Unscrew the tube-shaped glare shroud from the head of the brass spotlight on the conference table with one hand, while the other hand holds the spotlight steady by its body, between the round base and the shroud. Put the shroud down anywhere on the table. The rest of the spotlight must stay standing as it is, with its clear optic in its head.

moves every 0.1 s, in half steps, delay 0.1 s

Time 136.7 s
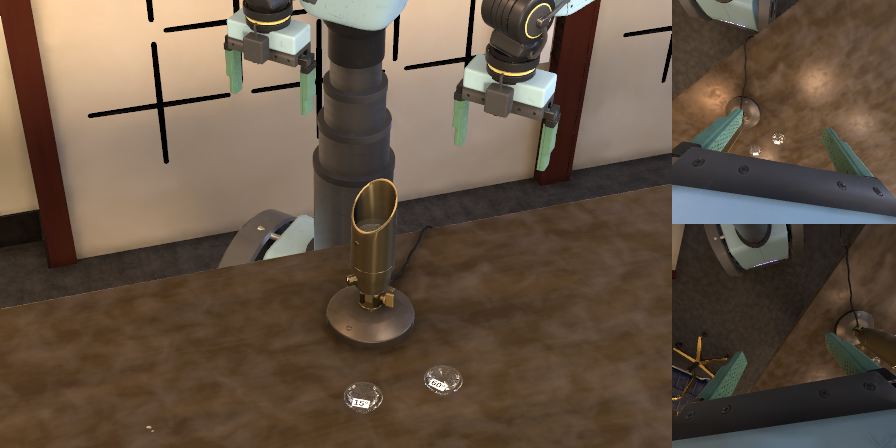C539 R478723605500600501588501452110e424677655 L559719565500600499588499452110e612656617

hold
R500502500 L500498500
R500510500e500510500 Le501506502
R500520500e500520500 Le499514502
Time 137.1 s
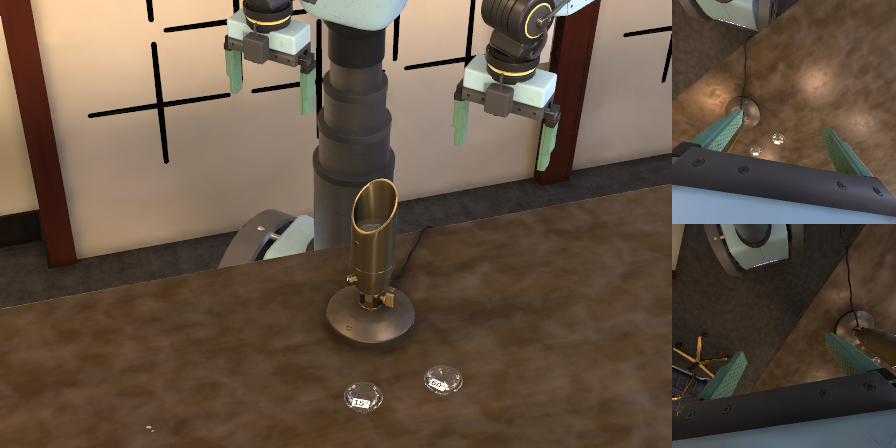C539 R478723605500600501588501452110e424677655 L559719565500600499588499452110e612656617

R500526500e500528500 Le497518505
R500530500e500532500 Le497520505
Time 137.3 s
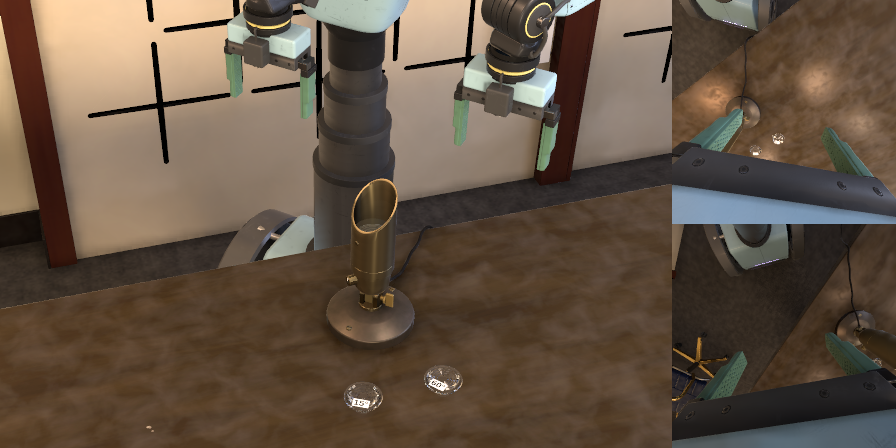C539 R478726605500600501588501452110e424680655 L559719565500600499588499452110e612657617

R500534500e500534500 Le497524505
R500536500e500536500 Le495524505
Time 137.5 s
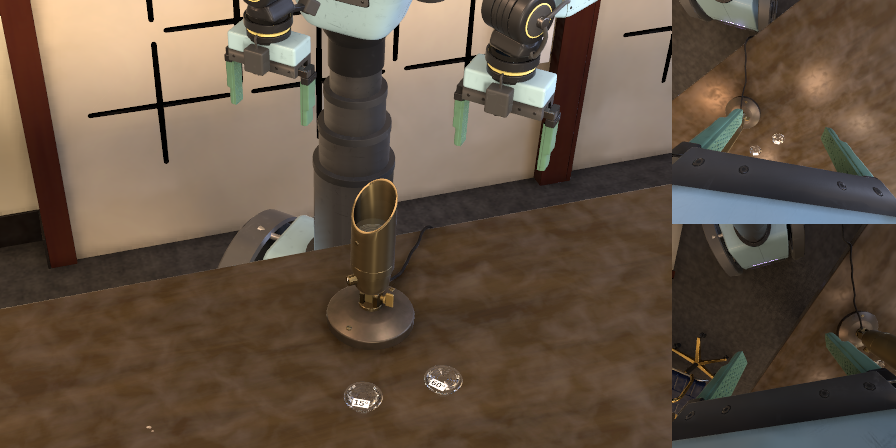C539 R478729605500600501588501452110e424683655 L559719565500600499588500452110e612659618

R500534500e500534500 Le495522504
R500530500e500530500 L500500500e497520503
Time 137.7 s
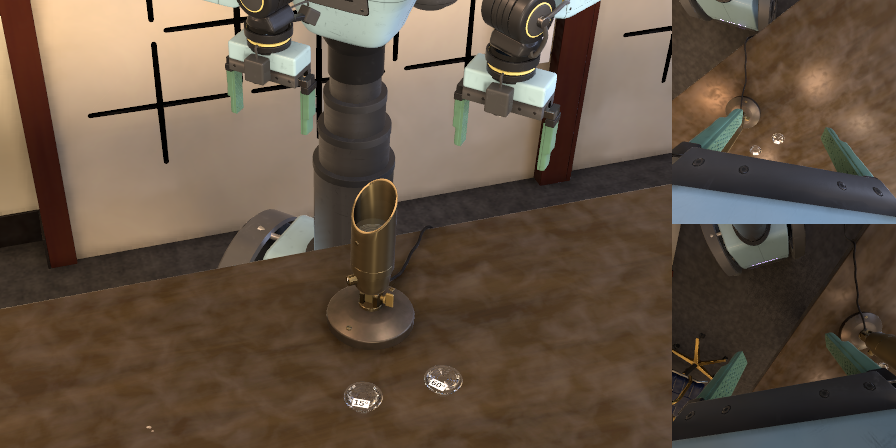C539 R478733605500600501588501452110e424687655 L559719565500600499588500452110e612662619

R500524500e500524500 Le497516503
R500516500e500516500 L500502500
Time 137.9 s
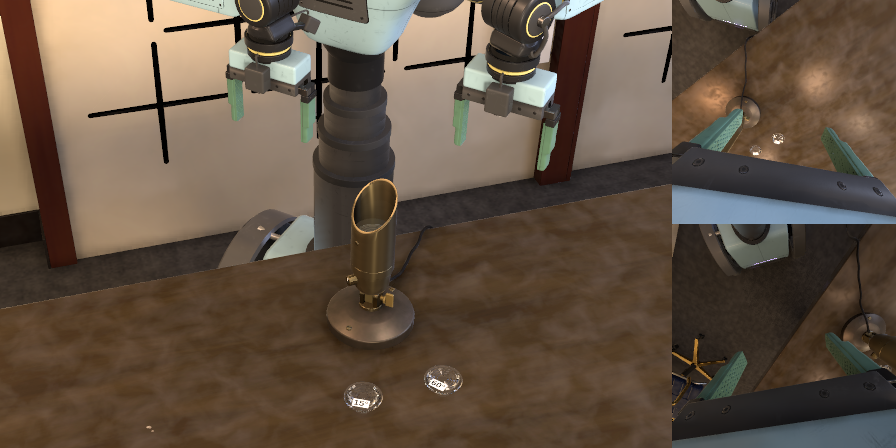C539 R478736605500600501588501452110e424690655 L559719565500600499588500452110e611664619

R500506500
hold
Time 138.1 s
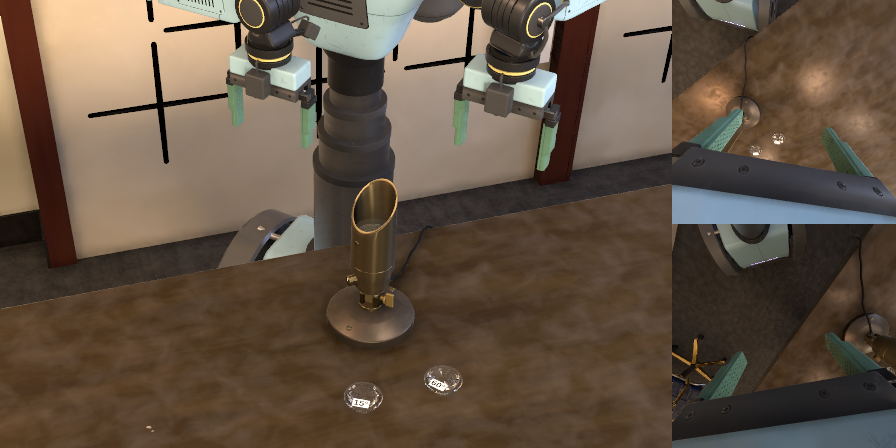C539 R478738605500600501588501452110e424692655 L559719565500600499588500452110e611666619

hold
hold
R509510493501510489500 L491502496500520500500
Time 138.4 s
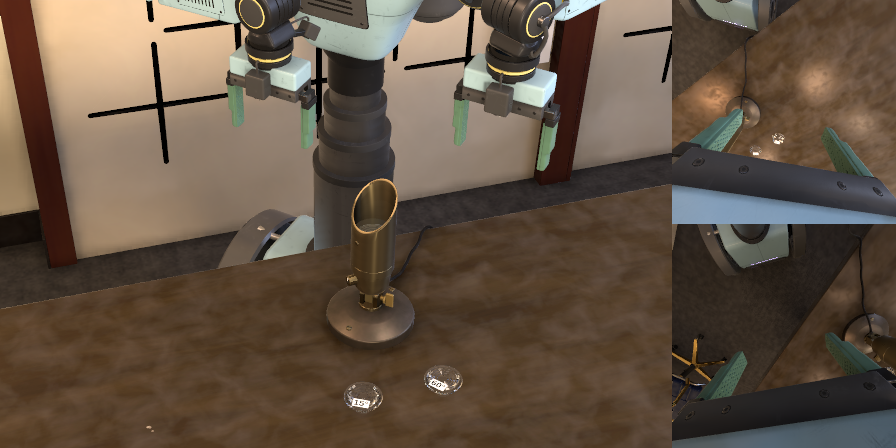C539 R478738605500600501588501452110e424692655 L559719565500600499588499452110e611666619

R518520489503522474500 L479502493500544500500
R524530481505534464500 L468502490500564500500
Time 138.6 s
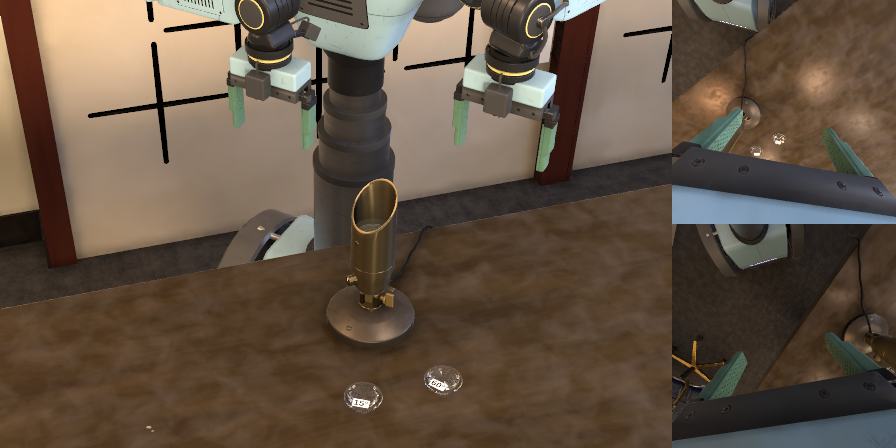C539 R479739604502600501587498450110e424693655 L558719565500600499585499448110e610666619

R529536478504542455500 L464502489500576500500
R532538475505544451500 L462502490500584500500
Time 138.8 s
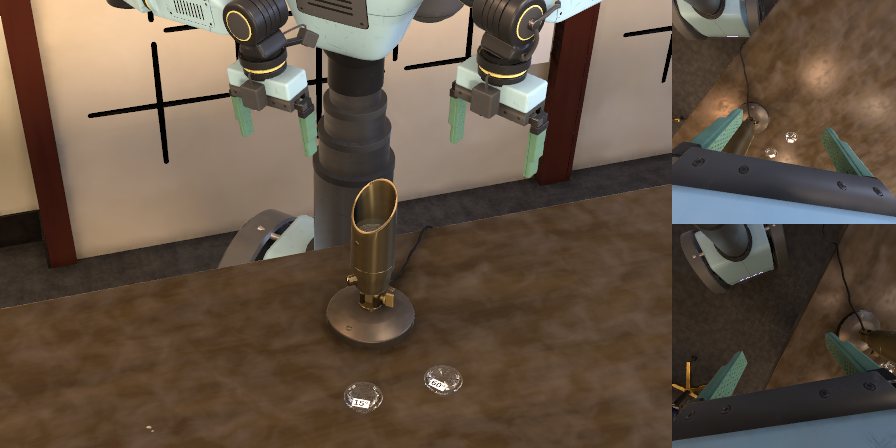C539 R481742602516599501579488440110e422698656 L555719564500600499571499429110e608665617

R534536472505546451500 L459502488500586500500
R533534470505546451500 L459502488501588502500
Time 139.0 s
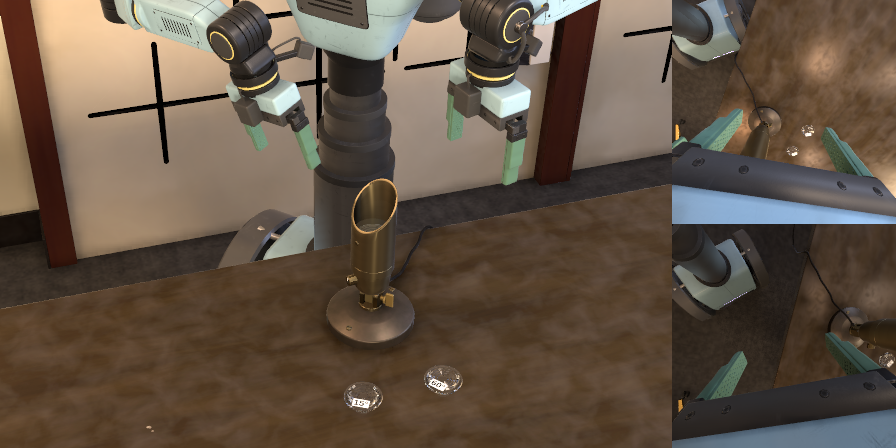C539 R485746600533594499564476427110e419705657 L551720563500600499546499411110e605665615

R534534472505546451500 L459502488501588502500
R531534471503546449500 L459502488500588500500
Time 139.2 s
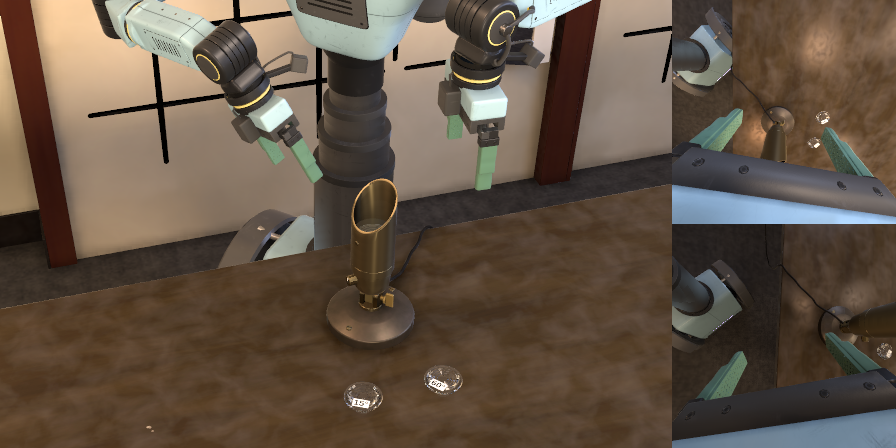C539 R488750596549587493546468417110e417713659 L546720561500600500514500401110e601665612

R529534469503546449500 L459502488500586500500
R526532468505546449500 L459502488500586500500
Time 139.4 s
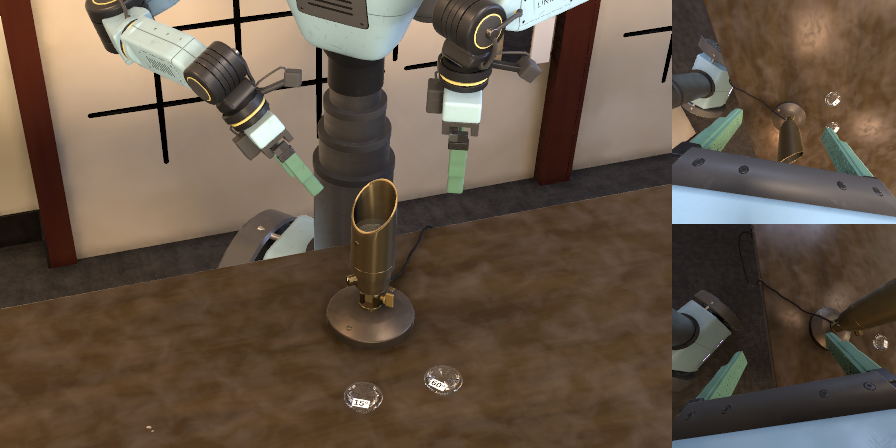C539 R492754593562577485524463410110e414721662 L542720560500600500481500402110e598665610

R526532466505546451500 L459502488500588500500
R526530468505544451500 L459502488501588502500
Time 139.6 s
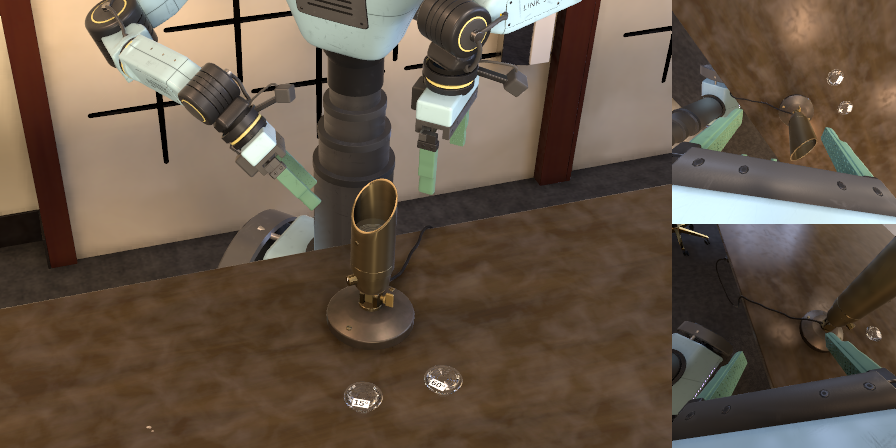C539 R495758590572564474501462407110e414730665 L537720559500600500451500413110e594665608

R524532466503544451500 L459502488501588502500
R522530465503546451500 L459502488499588502500
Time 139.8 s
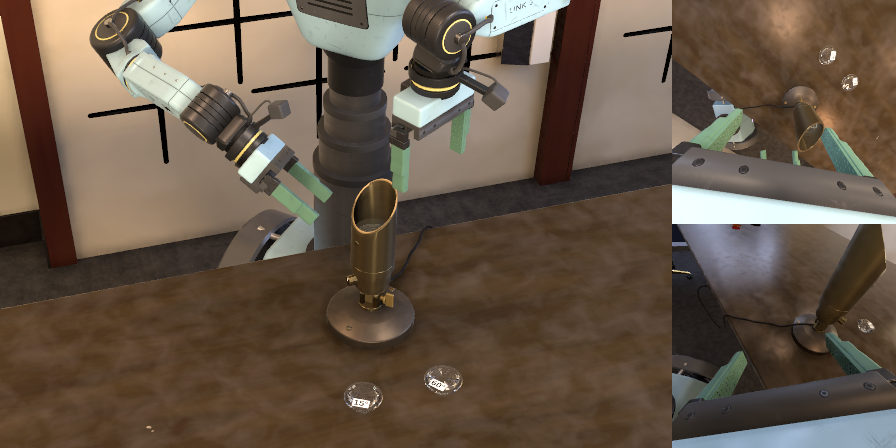C539 R498761586578551463479466408110e414738669 L533720558500600500425500433110e590666606

R521524463505548449500 L459502488498588501500
R522518459505546449500 L459502488500588500500
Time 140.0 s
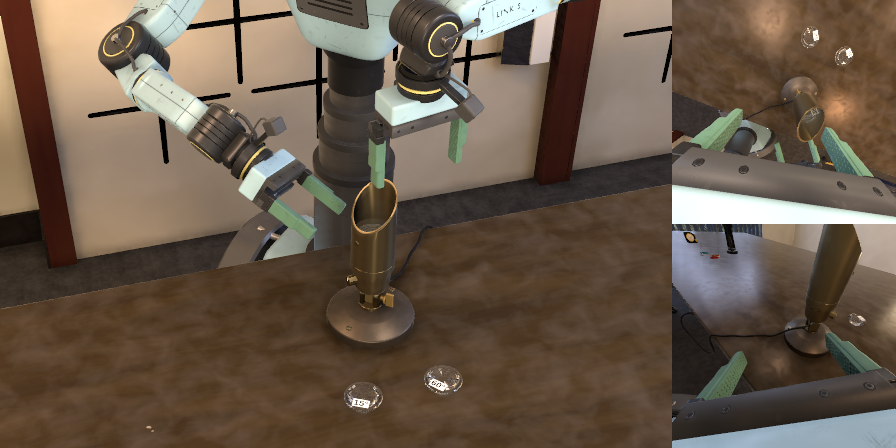C539 R500764582578538450458473413110e417746672 L528721557500600500408500461110e586666604

R523514454503546451500 L459502488501586502500
R521510455504542455500 L463502487501580502500
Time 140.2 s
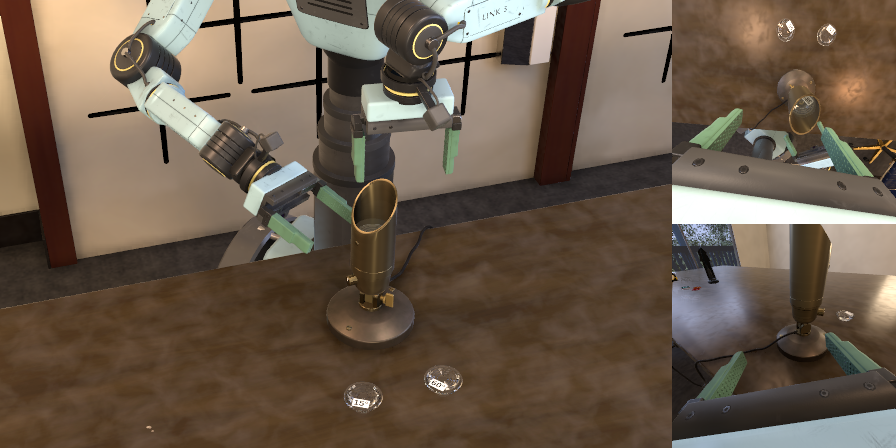C539 R502766578574524437439485422110e421753675 L524721555500600500400500493110e582667602

R520506459503538458500 L468502490498572501500
R512504468502530468500 L476502494498556501500
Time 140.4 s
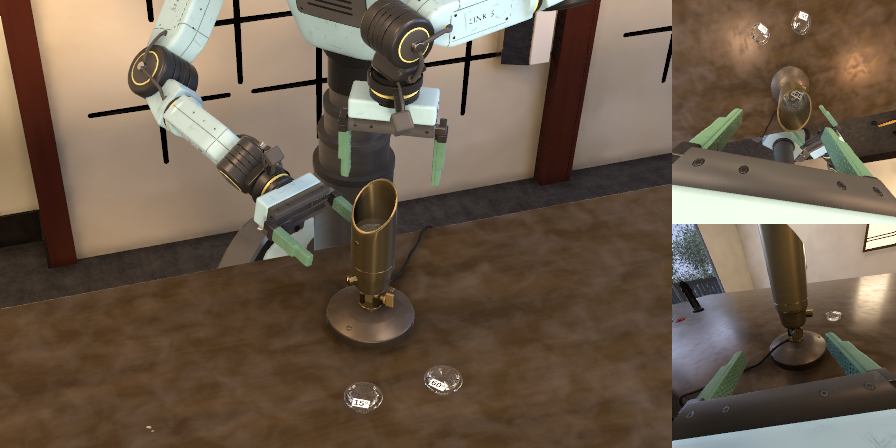C539 R505767573566513426426498433110e429759677 L520721554500600501403500523110e578668600

R509504479502522479500 L482500497500538500500
R503502487 L491500496501518502500
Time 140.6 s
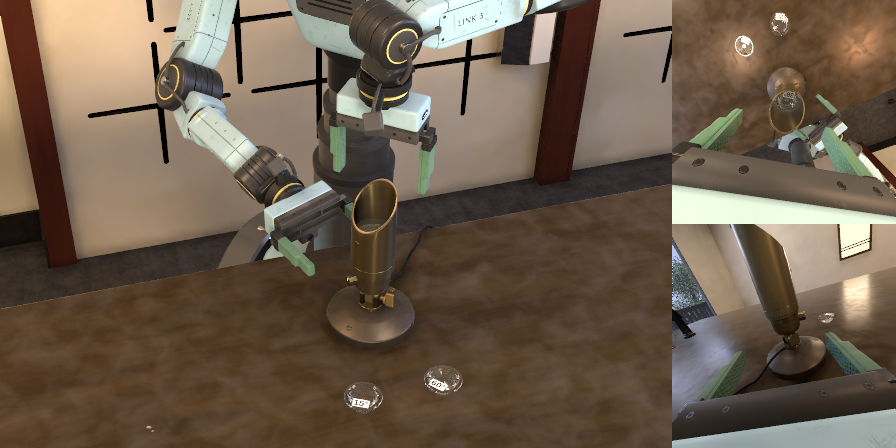C539 R506768570558506419419508442110e439766680 L517721553500600500410500544110e576669600

R503502495
L500500500500500500500
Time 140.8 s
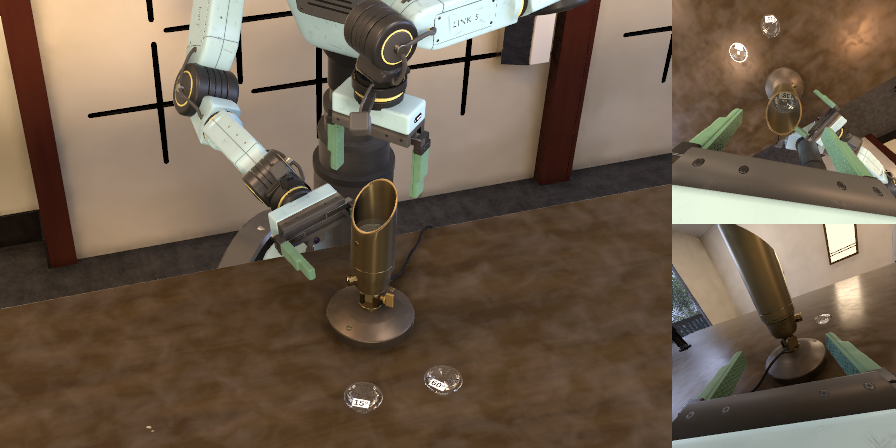C539 R507768568555504416417512446110e444768681 L516721553500600500414500552110e574669599

hold
R501500498500500500468 L500504500500500500472
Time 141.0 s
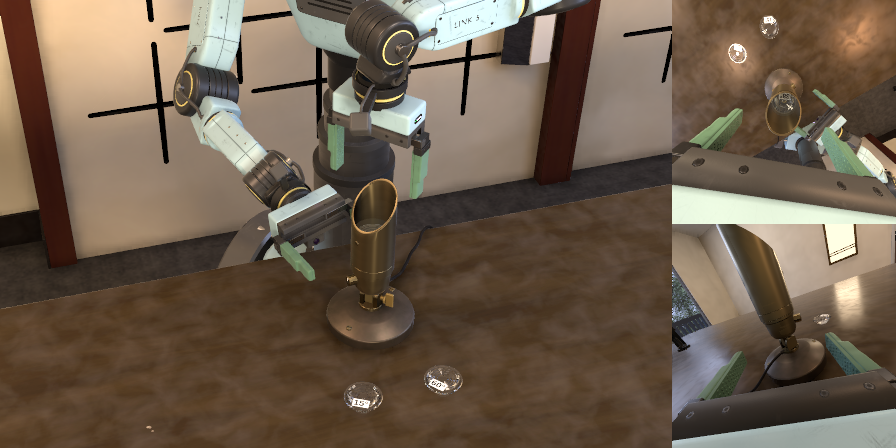C539 R507768568555504416417512446110e444768681 L516721553500600500414500552110e574669599

R515502479 L499524498
R529504461 L499546498
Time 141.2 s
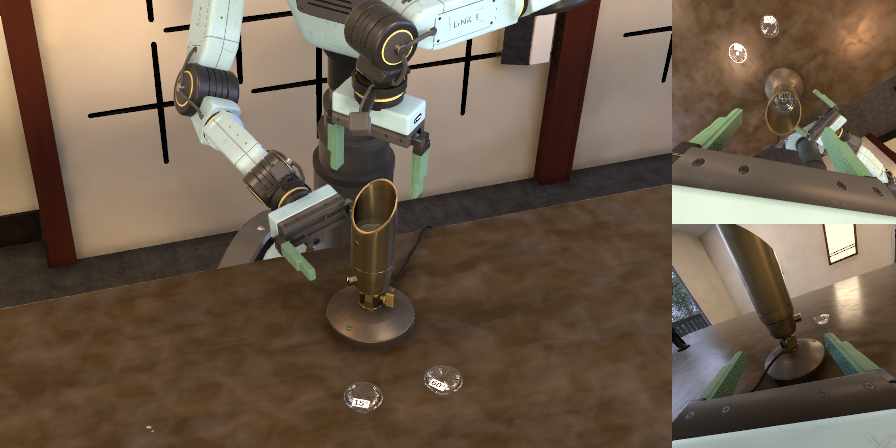C539 R507768568555504416417512446100e445768681 L516721553500600500414500552109e574669599

R534506451 L499566498
R534506451 L498572499498500501500
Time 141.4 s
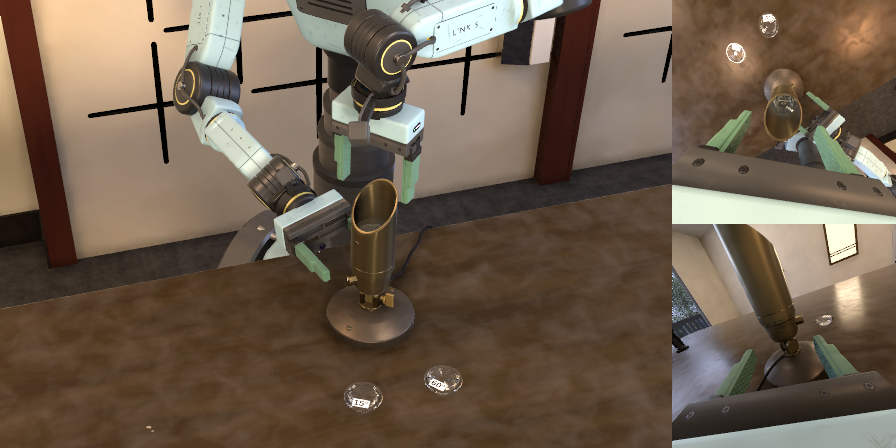C539 R510769564555503416417512446078e445764676 L516726553500600500414500552082e575671598

R529504455 L498566499
R526502458 L500556500
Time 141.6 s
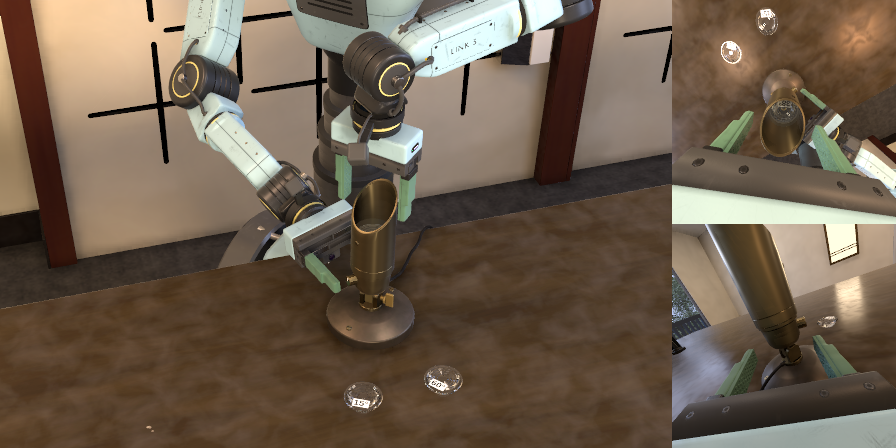C539 R514769558555503416417512446078e446755667 L515734553500600500414500552082e575674597

R521502463 L500546500
R519502470 L500534500
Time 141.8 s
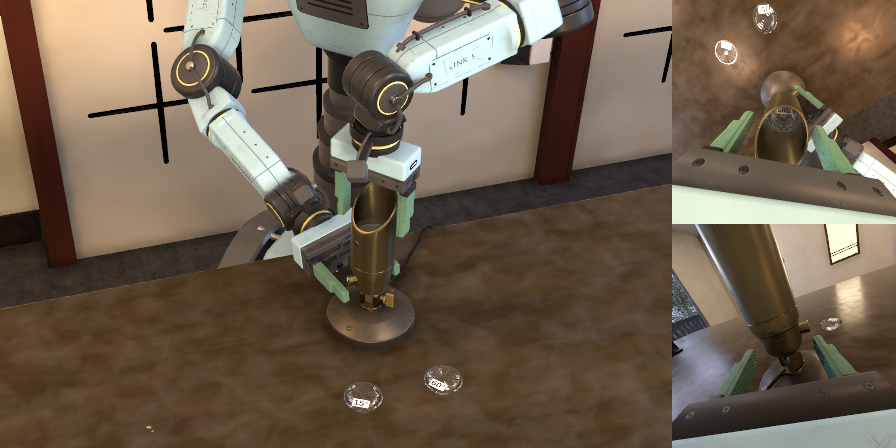C539 R516770554555503416417512446078e449747661 L515740553500600499415500552082e575676596

R512500482 L500518500
L500506500
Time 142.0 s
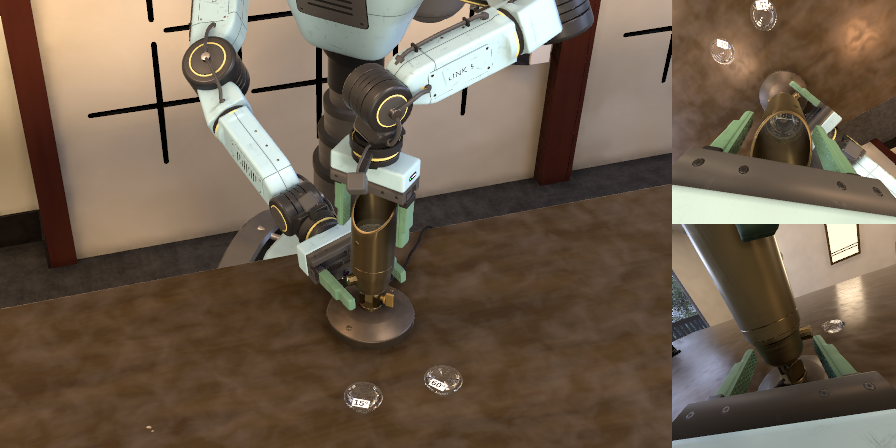C539 R518770550555503416417512446078e454742658 L515744553500600499415500552082e575678596

hold
R501502502500500500460 L500500500500500500460
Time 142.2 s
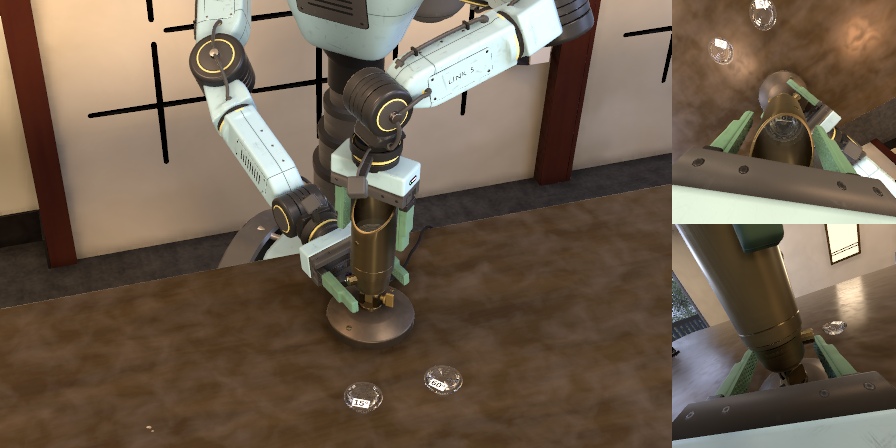C539 R519769549555503416417512446078e455741657 L515745552500600499415500552082e575678596

R500502500500500500460 L500500500500500500460
R500500500500500500460 L500498500500500500460
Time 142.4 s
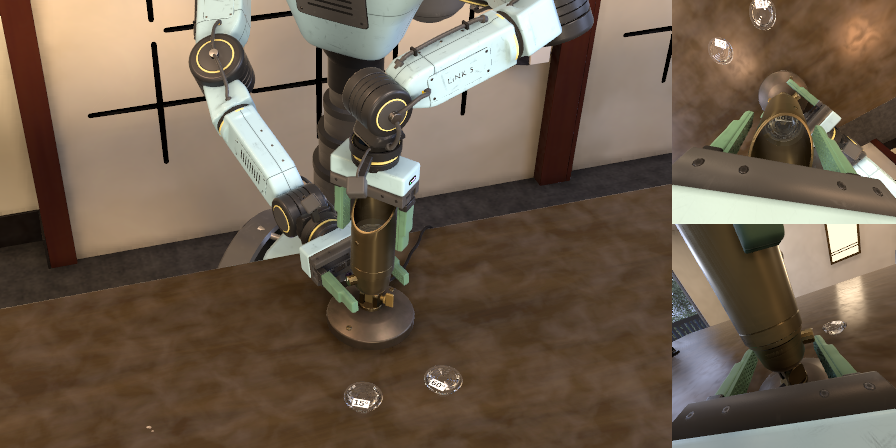C539 R519770550555503416417512446078e455741657 L515745553500600499415500552077e575678596

R500500500500500500460 L500498500500500500460
R500500500500500500460 L500498500500500500490
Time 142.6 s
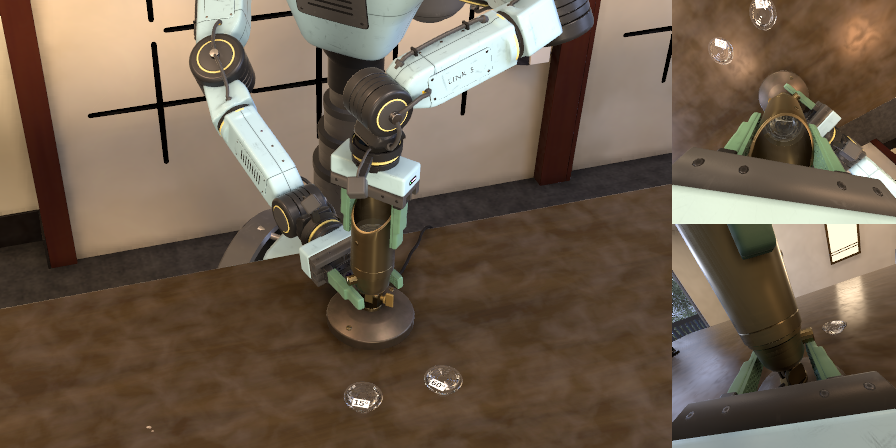C539 R519770549555503416417512446052e455741657 L515745552500600499415500552063e575678596

R500500500500500500490 L500498500500500500490
R500500500500500500490 L500498500500500500490
R500500500500500500490
hold
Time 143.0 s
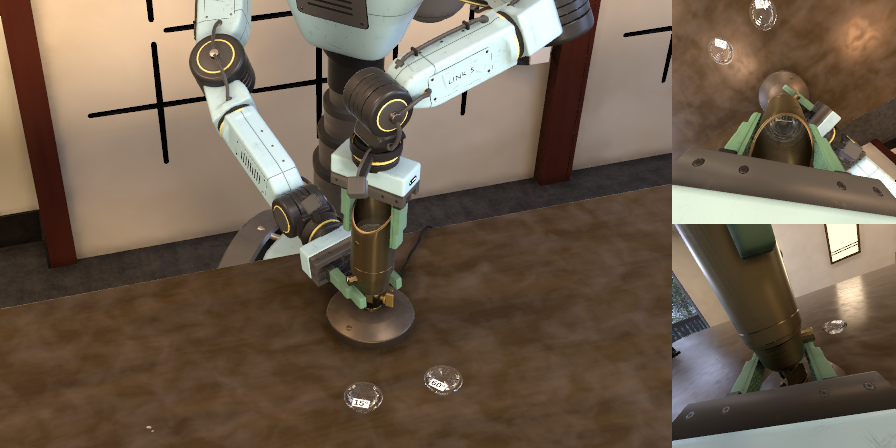C539 R519770549555503416417513446051e455741657 L515745552500600499415500552063e575678596

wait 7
L500496500500476500500e502504499
L500496500500450500500
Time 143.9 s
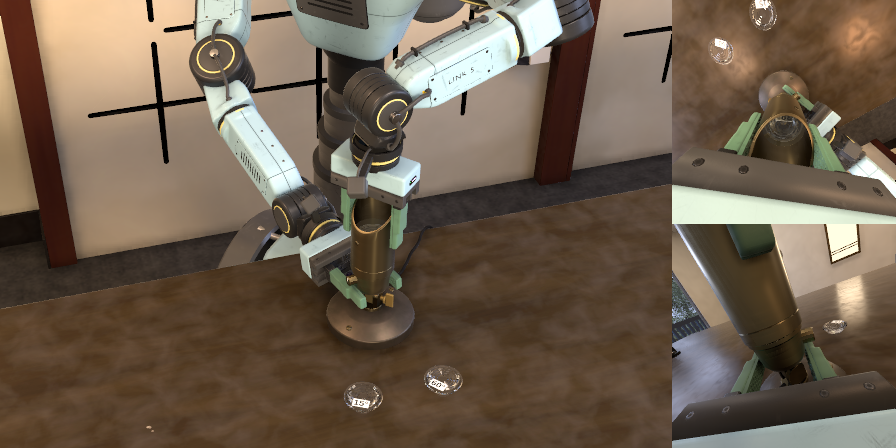C539 R519770549555503416417513446051e455741657 L515745552500600499414500550063e575678596

L500496500500422500500
L498496501500402500500
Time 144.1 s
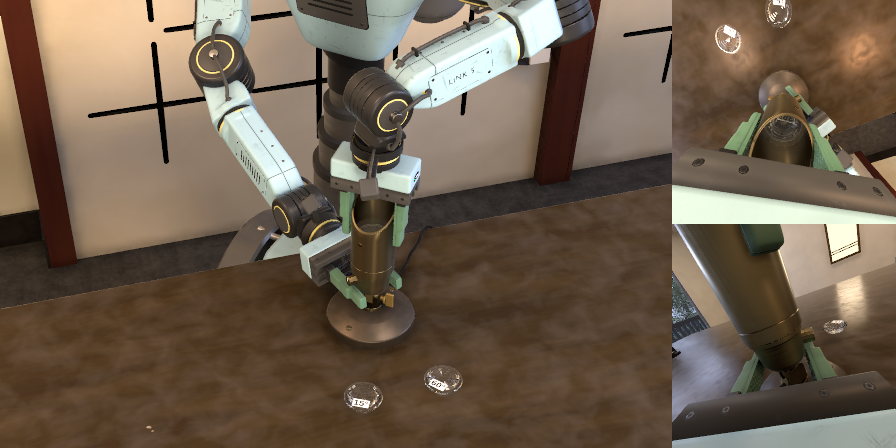C539 R519770549555503416417513446051e455742657 L515745552500600499404500529063e576678596

L498496501500394500500
L498496501500394500500
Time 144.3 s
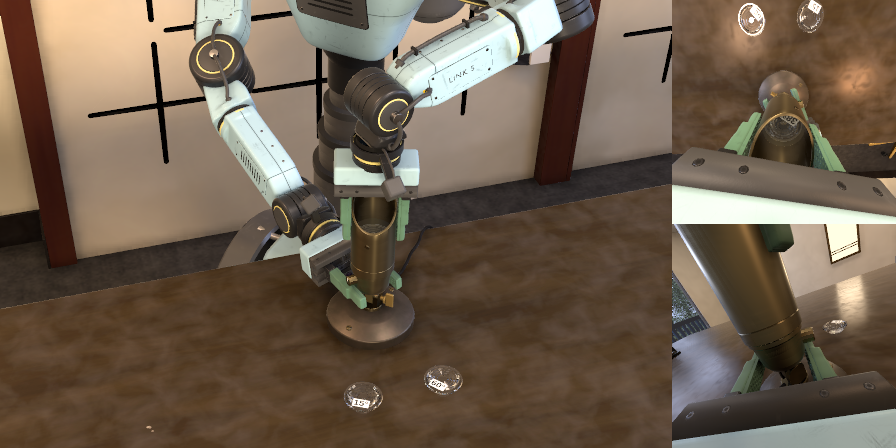C539 R519770549555503416417513446051e455742657 L516745552500600499400500491063e575677596

L498496501502392499500
L496496501502392499500
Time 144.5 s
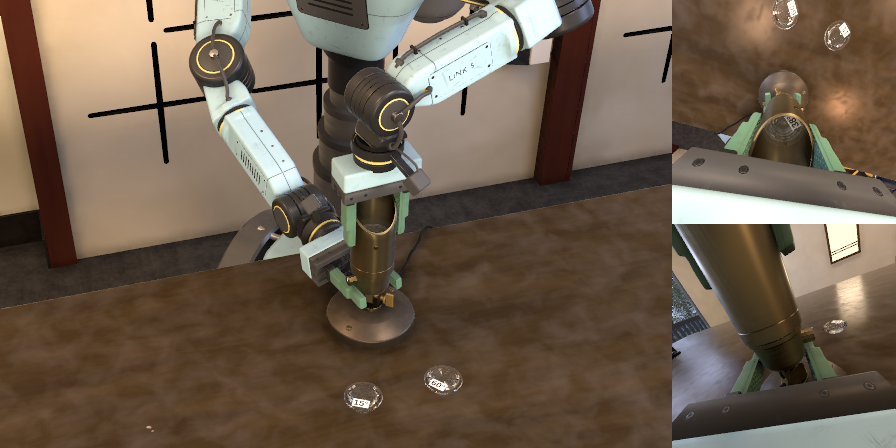C539 R519770549555503416417513446051e455742657 L516745552500600499412499453063e575675597

L496496501500392500500
L496498501501392502500
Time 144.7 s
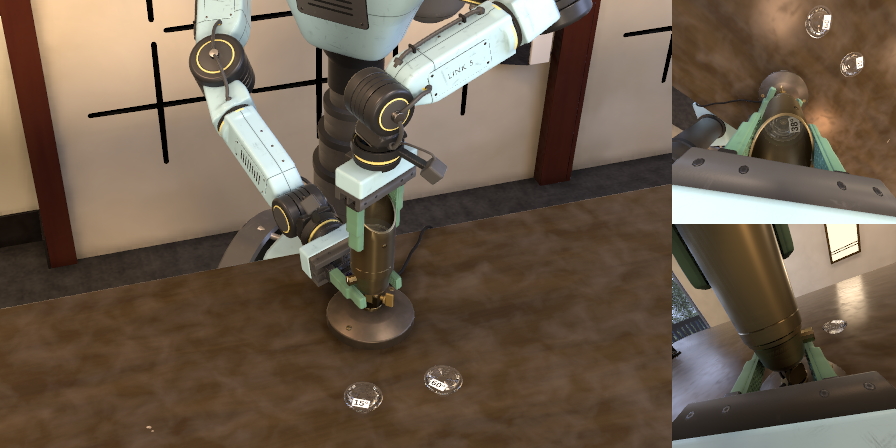C539 R519770549555503416417513446051e455741657 L516745553500600499437499422063e574674597

L496498499501392502500
L496498499501394502500
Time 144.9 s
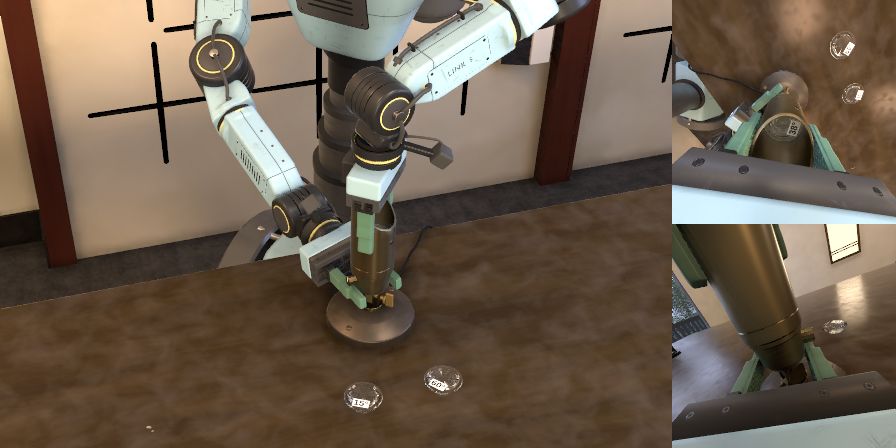C539 R519770549555503416417513446051e455741657 L516745553500600499473499404063e573672598

L496498499501392502500
L495498497501392502500
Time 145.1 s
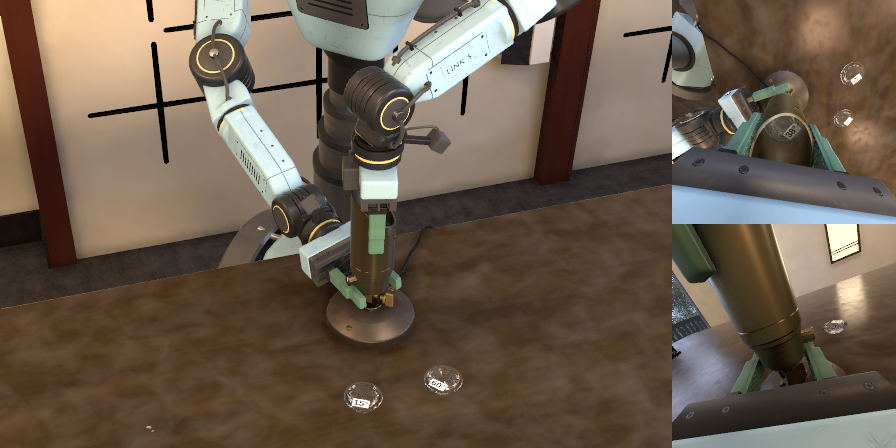C539 R519770549555504416417513446051e455741657 L516745553500600499513499401063e572670598

L495498497501392502500e498500499
L495498497500392500500
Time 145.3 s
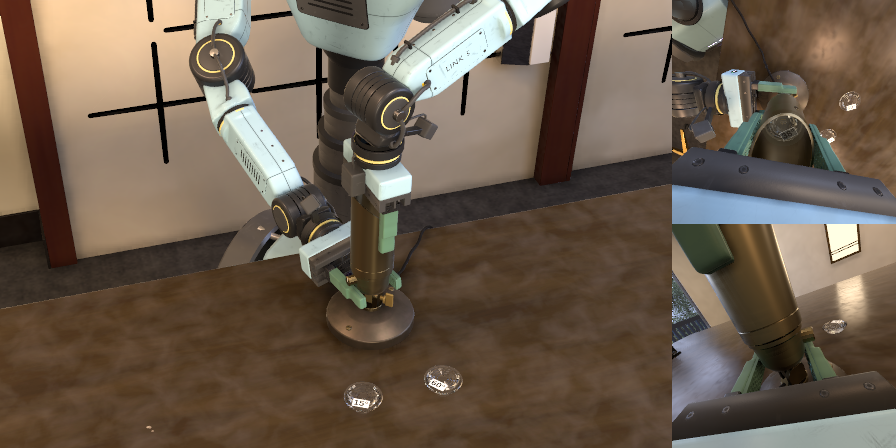C539 R519770549555504416417513446051e455741657 L516745553500600500551500414063e571668599

L497498497501394502500e504506499
L497498497501392502500
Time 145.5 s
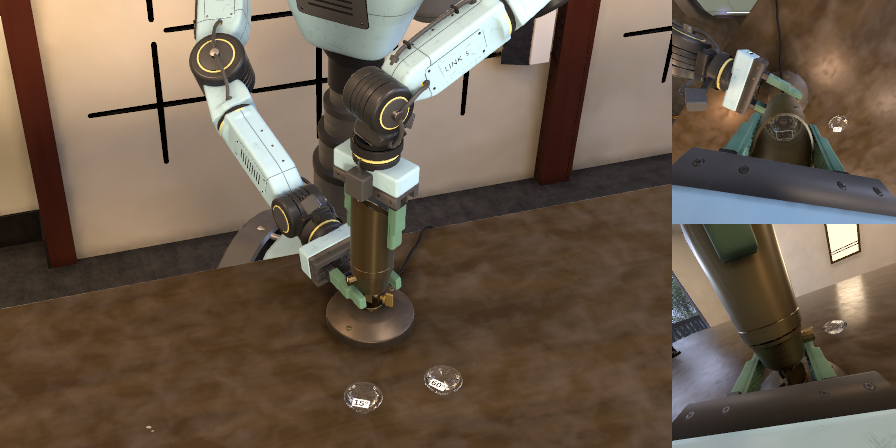C539 R519770549555504416417513446051e455741657 L516745553500600500580500440063e570668599

L499498496501392502500e504504499
L497498497498394501500
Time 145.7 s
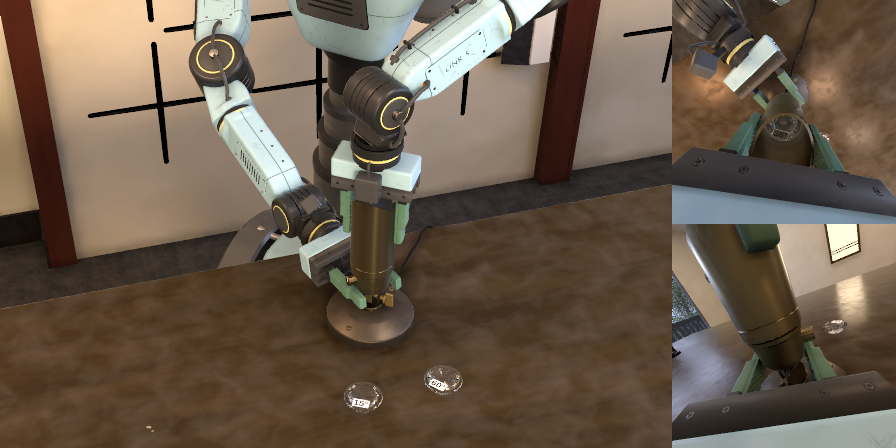C539 R519770549555504416417513446050e455741657 L516745553500600500597500477063e570669599

L499498496498394501500e508506498
L499498496498392501500
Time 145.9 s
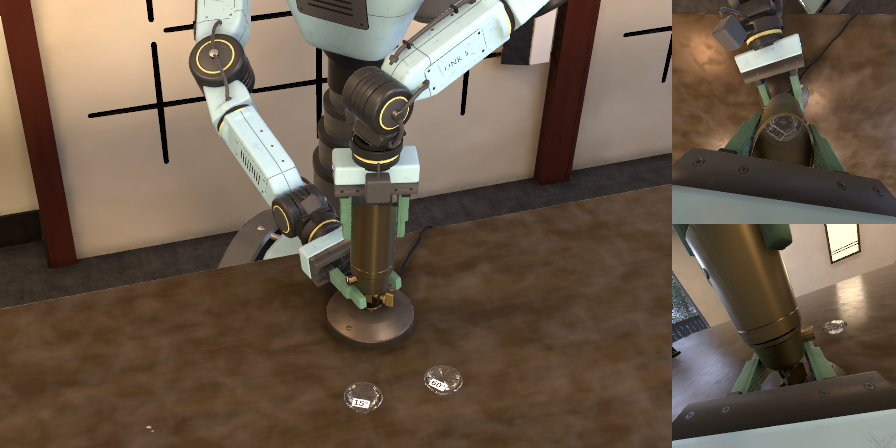C539 R519770549555504416417513446050e455741657 L515745553500600500599500516063e570668599

L501498496501390502500e504502499
L499498496498392501500e502500499
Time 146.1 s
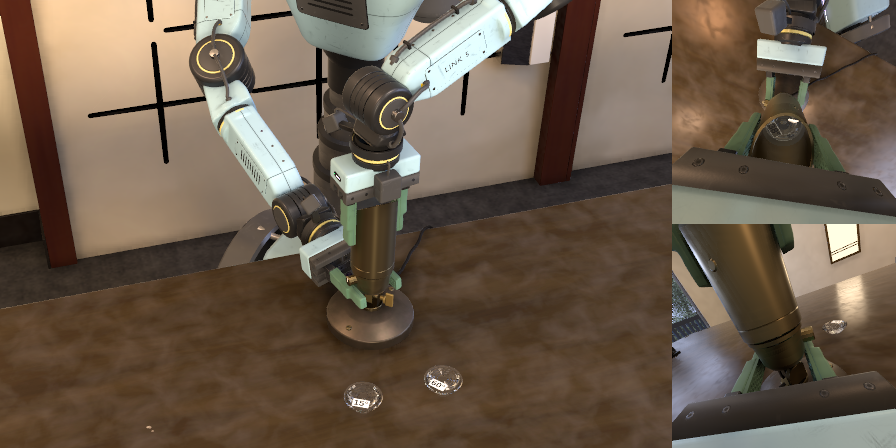C539 R519770549555504416417513446050e455741657 L515745553500600500584500554063e571669599

L499498496498392501500e504502499
L501498498498392501500e502500499
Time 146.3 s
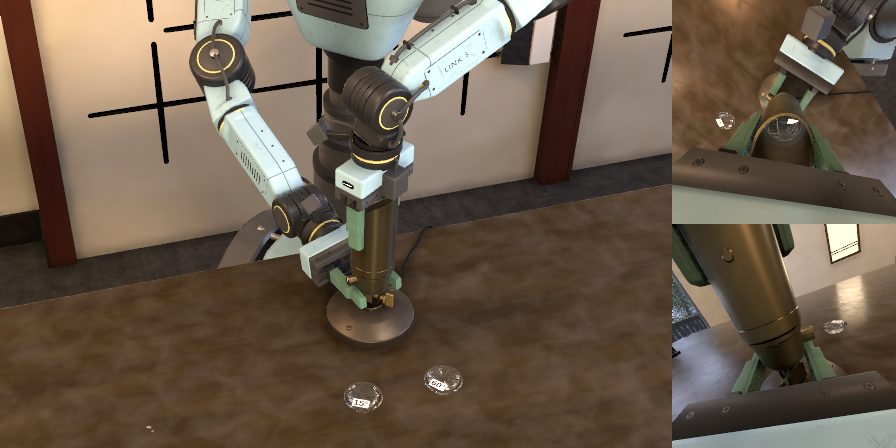C539 R519770549555503416417513446050e455741657 L515745553500600500557500582063e571669599

L501498498500392500500
L501498498500400500513
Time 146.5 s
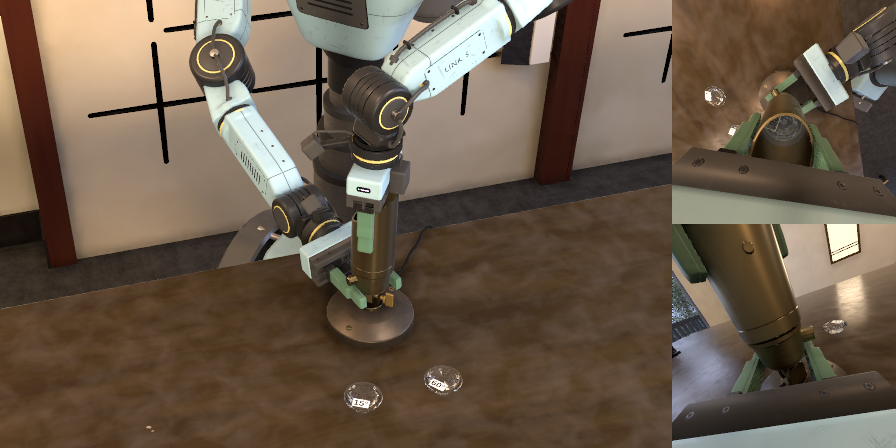C539 R519770549555503416417513446050e455741657 L515745553500600500520500598063e571669599

L501498498500438500500
L501498498498478501500
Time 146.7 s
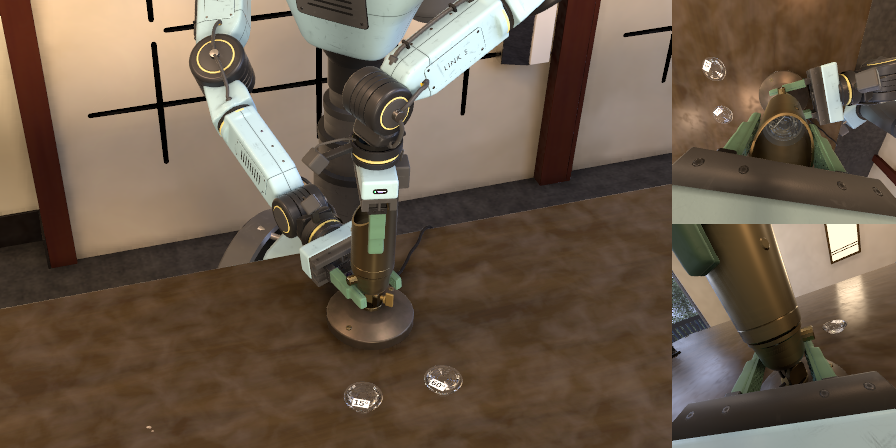C539 R519770550555504416417513446050e455741657 L515744553499600500486500599071e570667599

hold
L501502502500508500500
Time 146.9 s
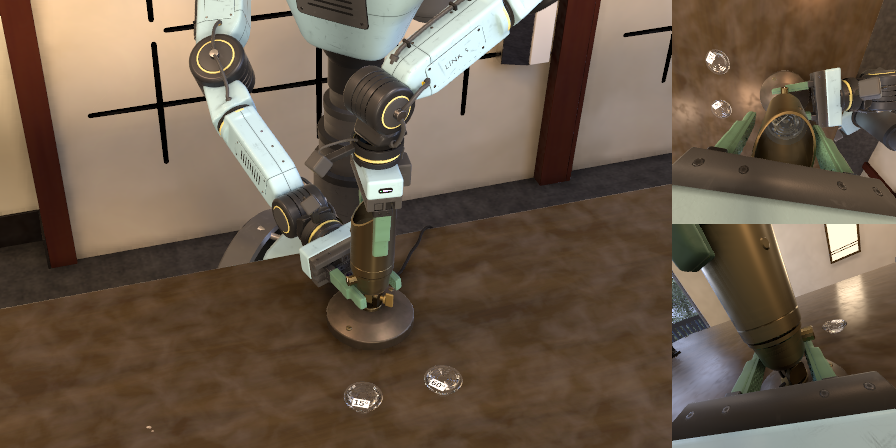C539 R519770550555504416417513446050e455742657 L515744552499600499482501598076e569667600

L501500502500544500500
L501500502500582500500
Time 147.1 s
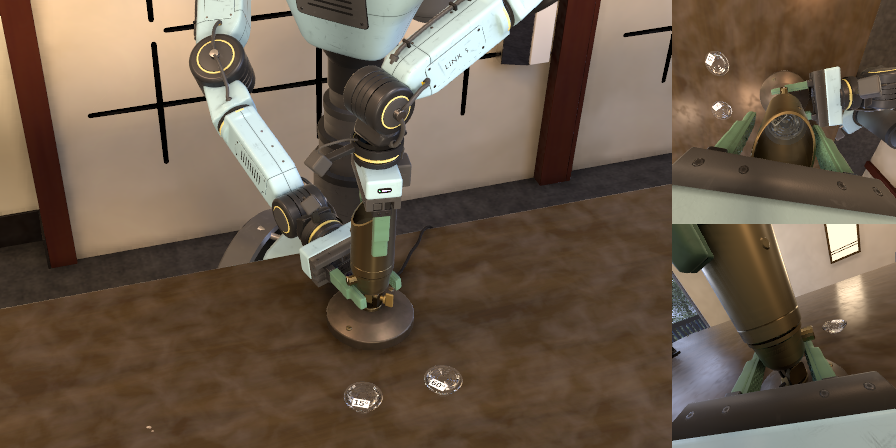C539 R519770550555504416417513446050e455742657 L515744552499600499488501599076e570667600

L500500500500600500500
L500500500500604500500
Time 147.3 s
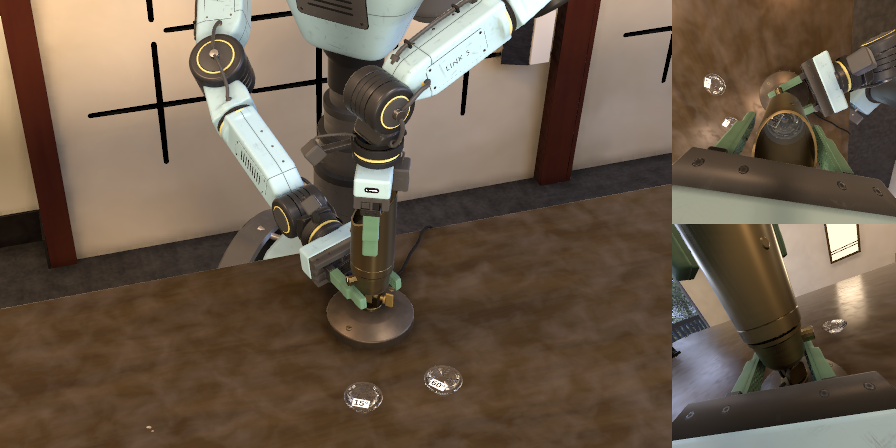C539 R519770550555504416417513446050e455742657 L515744553499600499522501597076e571668599

L500500500500602500500
L500500500500596500500
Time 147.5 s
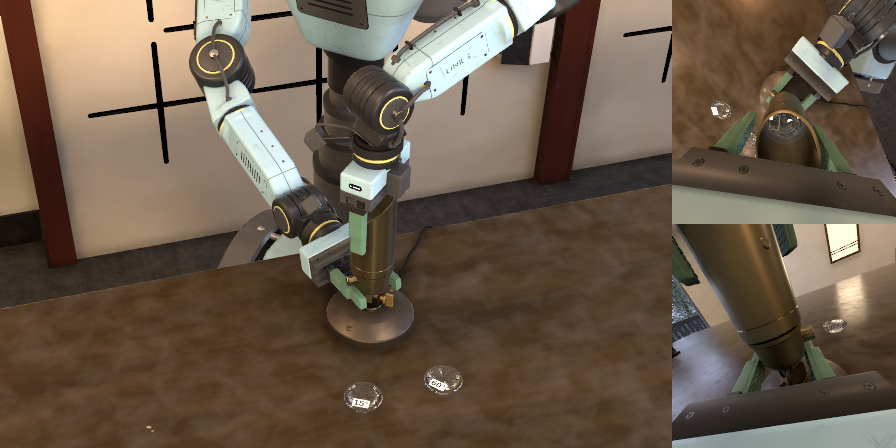C539 R519770550555504416417513446050e455742657 L515744552500600500558501582076e572670598

L500500500500560500500
L499500502500522500500
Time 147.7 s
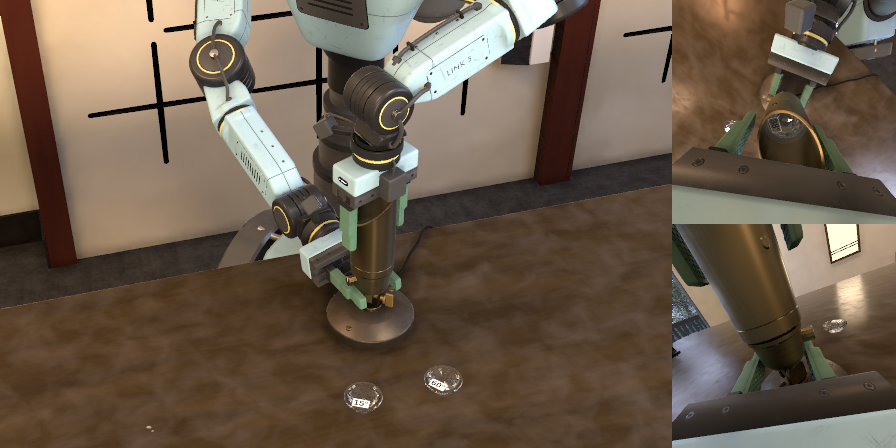C539 R519770550555504416417513446050e455742657 L515744552500600500581500559076e573672598

hold
hold
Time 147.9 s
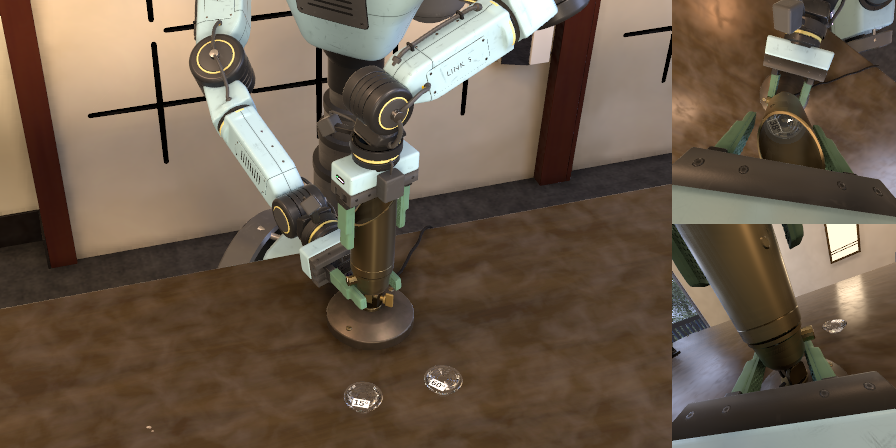C539 R519770550555504416417513446050e455742657 L515744553500600500583500555076e573672598

L501500502500498500494
L501500504500500500460
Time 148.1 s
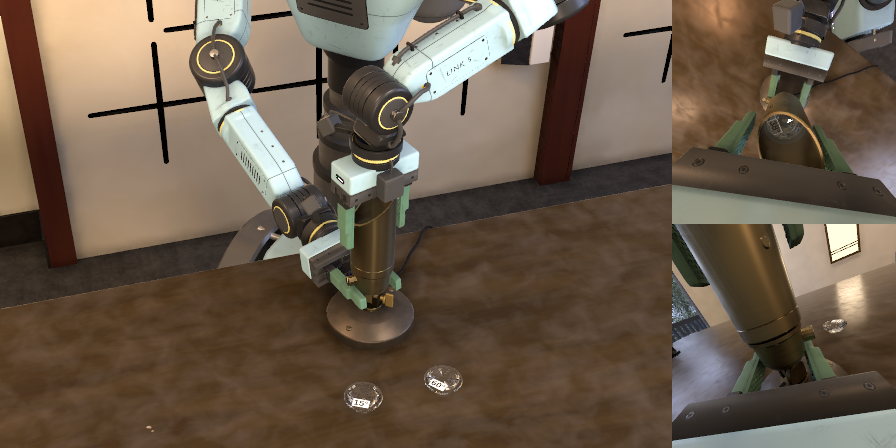C539 R519770549555504416417513446050e455742657 L515744553500600500583500556076e573672598

L501500504500500500460
L500498500500500500460
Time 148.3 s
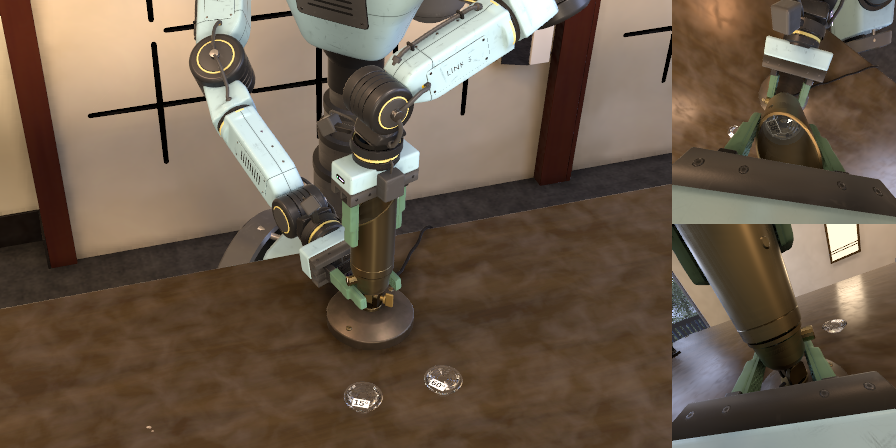C539 R519770550555504416417513446050e455742657 L515744553500600500583501555063e573672598

L498498501500500500490
L499498502500492500490
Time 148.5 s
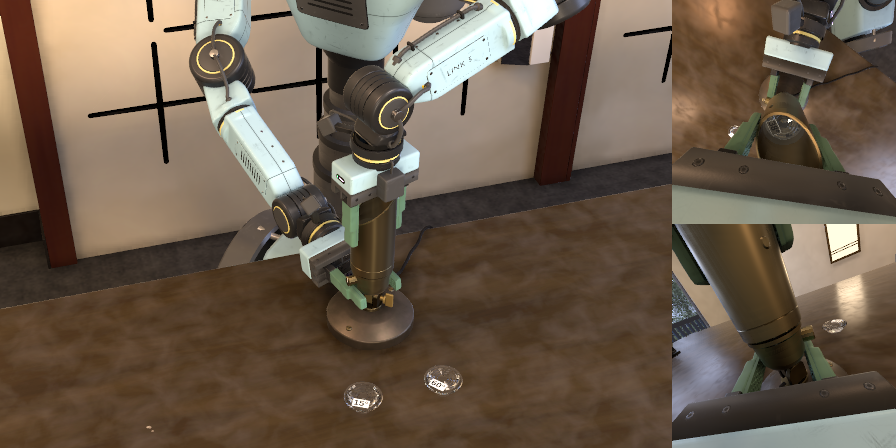C539 R519770549555504416417513446050e455742657 L515744553500600500583500556063e573672598

L500498500500458500490
L500498500500420500500
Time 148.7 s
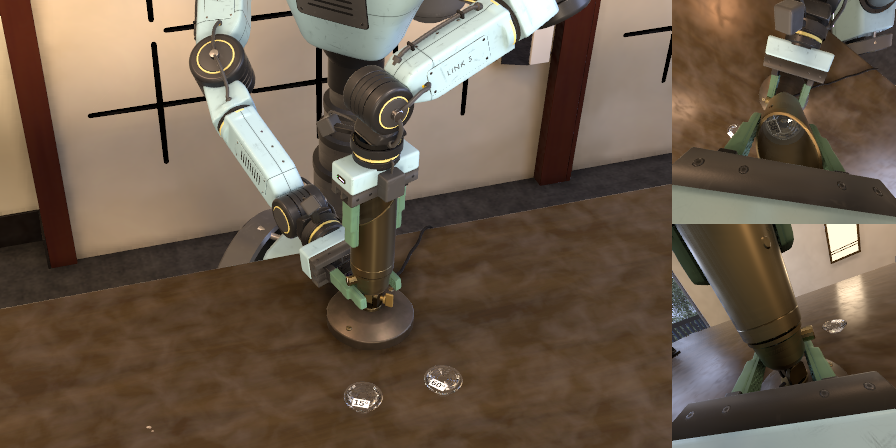C539 R519770549555504416417513446050e455742657 L515744553500600500579501561063e573672598

L501498502500402500500
L501498502502398499500e493490504
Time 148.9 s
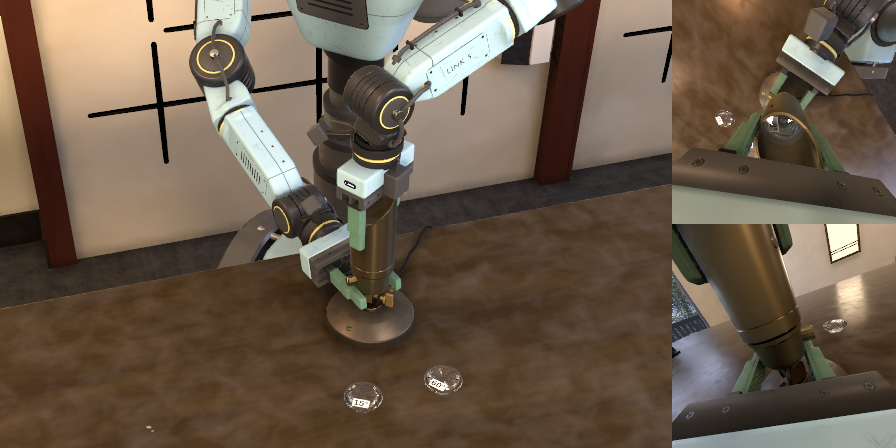C539 R519770549555504416417513446050e455742657 L515744553499600499555501584063e572670598

L501498502502398499500
L501498502502406499500
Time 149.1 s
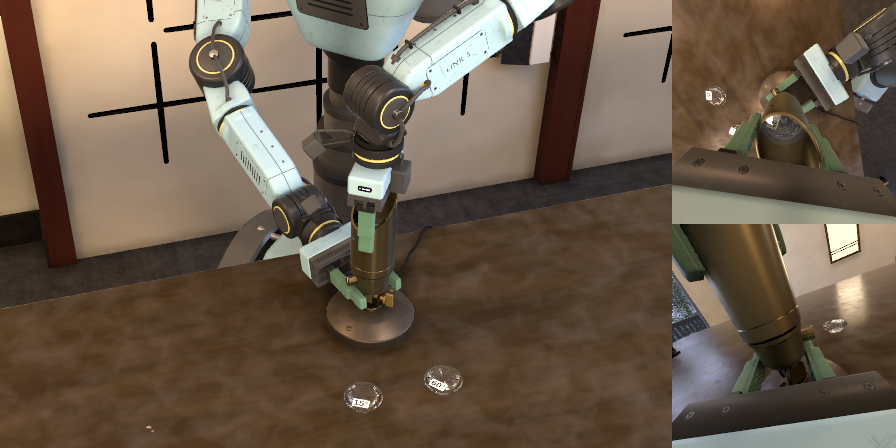C539 R519770549555504416417513446050e455742657 L515744553499600499519501598063e571669599

L501494502502442499500
L501488502500478500500
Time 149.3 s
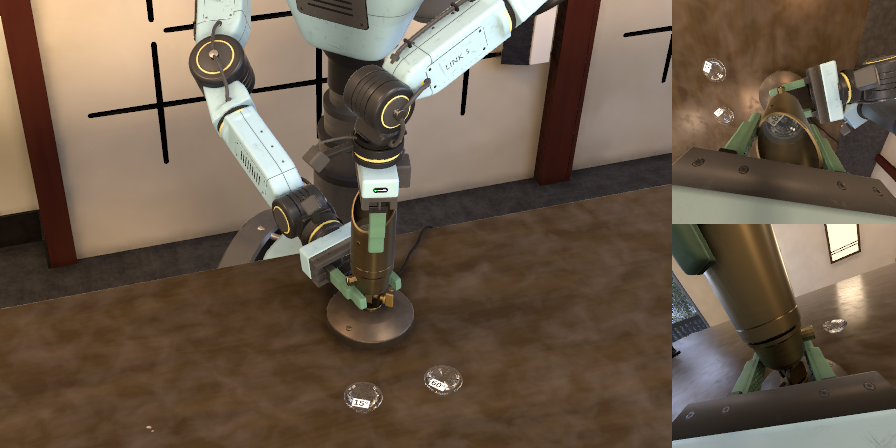C539 R519770550555504416417513446050e455742657 L515744553499600500488500599063e570667600

L501490502500496500500
hold
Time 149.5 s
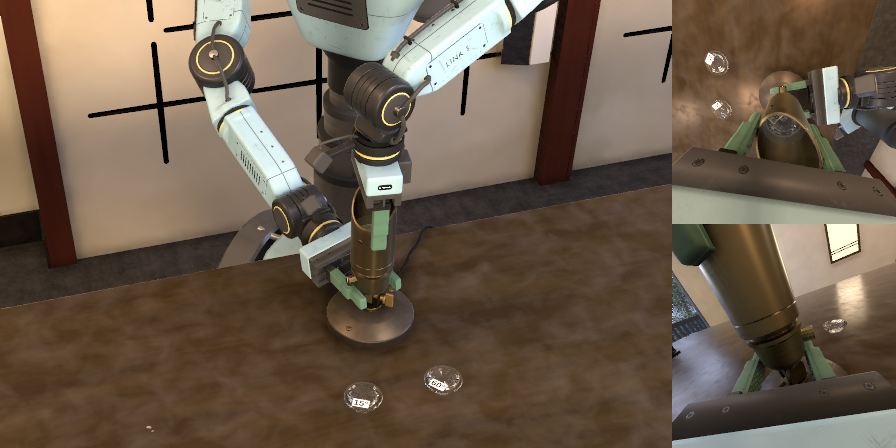C539 R519770549555504416417513446050e455742657 L515743553499600499484500599063e570667600

hold
L500476500
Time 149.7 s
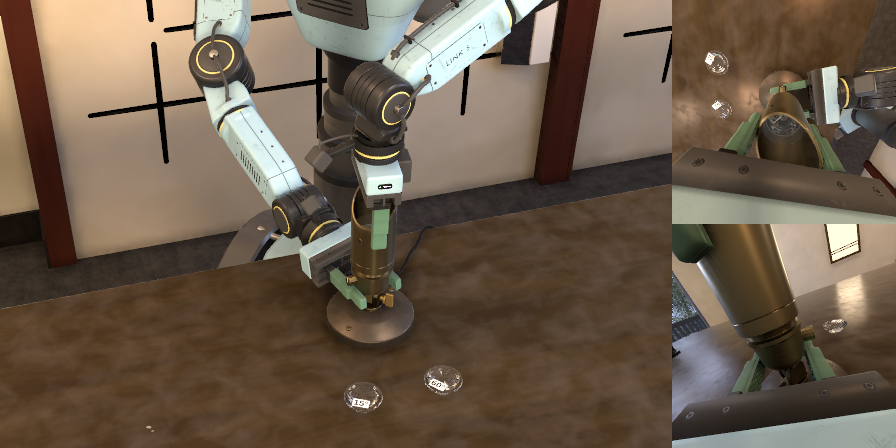C539 R519770549555504416417513446050e455742657 L515743553499600500484500599063e570666600

L500452500
L498438501
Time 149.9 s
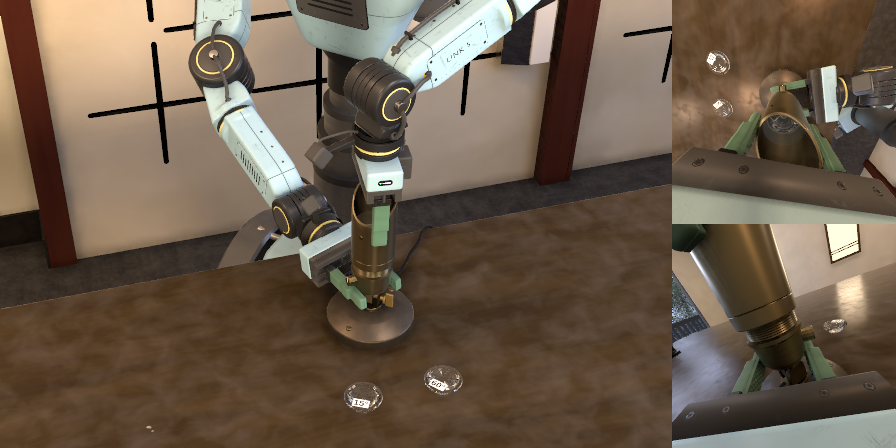C539 R519770549555504416417513446050e455742657 L515740553499600500484500599063e570666600

R500496500499500502540 L501436502e509494504
L505432503e514494505
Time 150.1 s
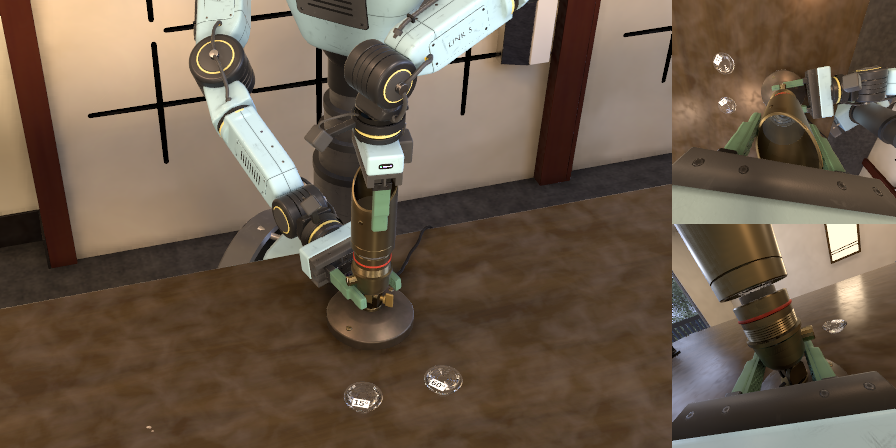C539 R519770549555504416417513446050e455742657 L515733553499600500484500599063e571664602

L518434503
L548454510
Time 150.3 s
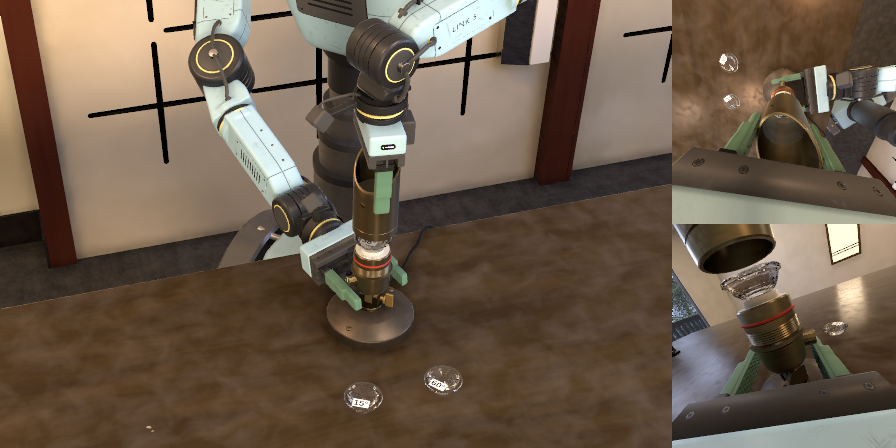C539 R519769549555503416417512446076e455741657 L516726553499600500484500599063e572663602

L583484515
L600512516
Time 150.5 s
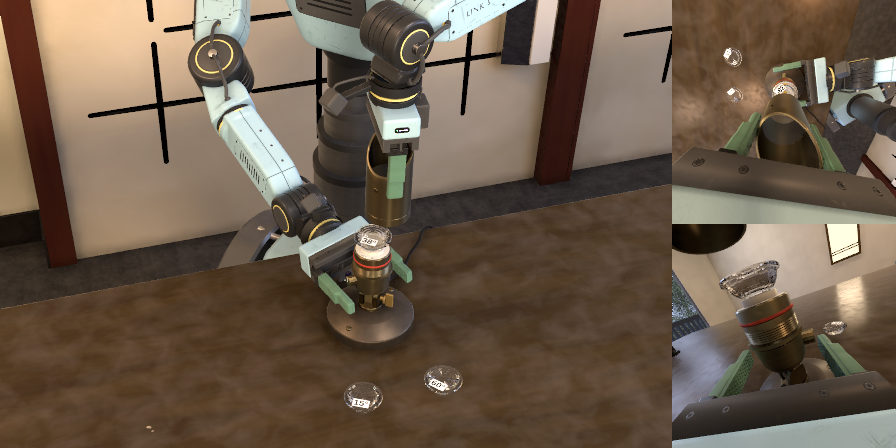C539 R518769549555503416417512446090e455741657 L523722554499600499484501599063e576661604

R499504504 L594532516
R485502523 L575558515
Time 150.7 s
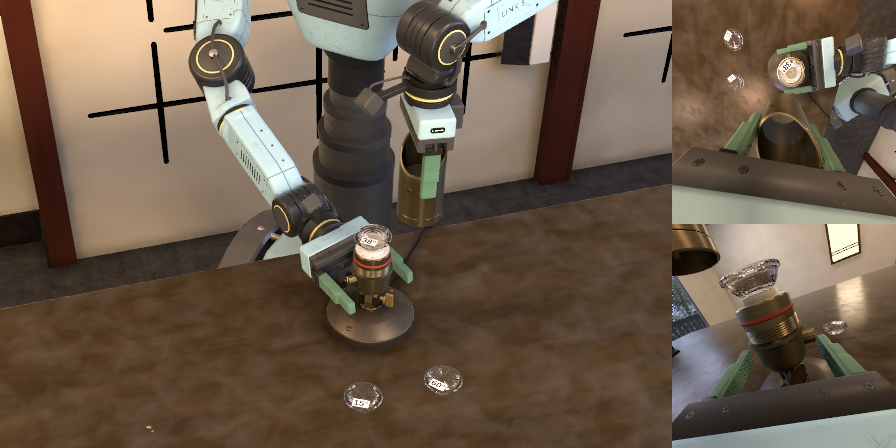C539 R519769550555504416417512446090e455742657 L534724556499600499484500599063e586662607

R472500541502502499500 L559576511
R464494551 L544578509501500498500
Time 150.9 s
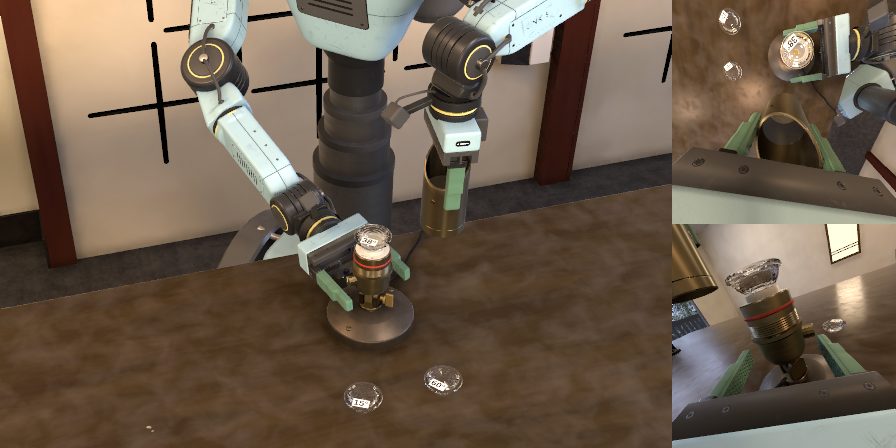C539 R517770553554504416416512446090e452744659 L541731557499600500484500599063e594665608

R465488555498498499500e484598585 L535570507
R460484557e499584585 L533570507
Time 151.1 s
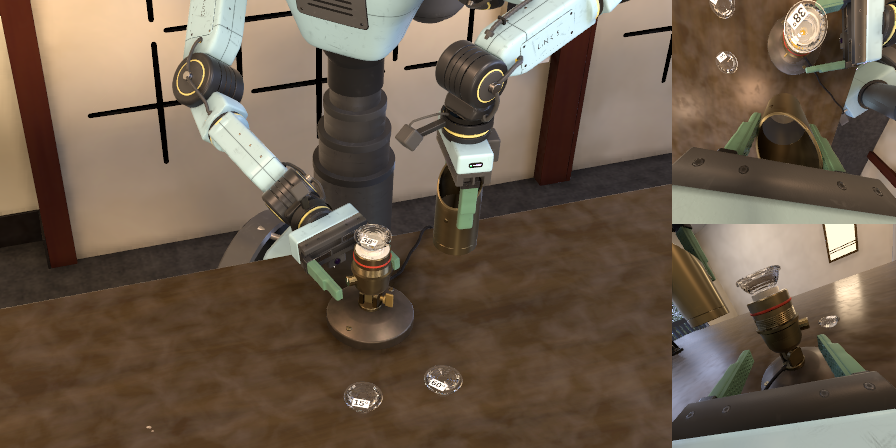C539 R514769559554504416417513446090e447755667 L546740558500600500484500599063e598668608

R455478562498500501500e503572586 L531578506
R455476564e499558579 L526584505e519540493
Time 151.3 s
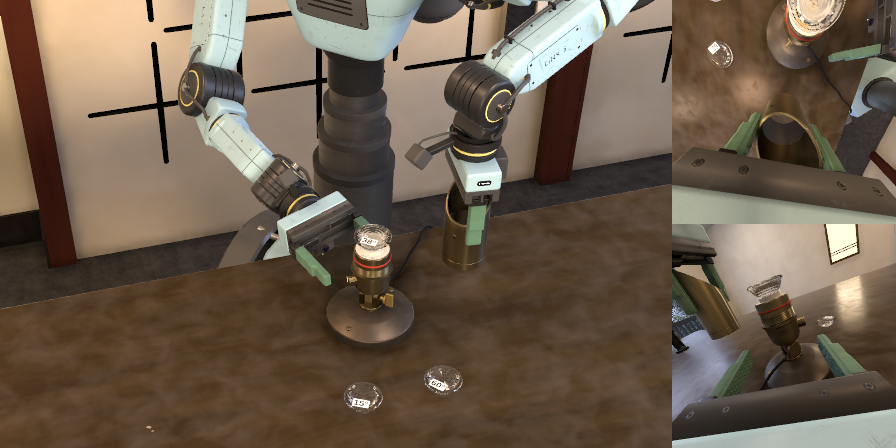C539 R509768565555504417417512446090e447765676 L549748559500600500484500599063e601672608

R464478551e493536556 L518584503
R478486533e491518534 L509576502
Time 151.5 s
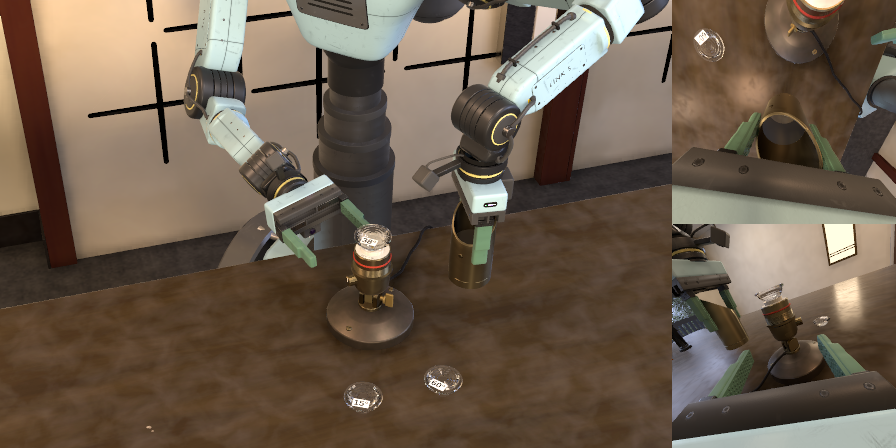C539 R504765572555504416417512446090e448771685 L552757559500600500484500599063e603676607

R492492515e494506514 L502558499
Re497502503 L500540500
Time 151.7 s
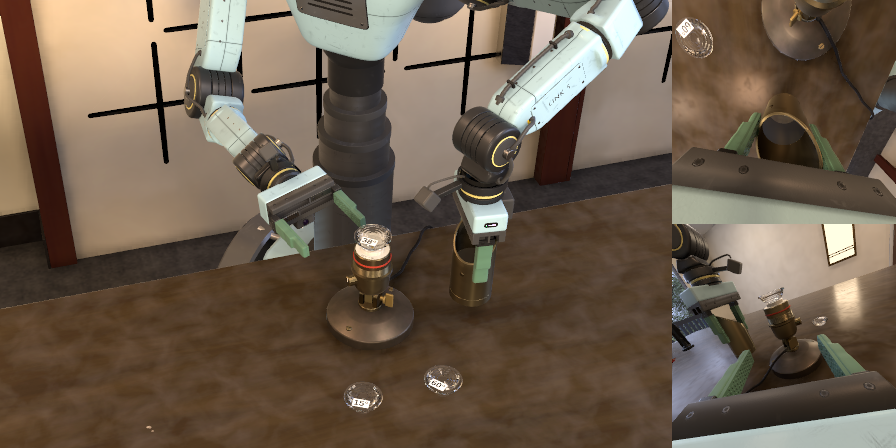C539 R502764575555504416417512446090e447774689 L553765559500600500484500599063e603679606

L500530500
L500522500e488498493
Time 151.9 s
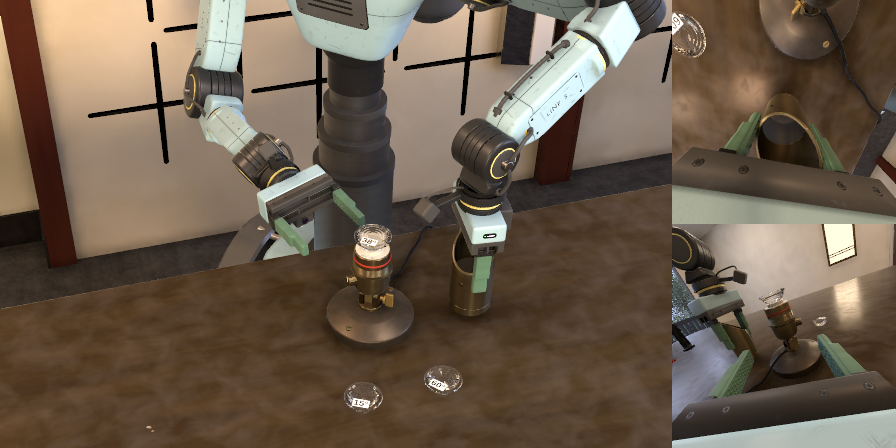C539 R502764575555504416417512446090e447774690 L552769559500600500484500599063e602681605

hold
L498500501
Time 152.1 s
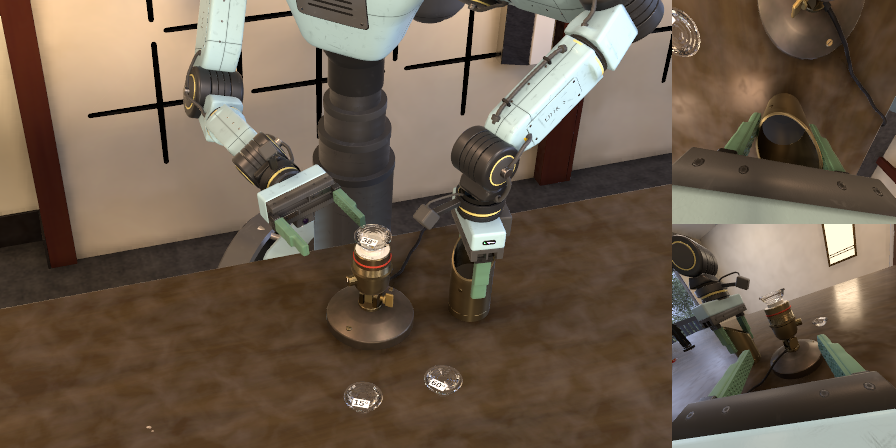C539 R502763575555504416417512446090e446774690 L552771559500600500484500599063e601681604

hold
hold
L500500500500500500527
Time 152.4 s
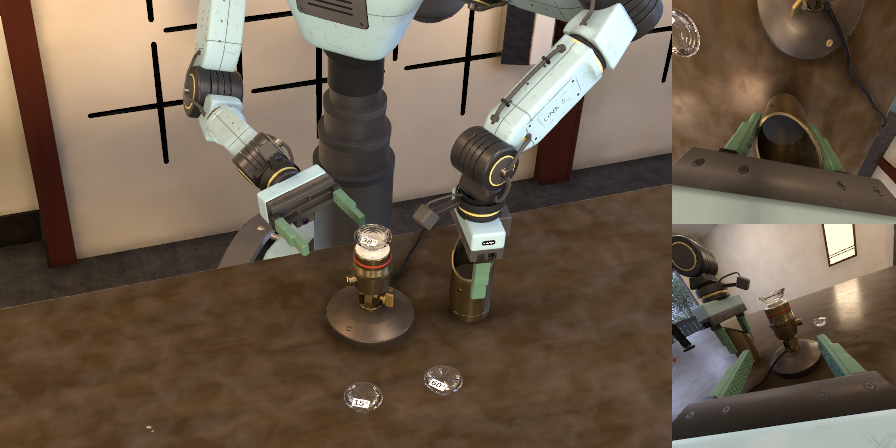C539 R502764575555504416417512446090e446774689 L552771559500600500484500599063e600680604

hold
hold
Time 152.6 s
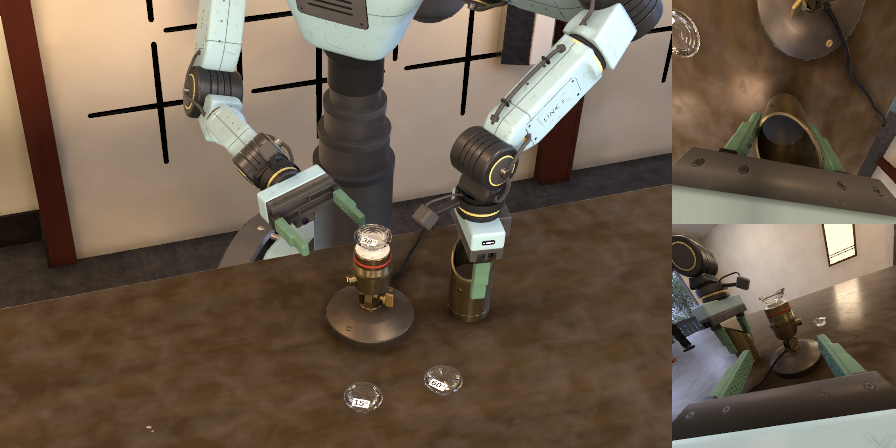C539 R502764575555504416417512446090e446774689 L552771559500600500484500599068e600680604

hold
L500494500
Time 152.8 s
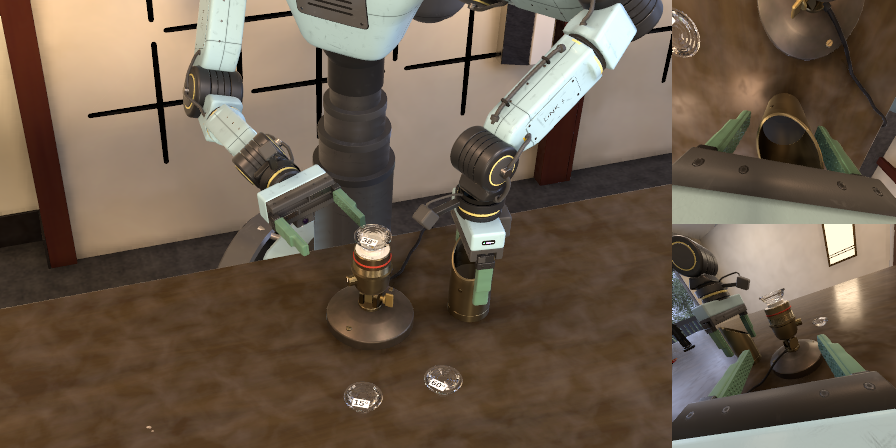C539 R502764575555504416417512446090e446774689 L552771559500600500484500599090e600680604

L500474500
L500452500
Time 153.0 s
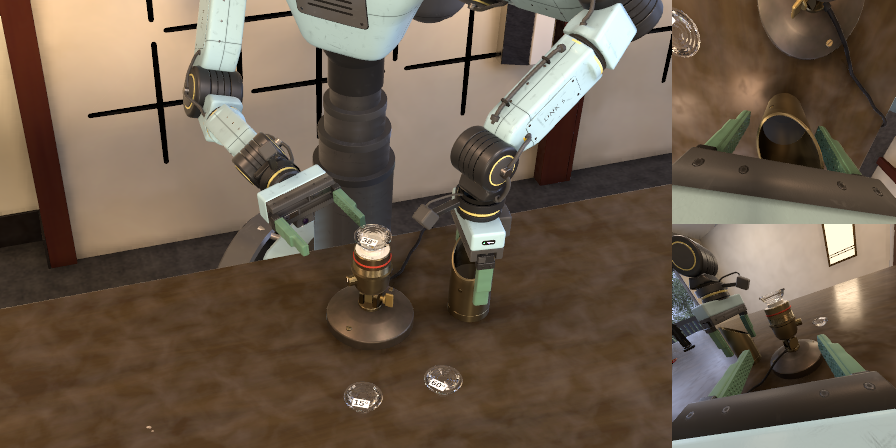C539 R502764575555504416417512446090e446774689 L552771559500600500484500599090e600680604

L500430500
L500416500
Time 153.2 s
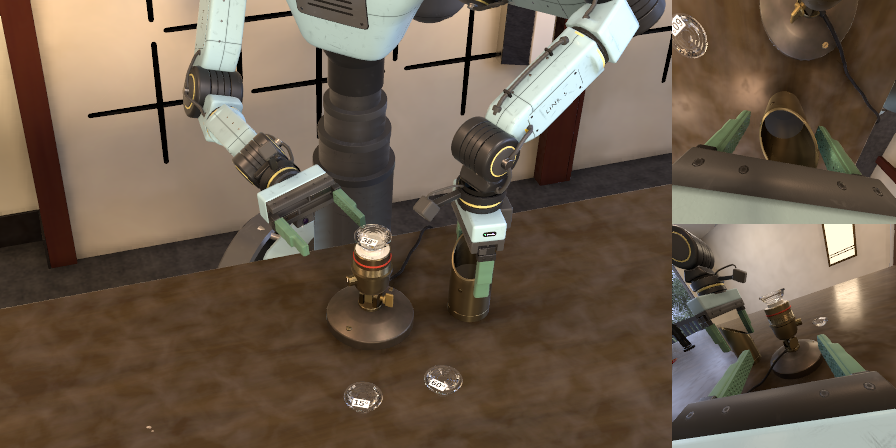C539 R502764575555503416417512446090e446774689 L552766559500600500484500599090e601678605

L500410500
L500412500
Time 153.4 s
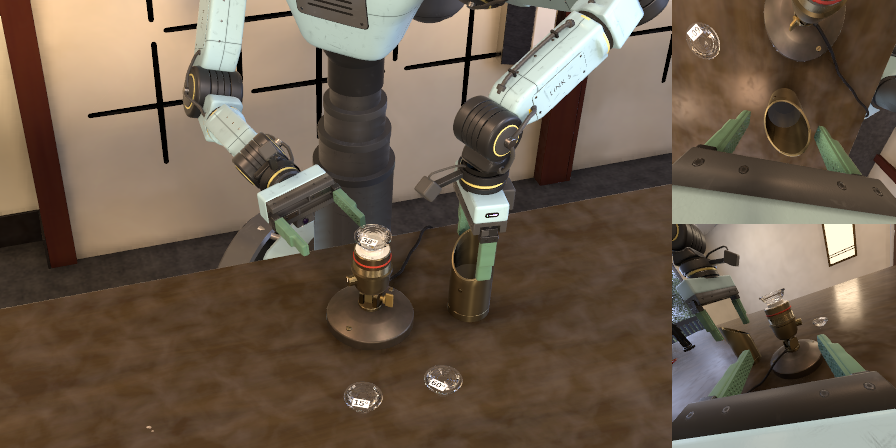C539 R502764575555503416417512446090e446774689 L552757559500600500484500599090e603675608

L500418500
L500430500
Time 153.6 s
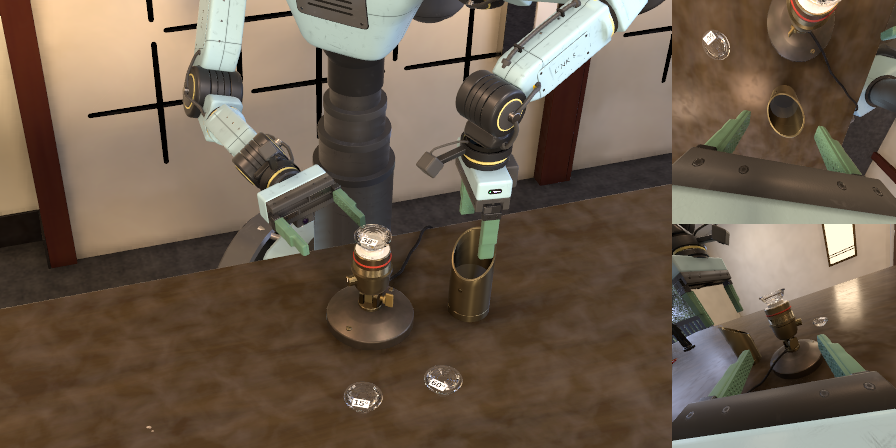C539 R502764575555503416417512446090e446774689 L552747559500600500484500599090e604672610

L500450500
L500468500
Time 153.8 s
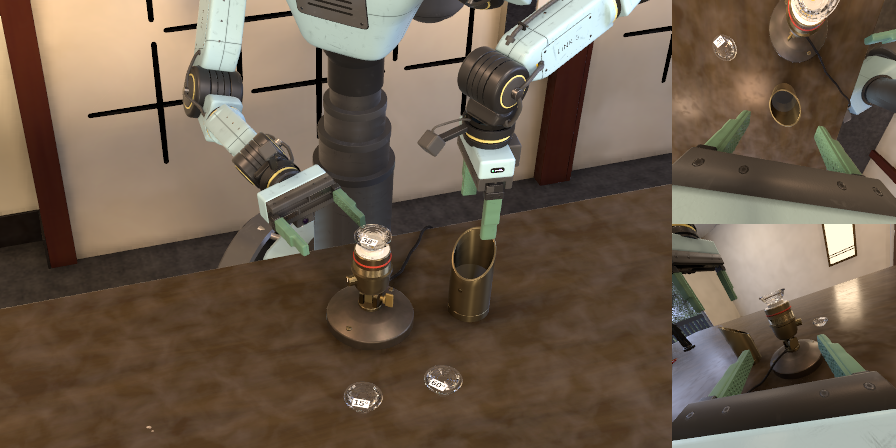C539 R502764575555503416417512446090e446774689 L552739559500600500484500599090e604670611

L500484500
hold
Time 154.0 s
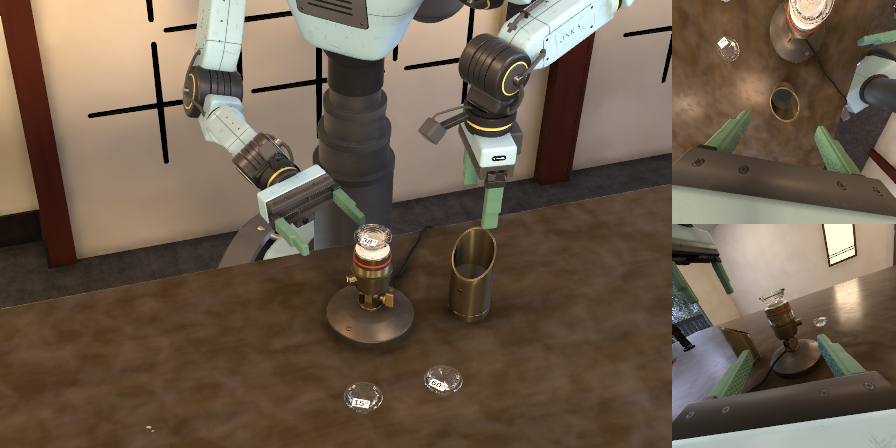C539 R502764575555503416417512446090e446774689 L552735559500600500484500599090e604668612

hold
hold
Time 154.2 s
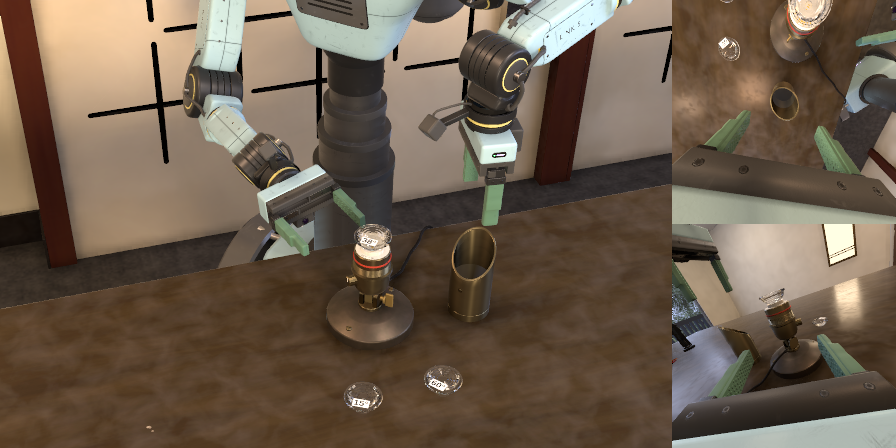C539 R502764575555504416417512446090e446774689 L552735559500600500484500599090e604668612

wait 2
L499502498
hold
L500502500
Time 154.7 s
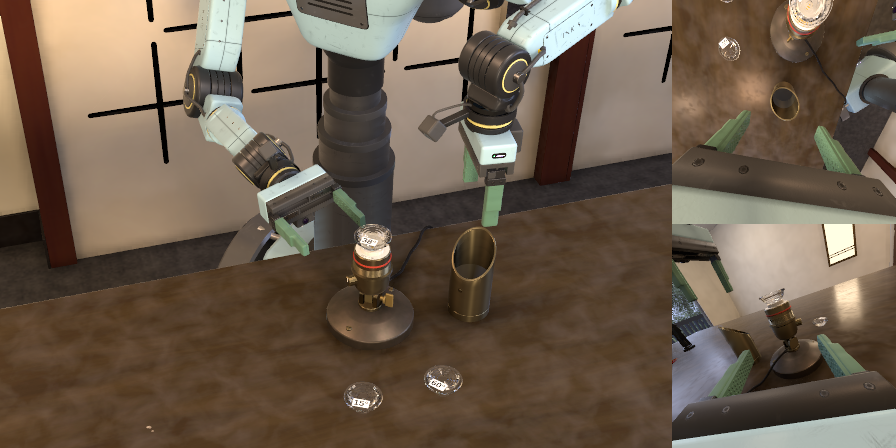C539 R502764575555504416417512446090e446774689 L552735559500600500484500599090e604668612

hold
hold
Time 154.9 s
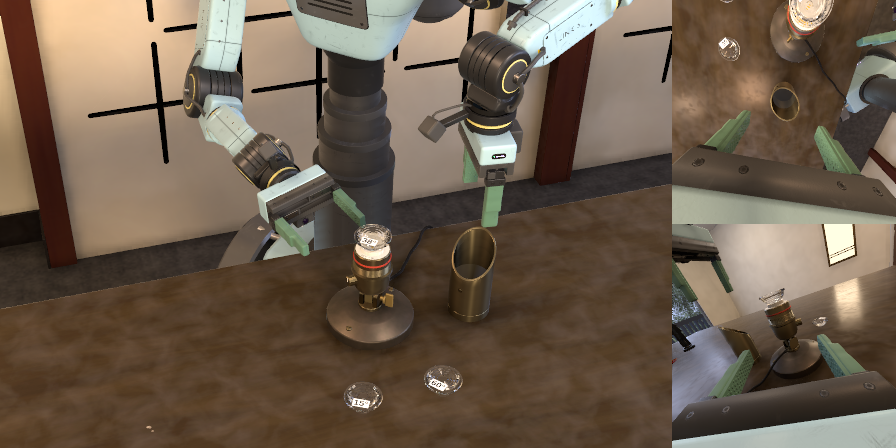C539 R502764575555503416417512446090e446774689 L552735559500600500484500599090e604668612

hold
hold
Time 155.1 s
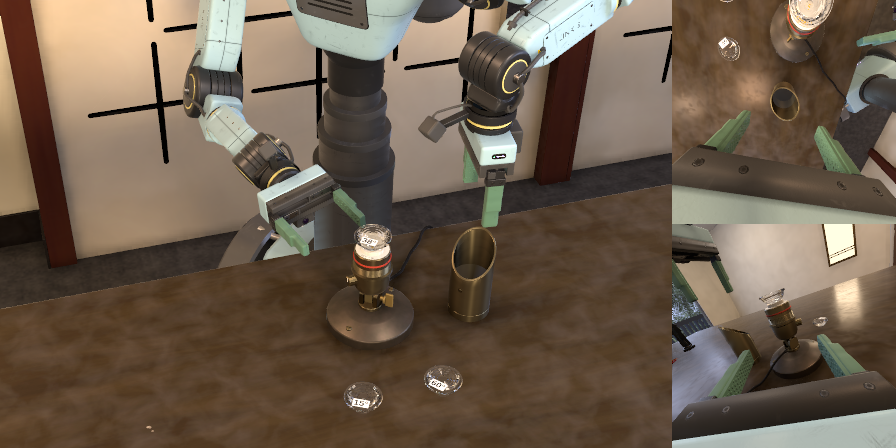C539 R502764575555503416417512446090e446774689 L552735559500600500484500599090e604668612

hold
hold
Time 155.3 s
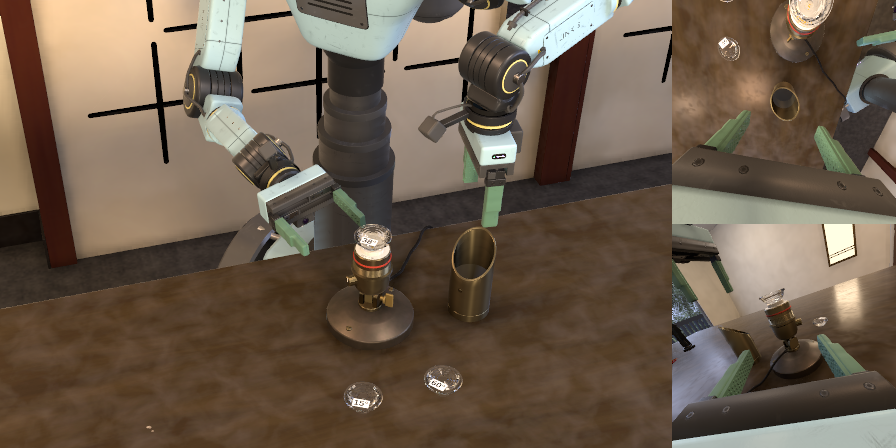C539 R502764575555503416417512446090e446774689 L552735559500600500484500599090e604668612

hold
hold
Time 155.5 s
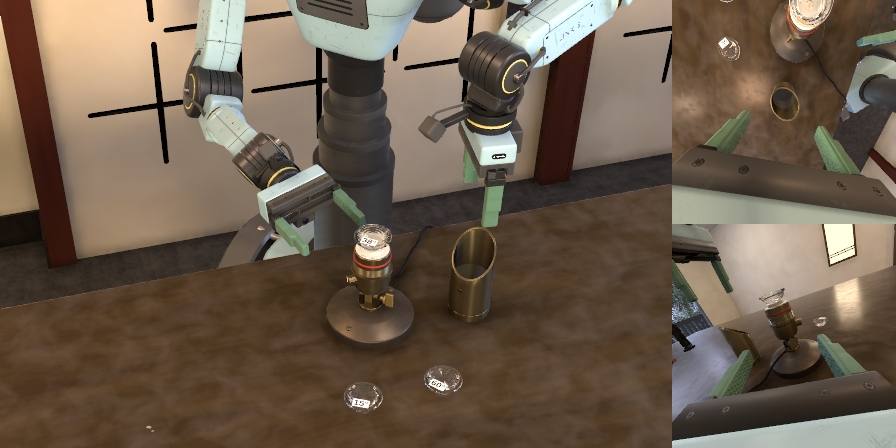C539 R502764575555503416417512446090e446774689 L552735559500600500484500599090e604668612

done
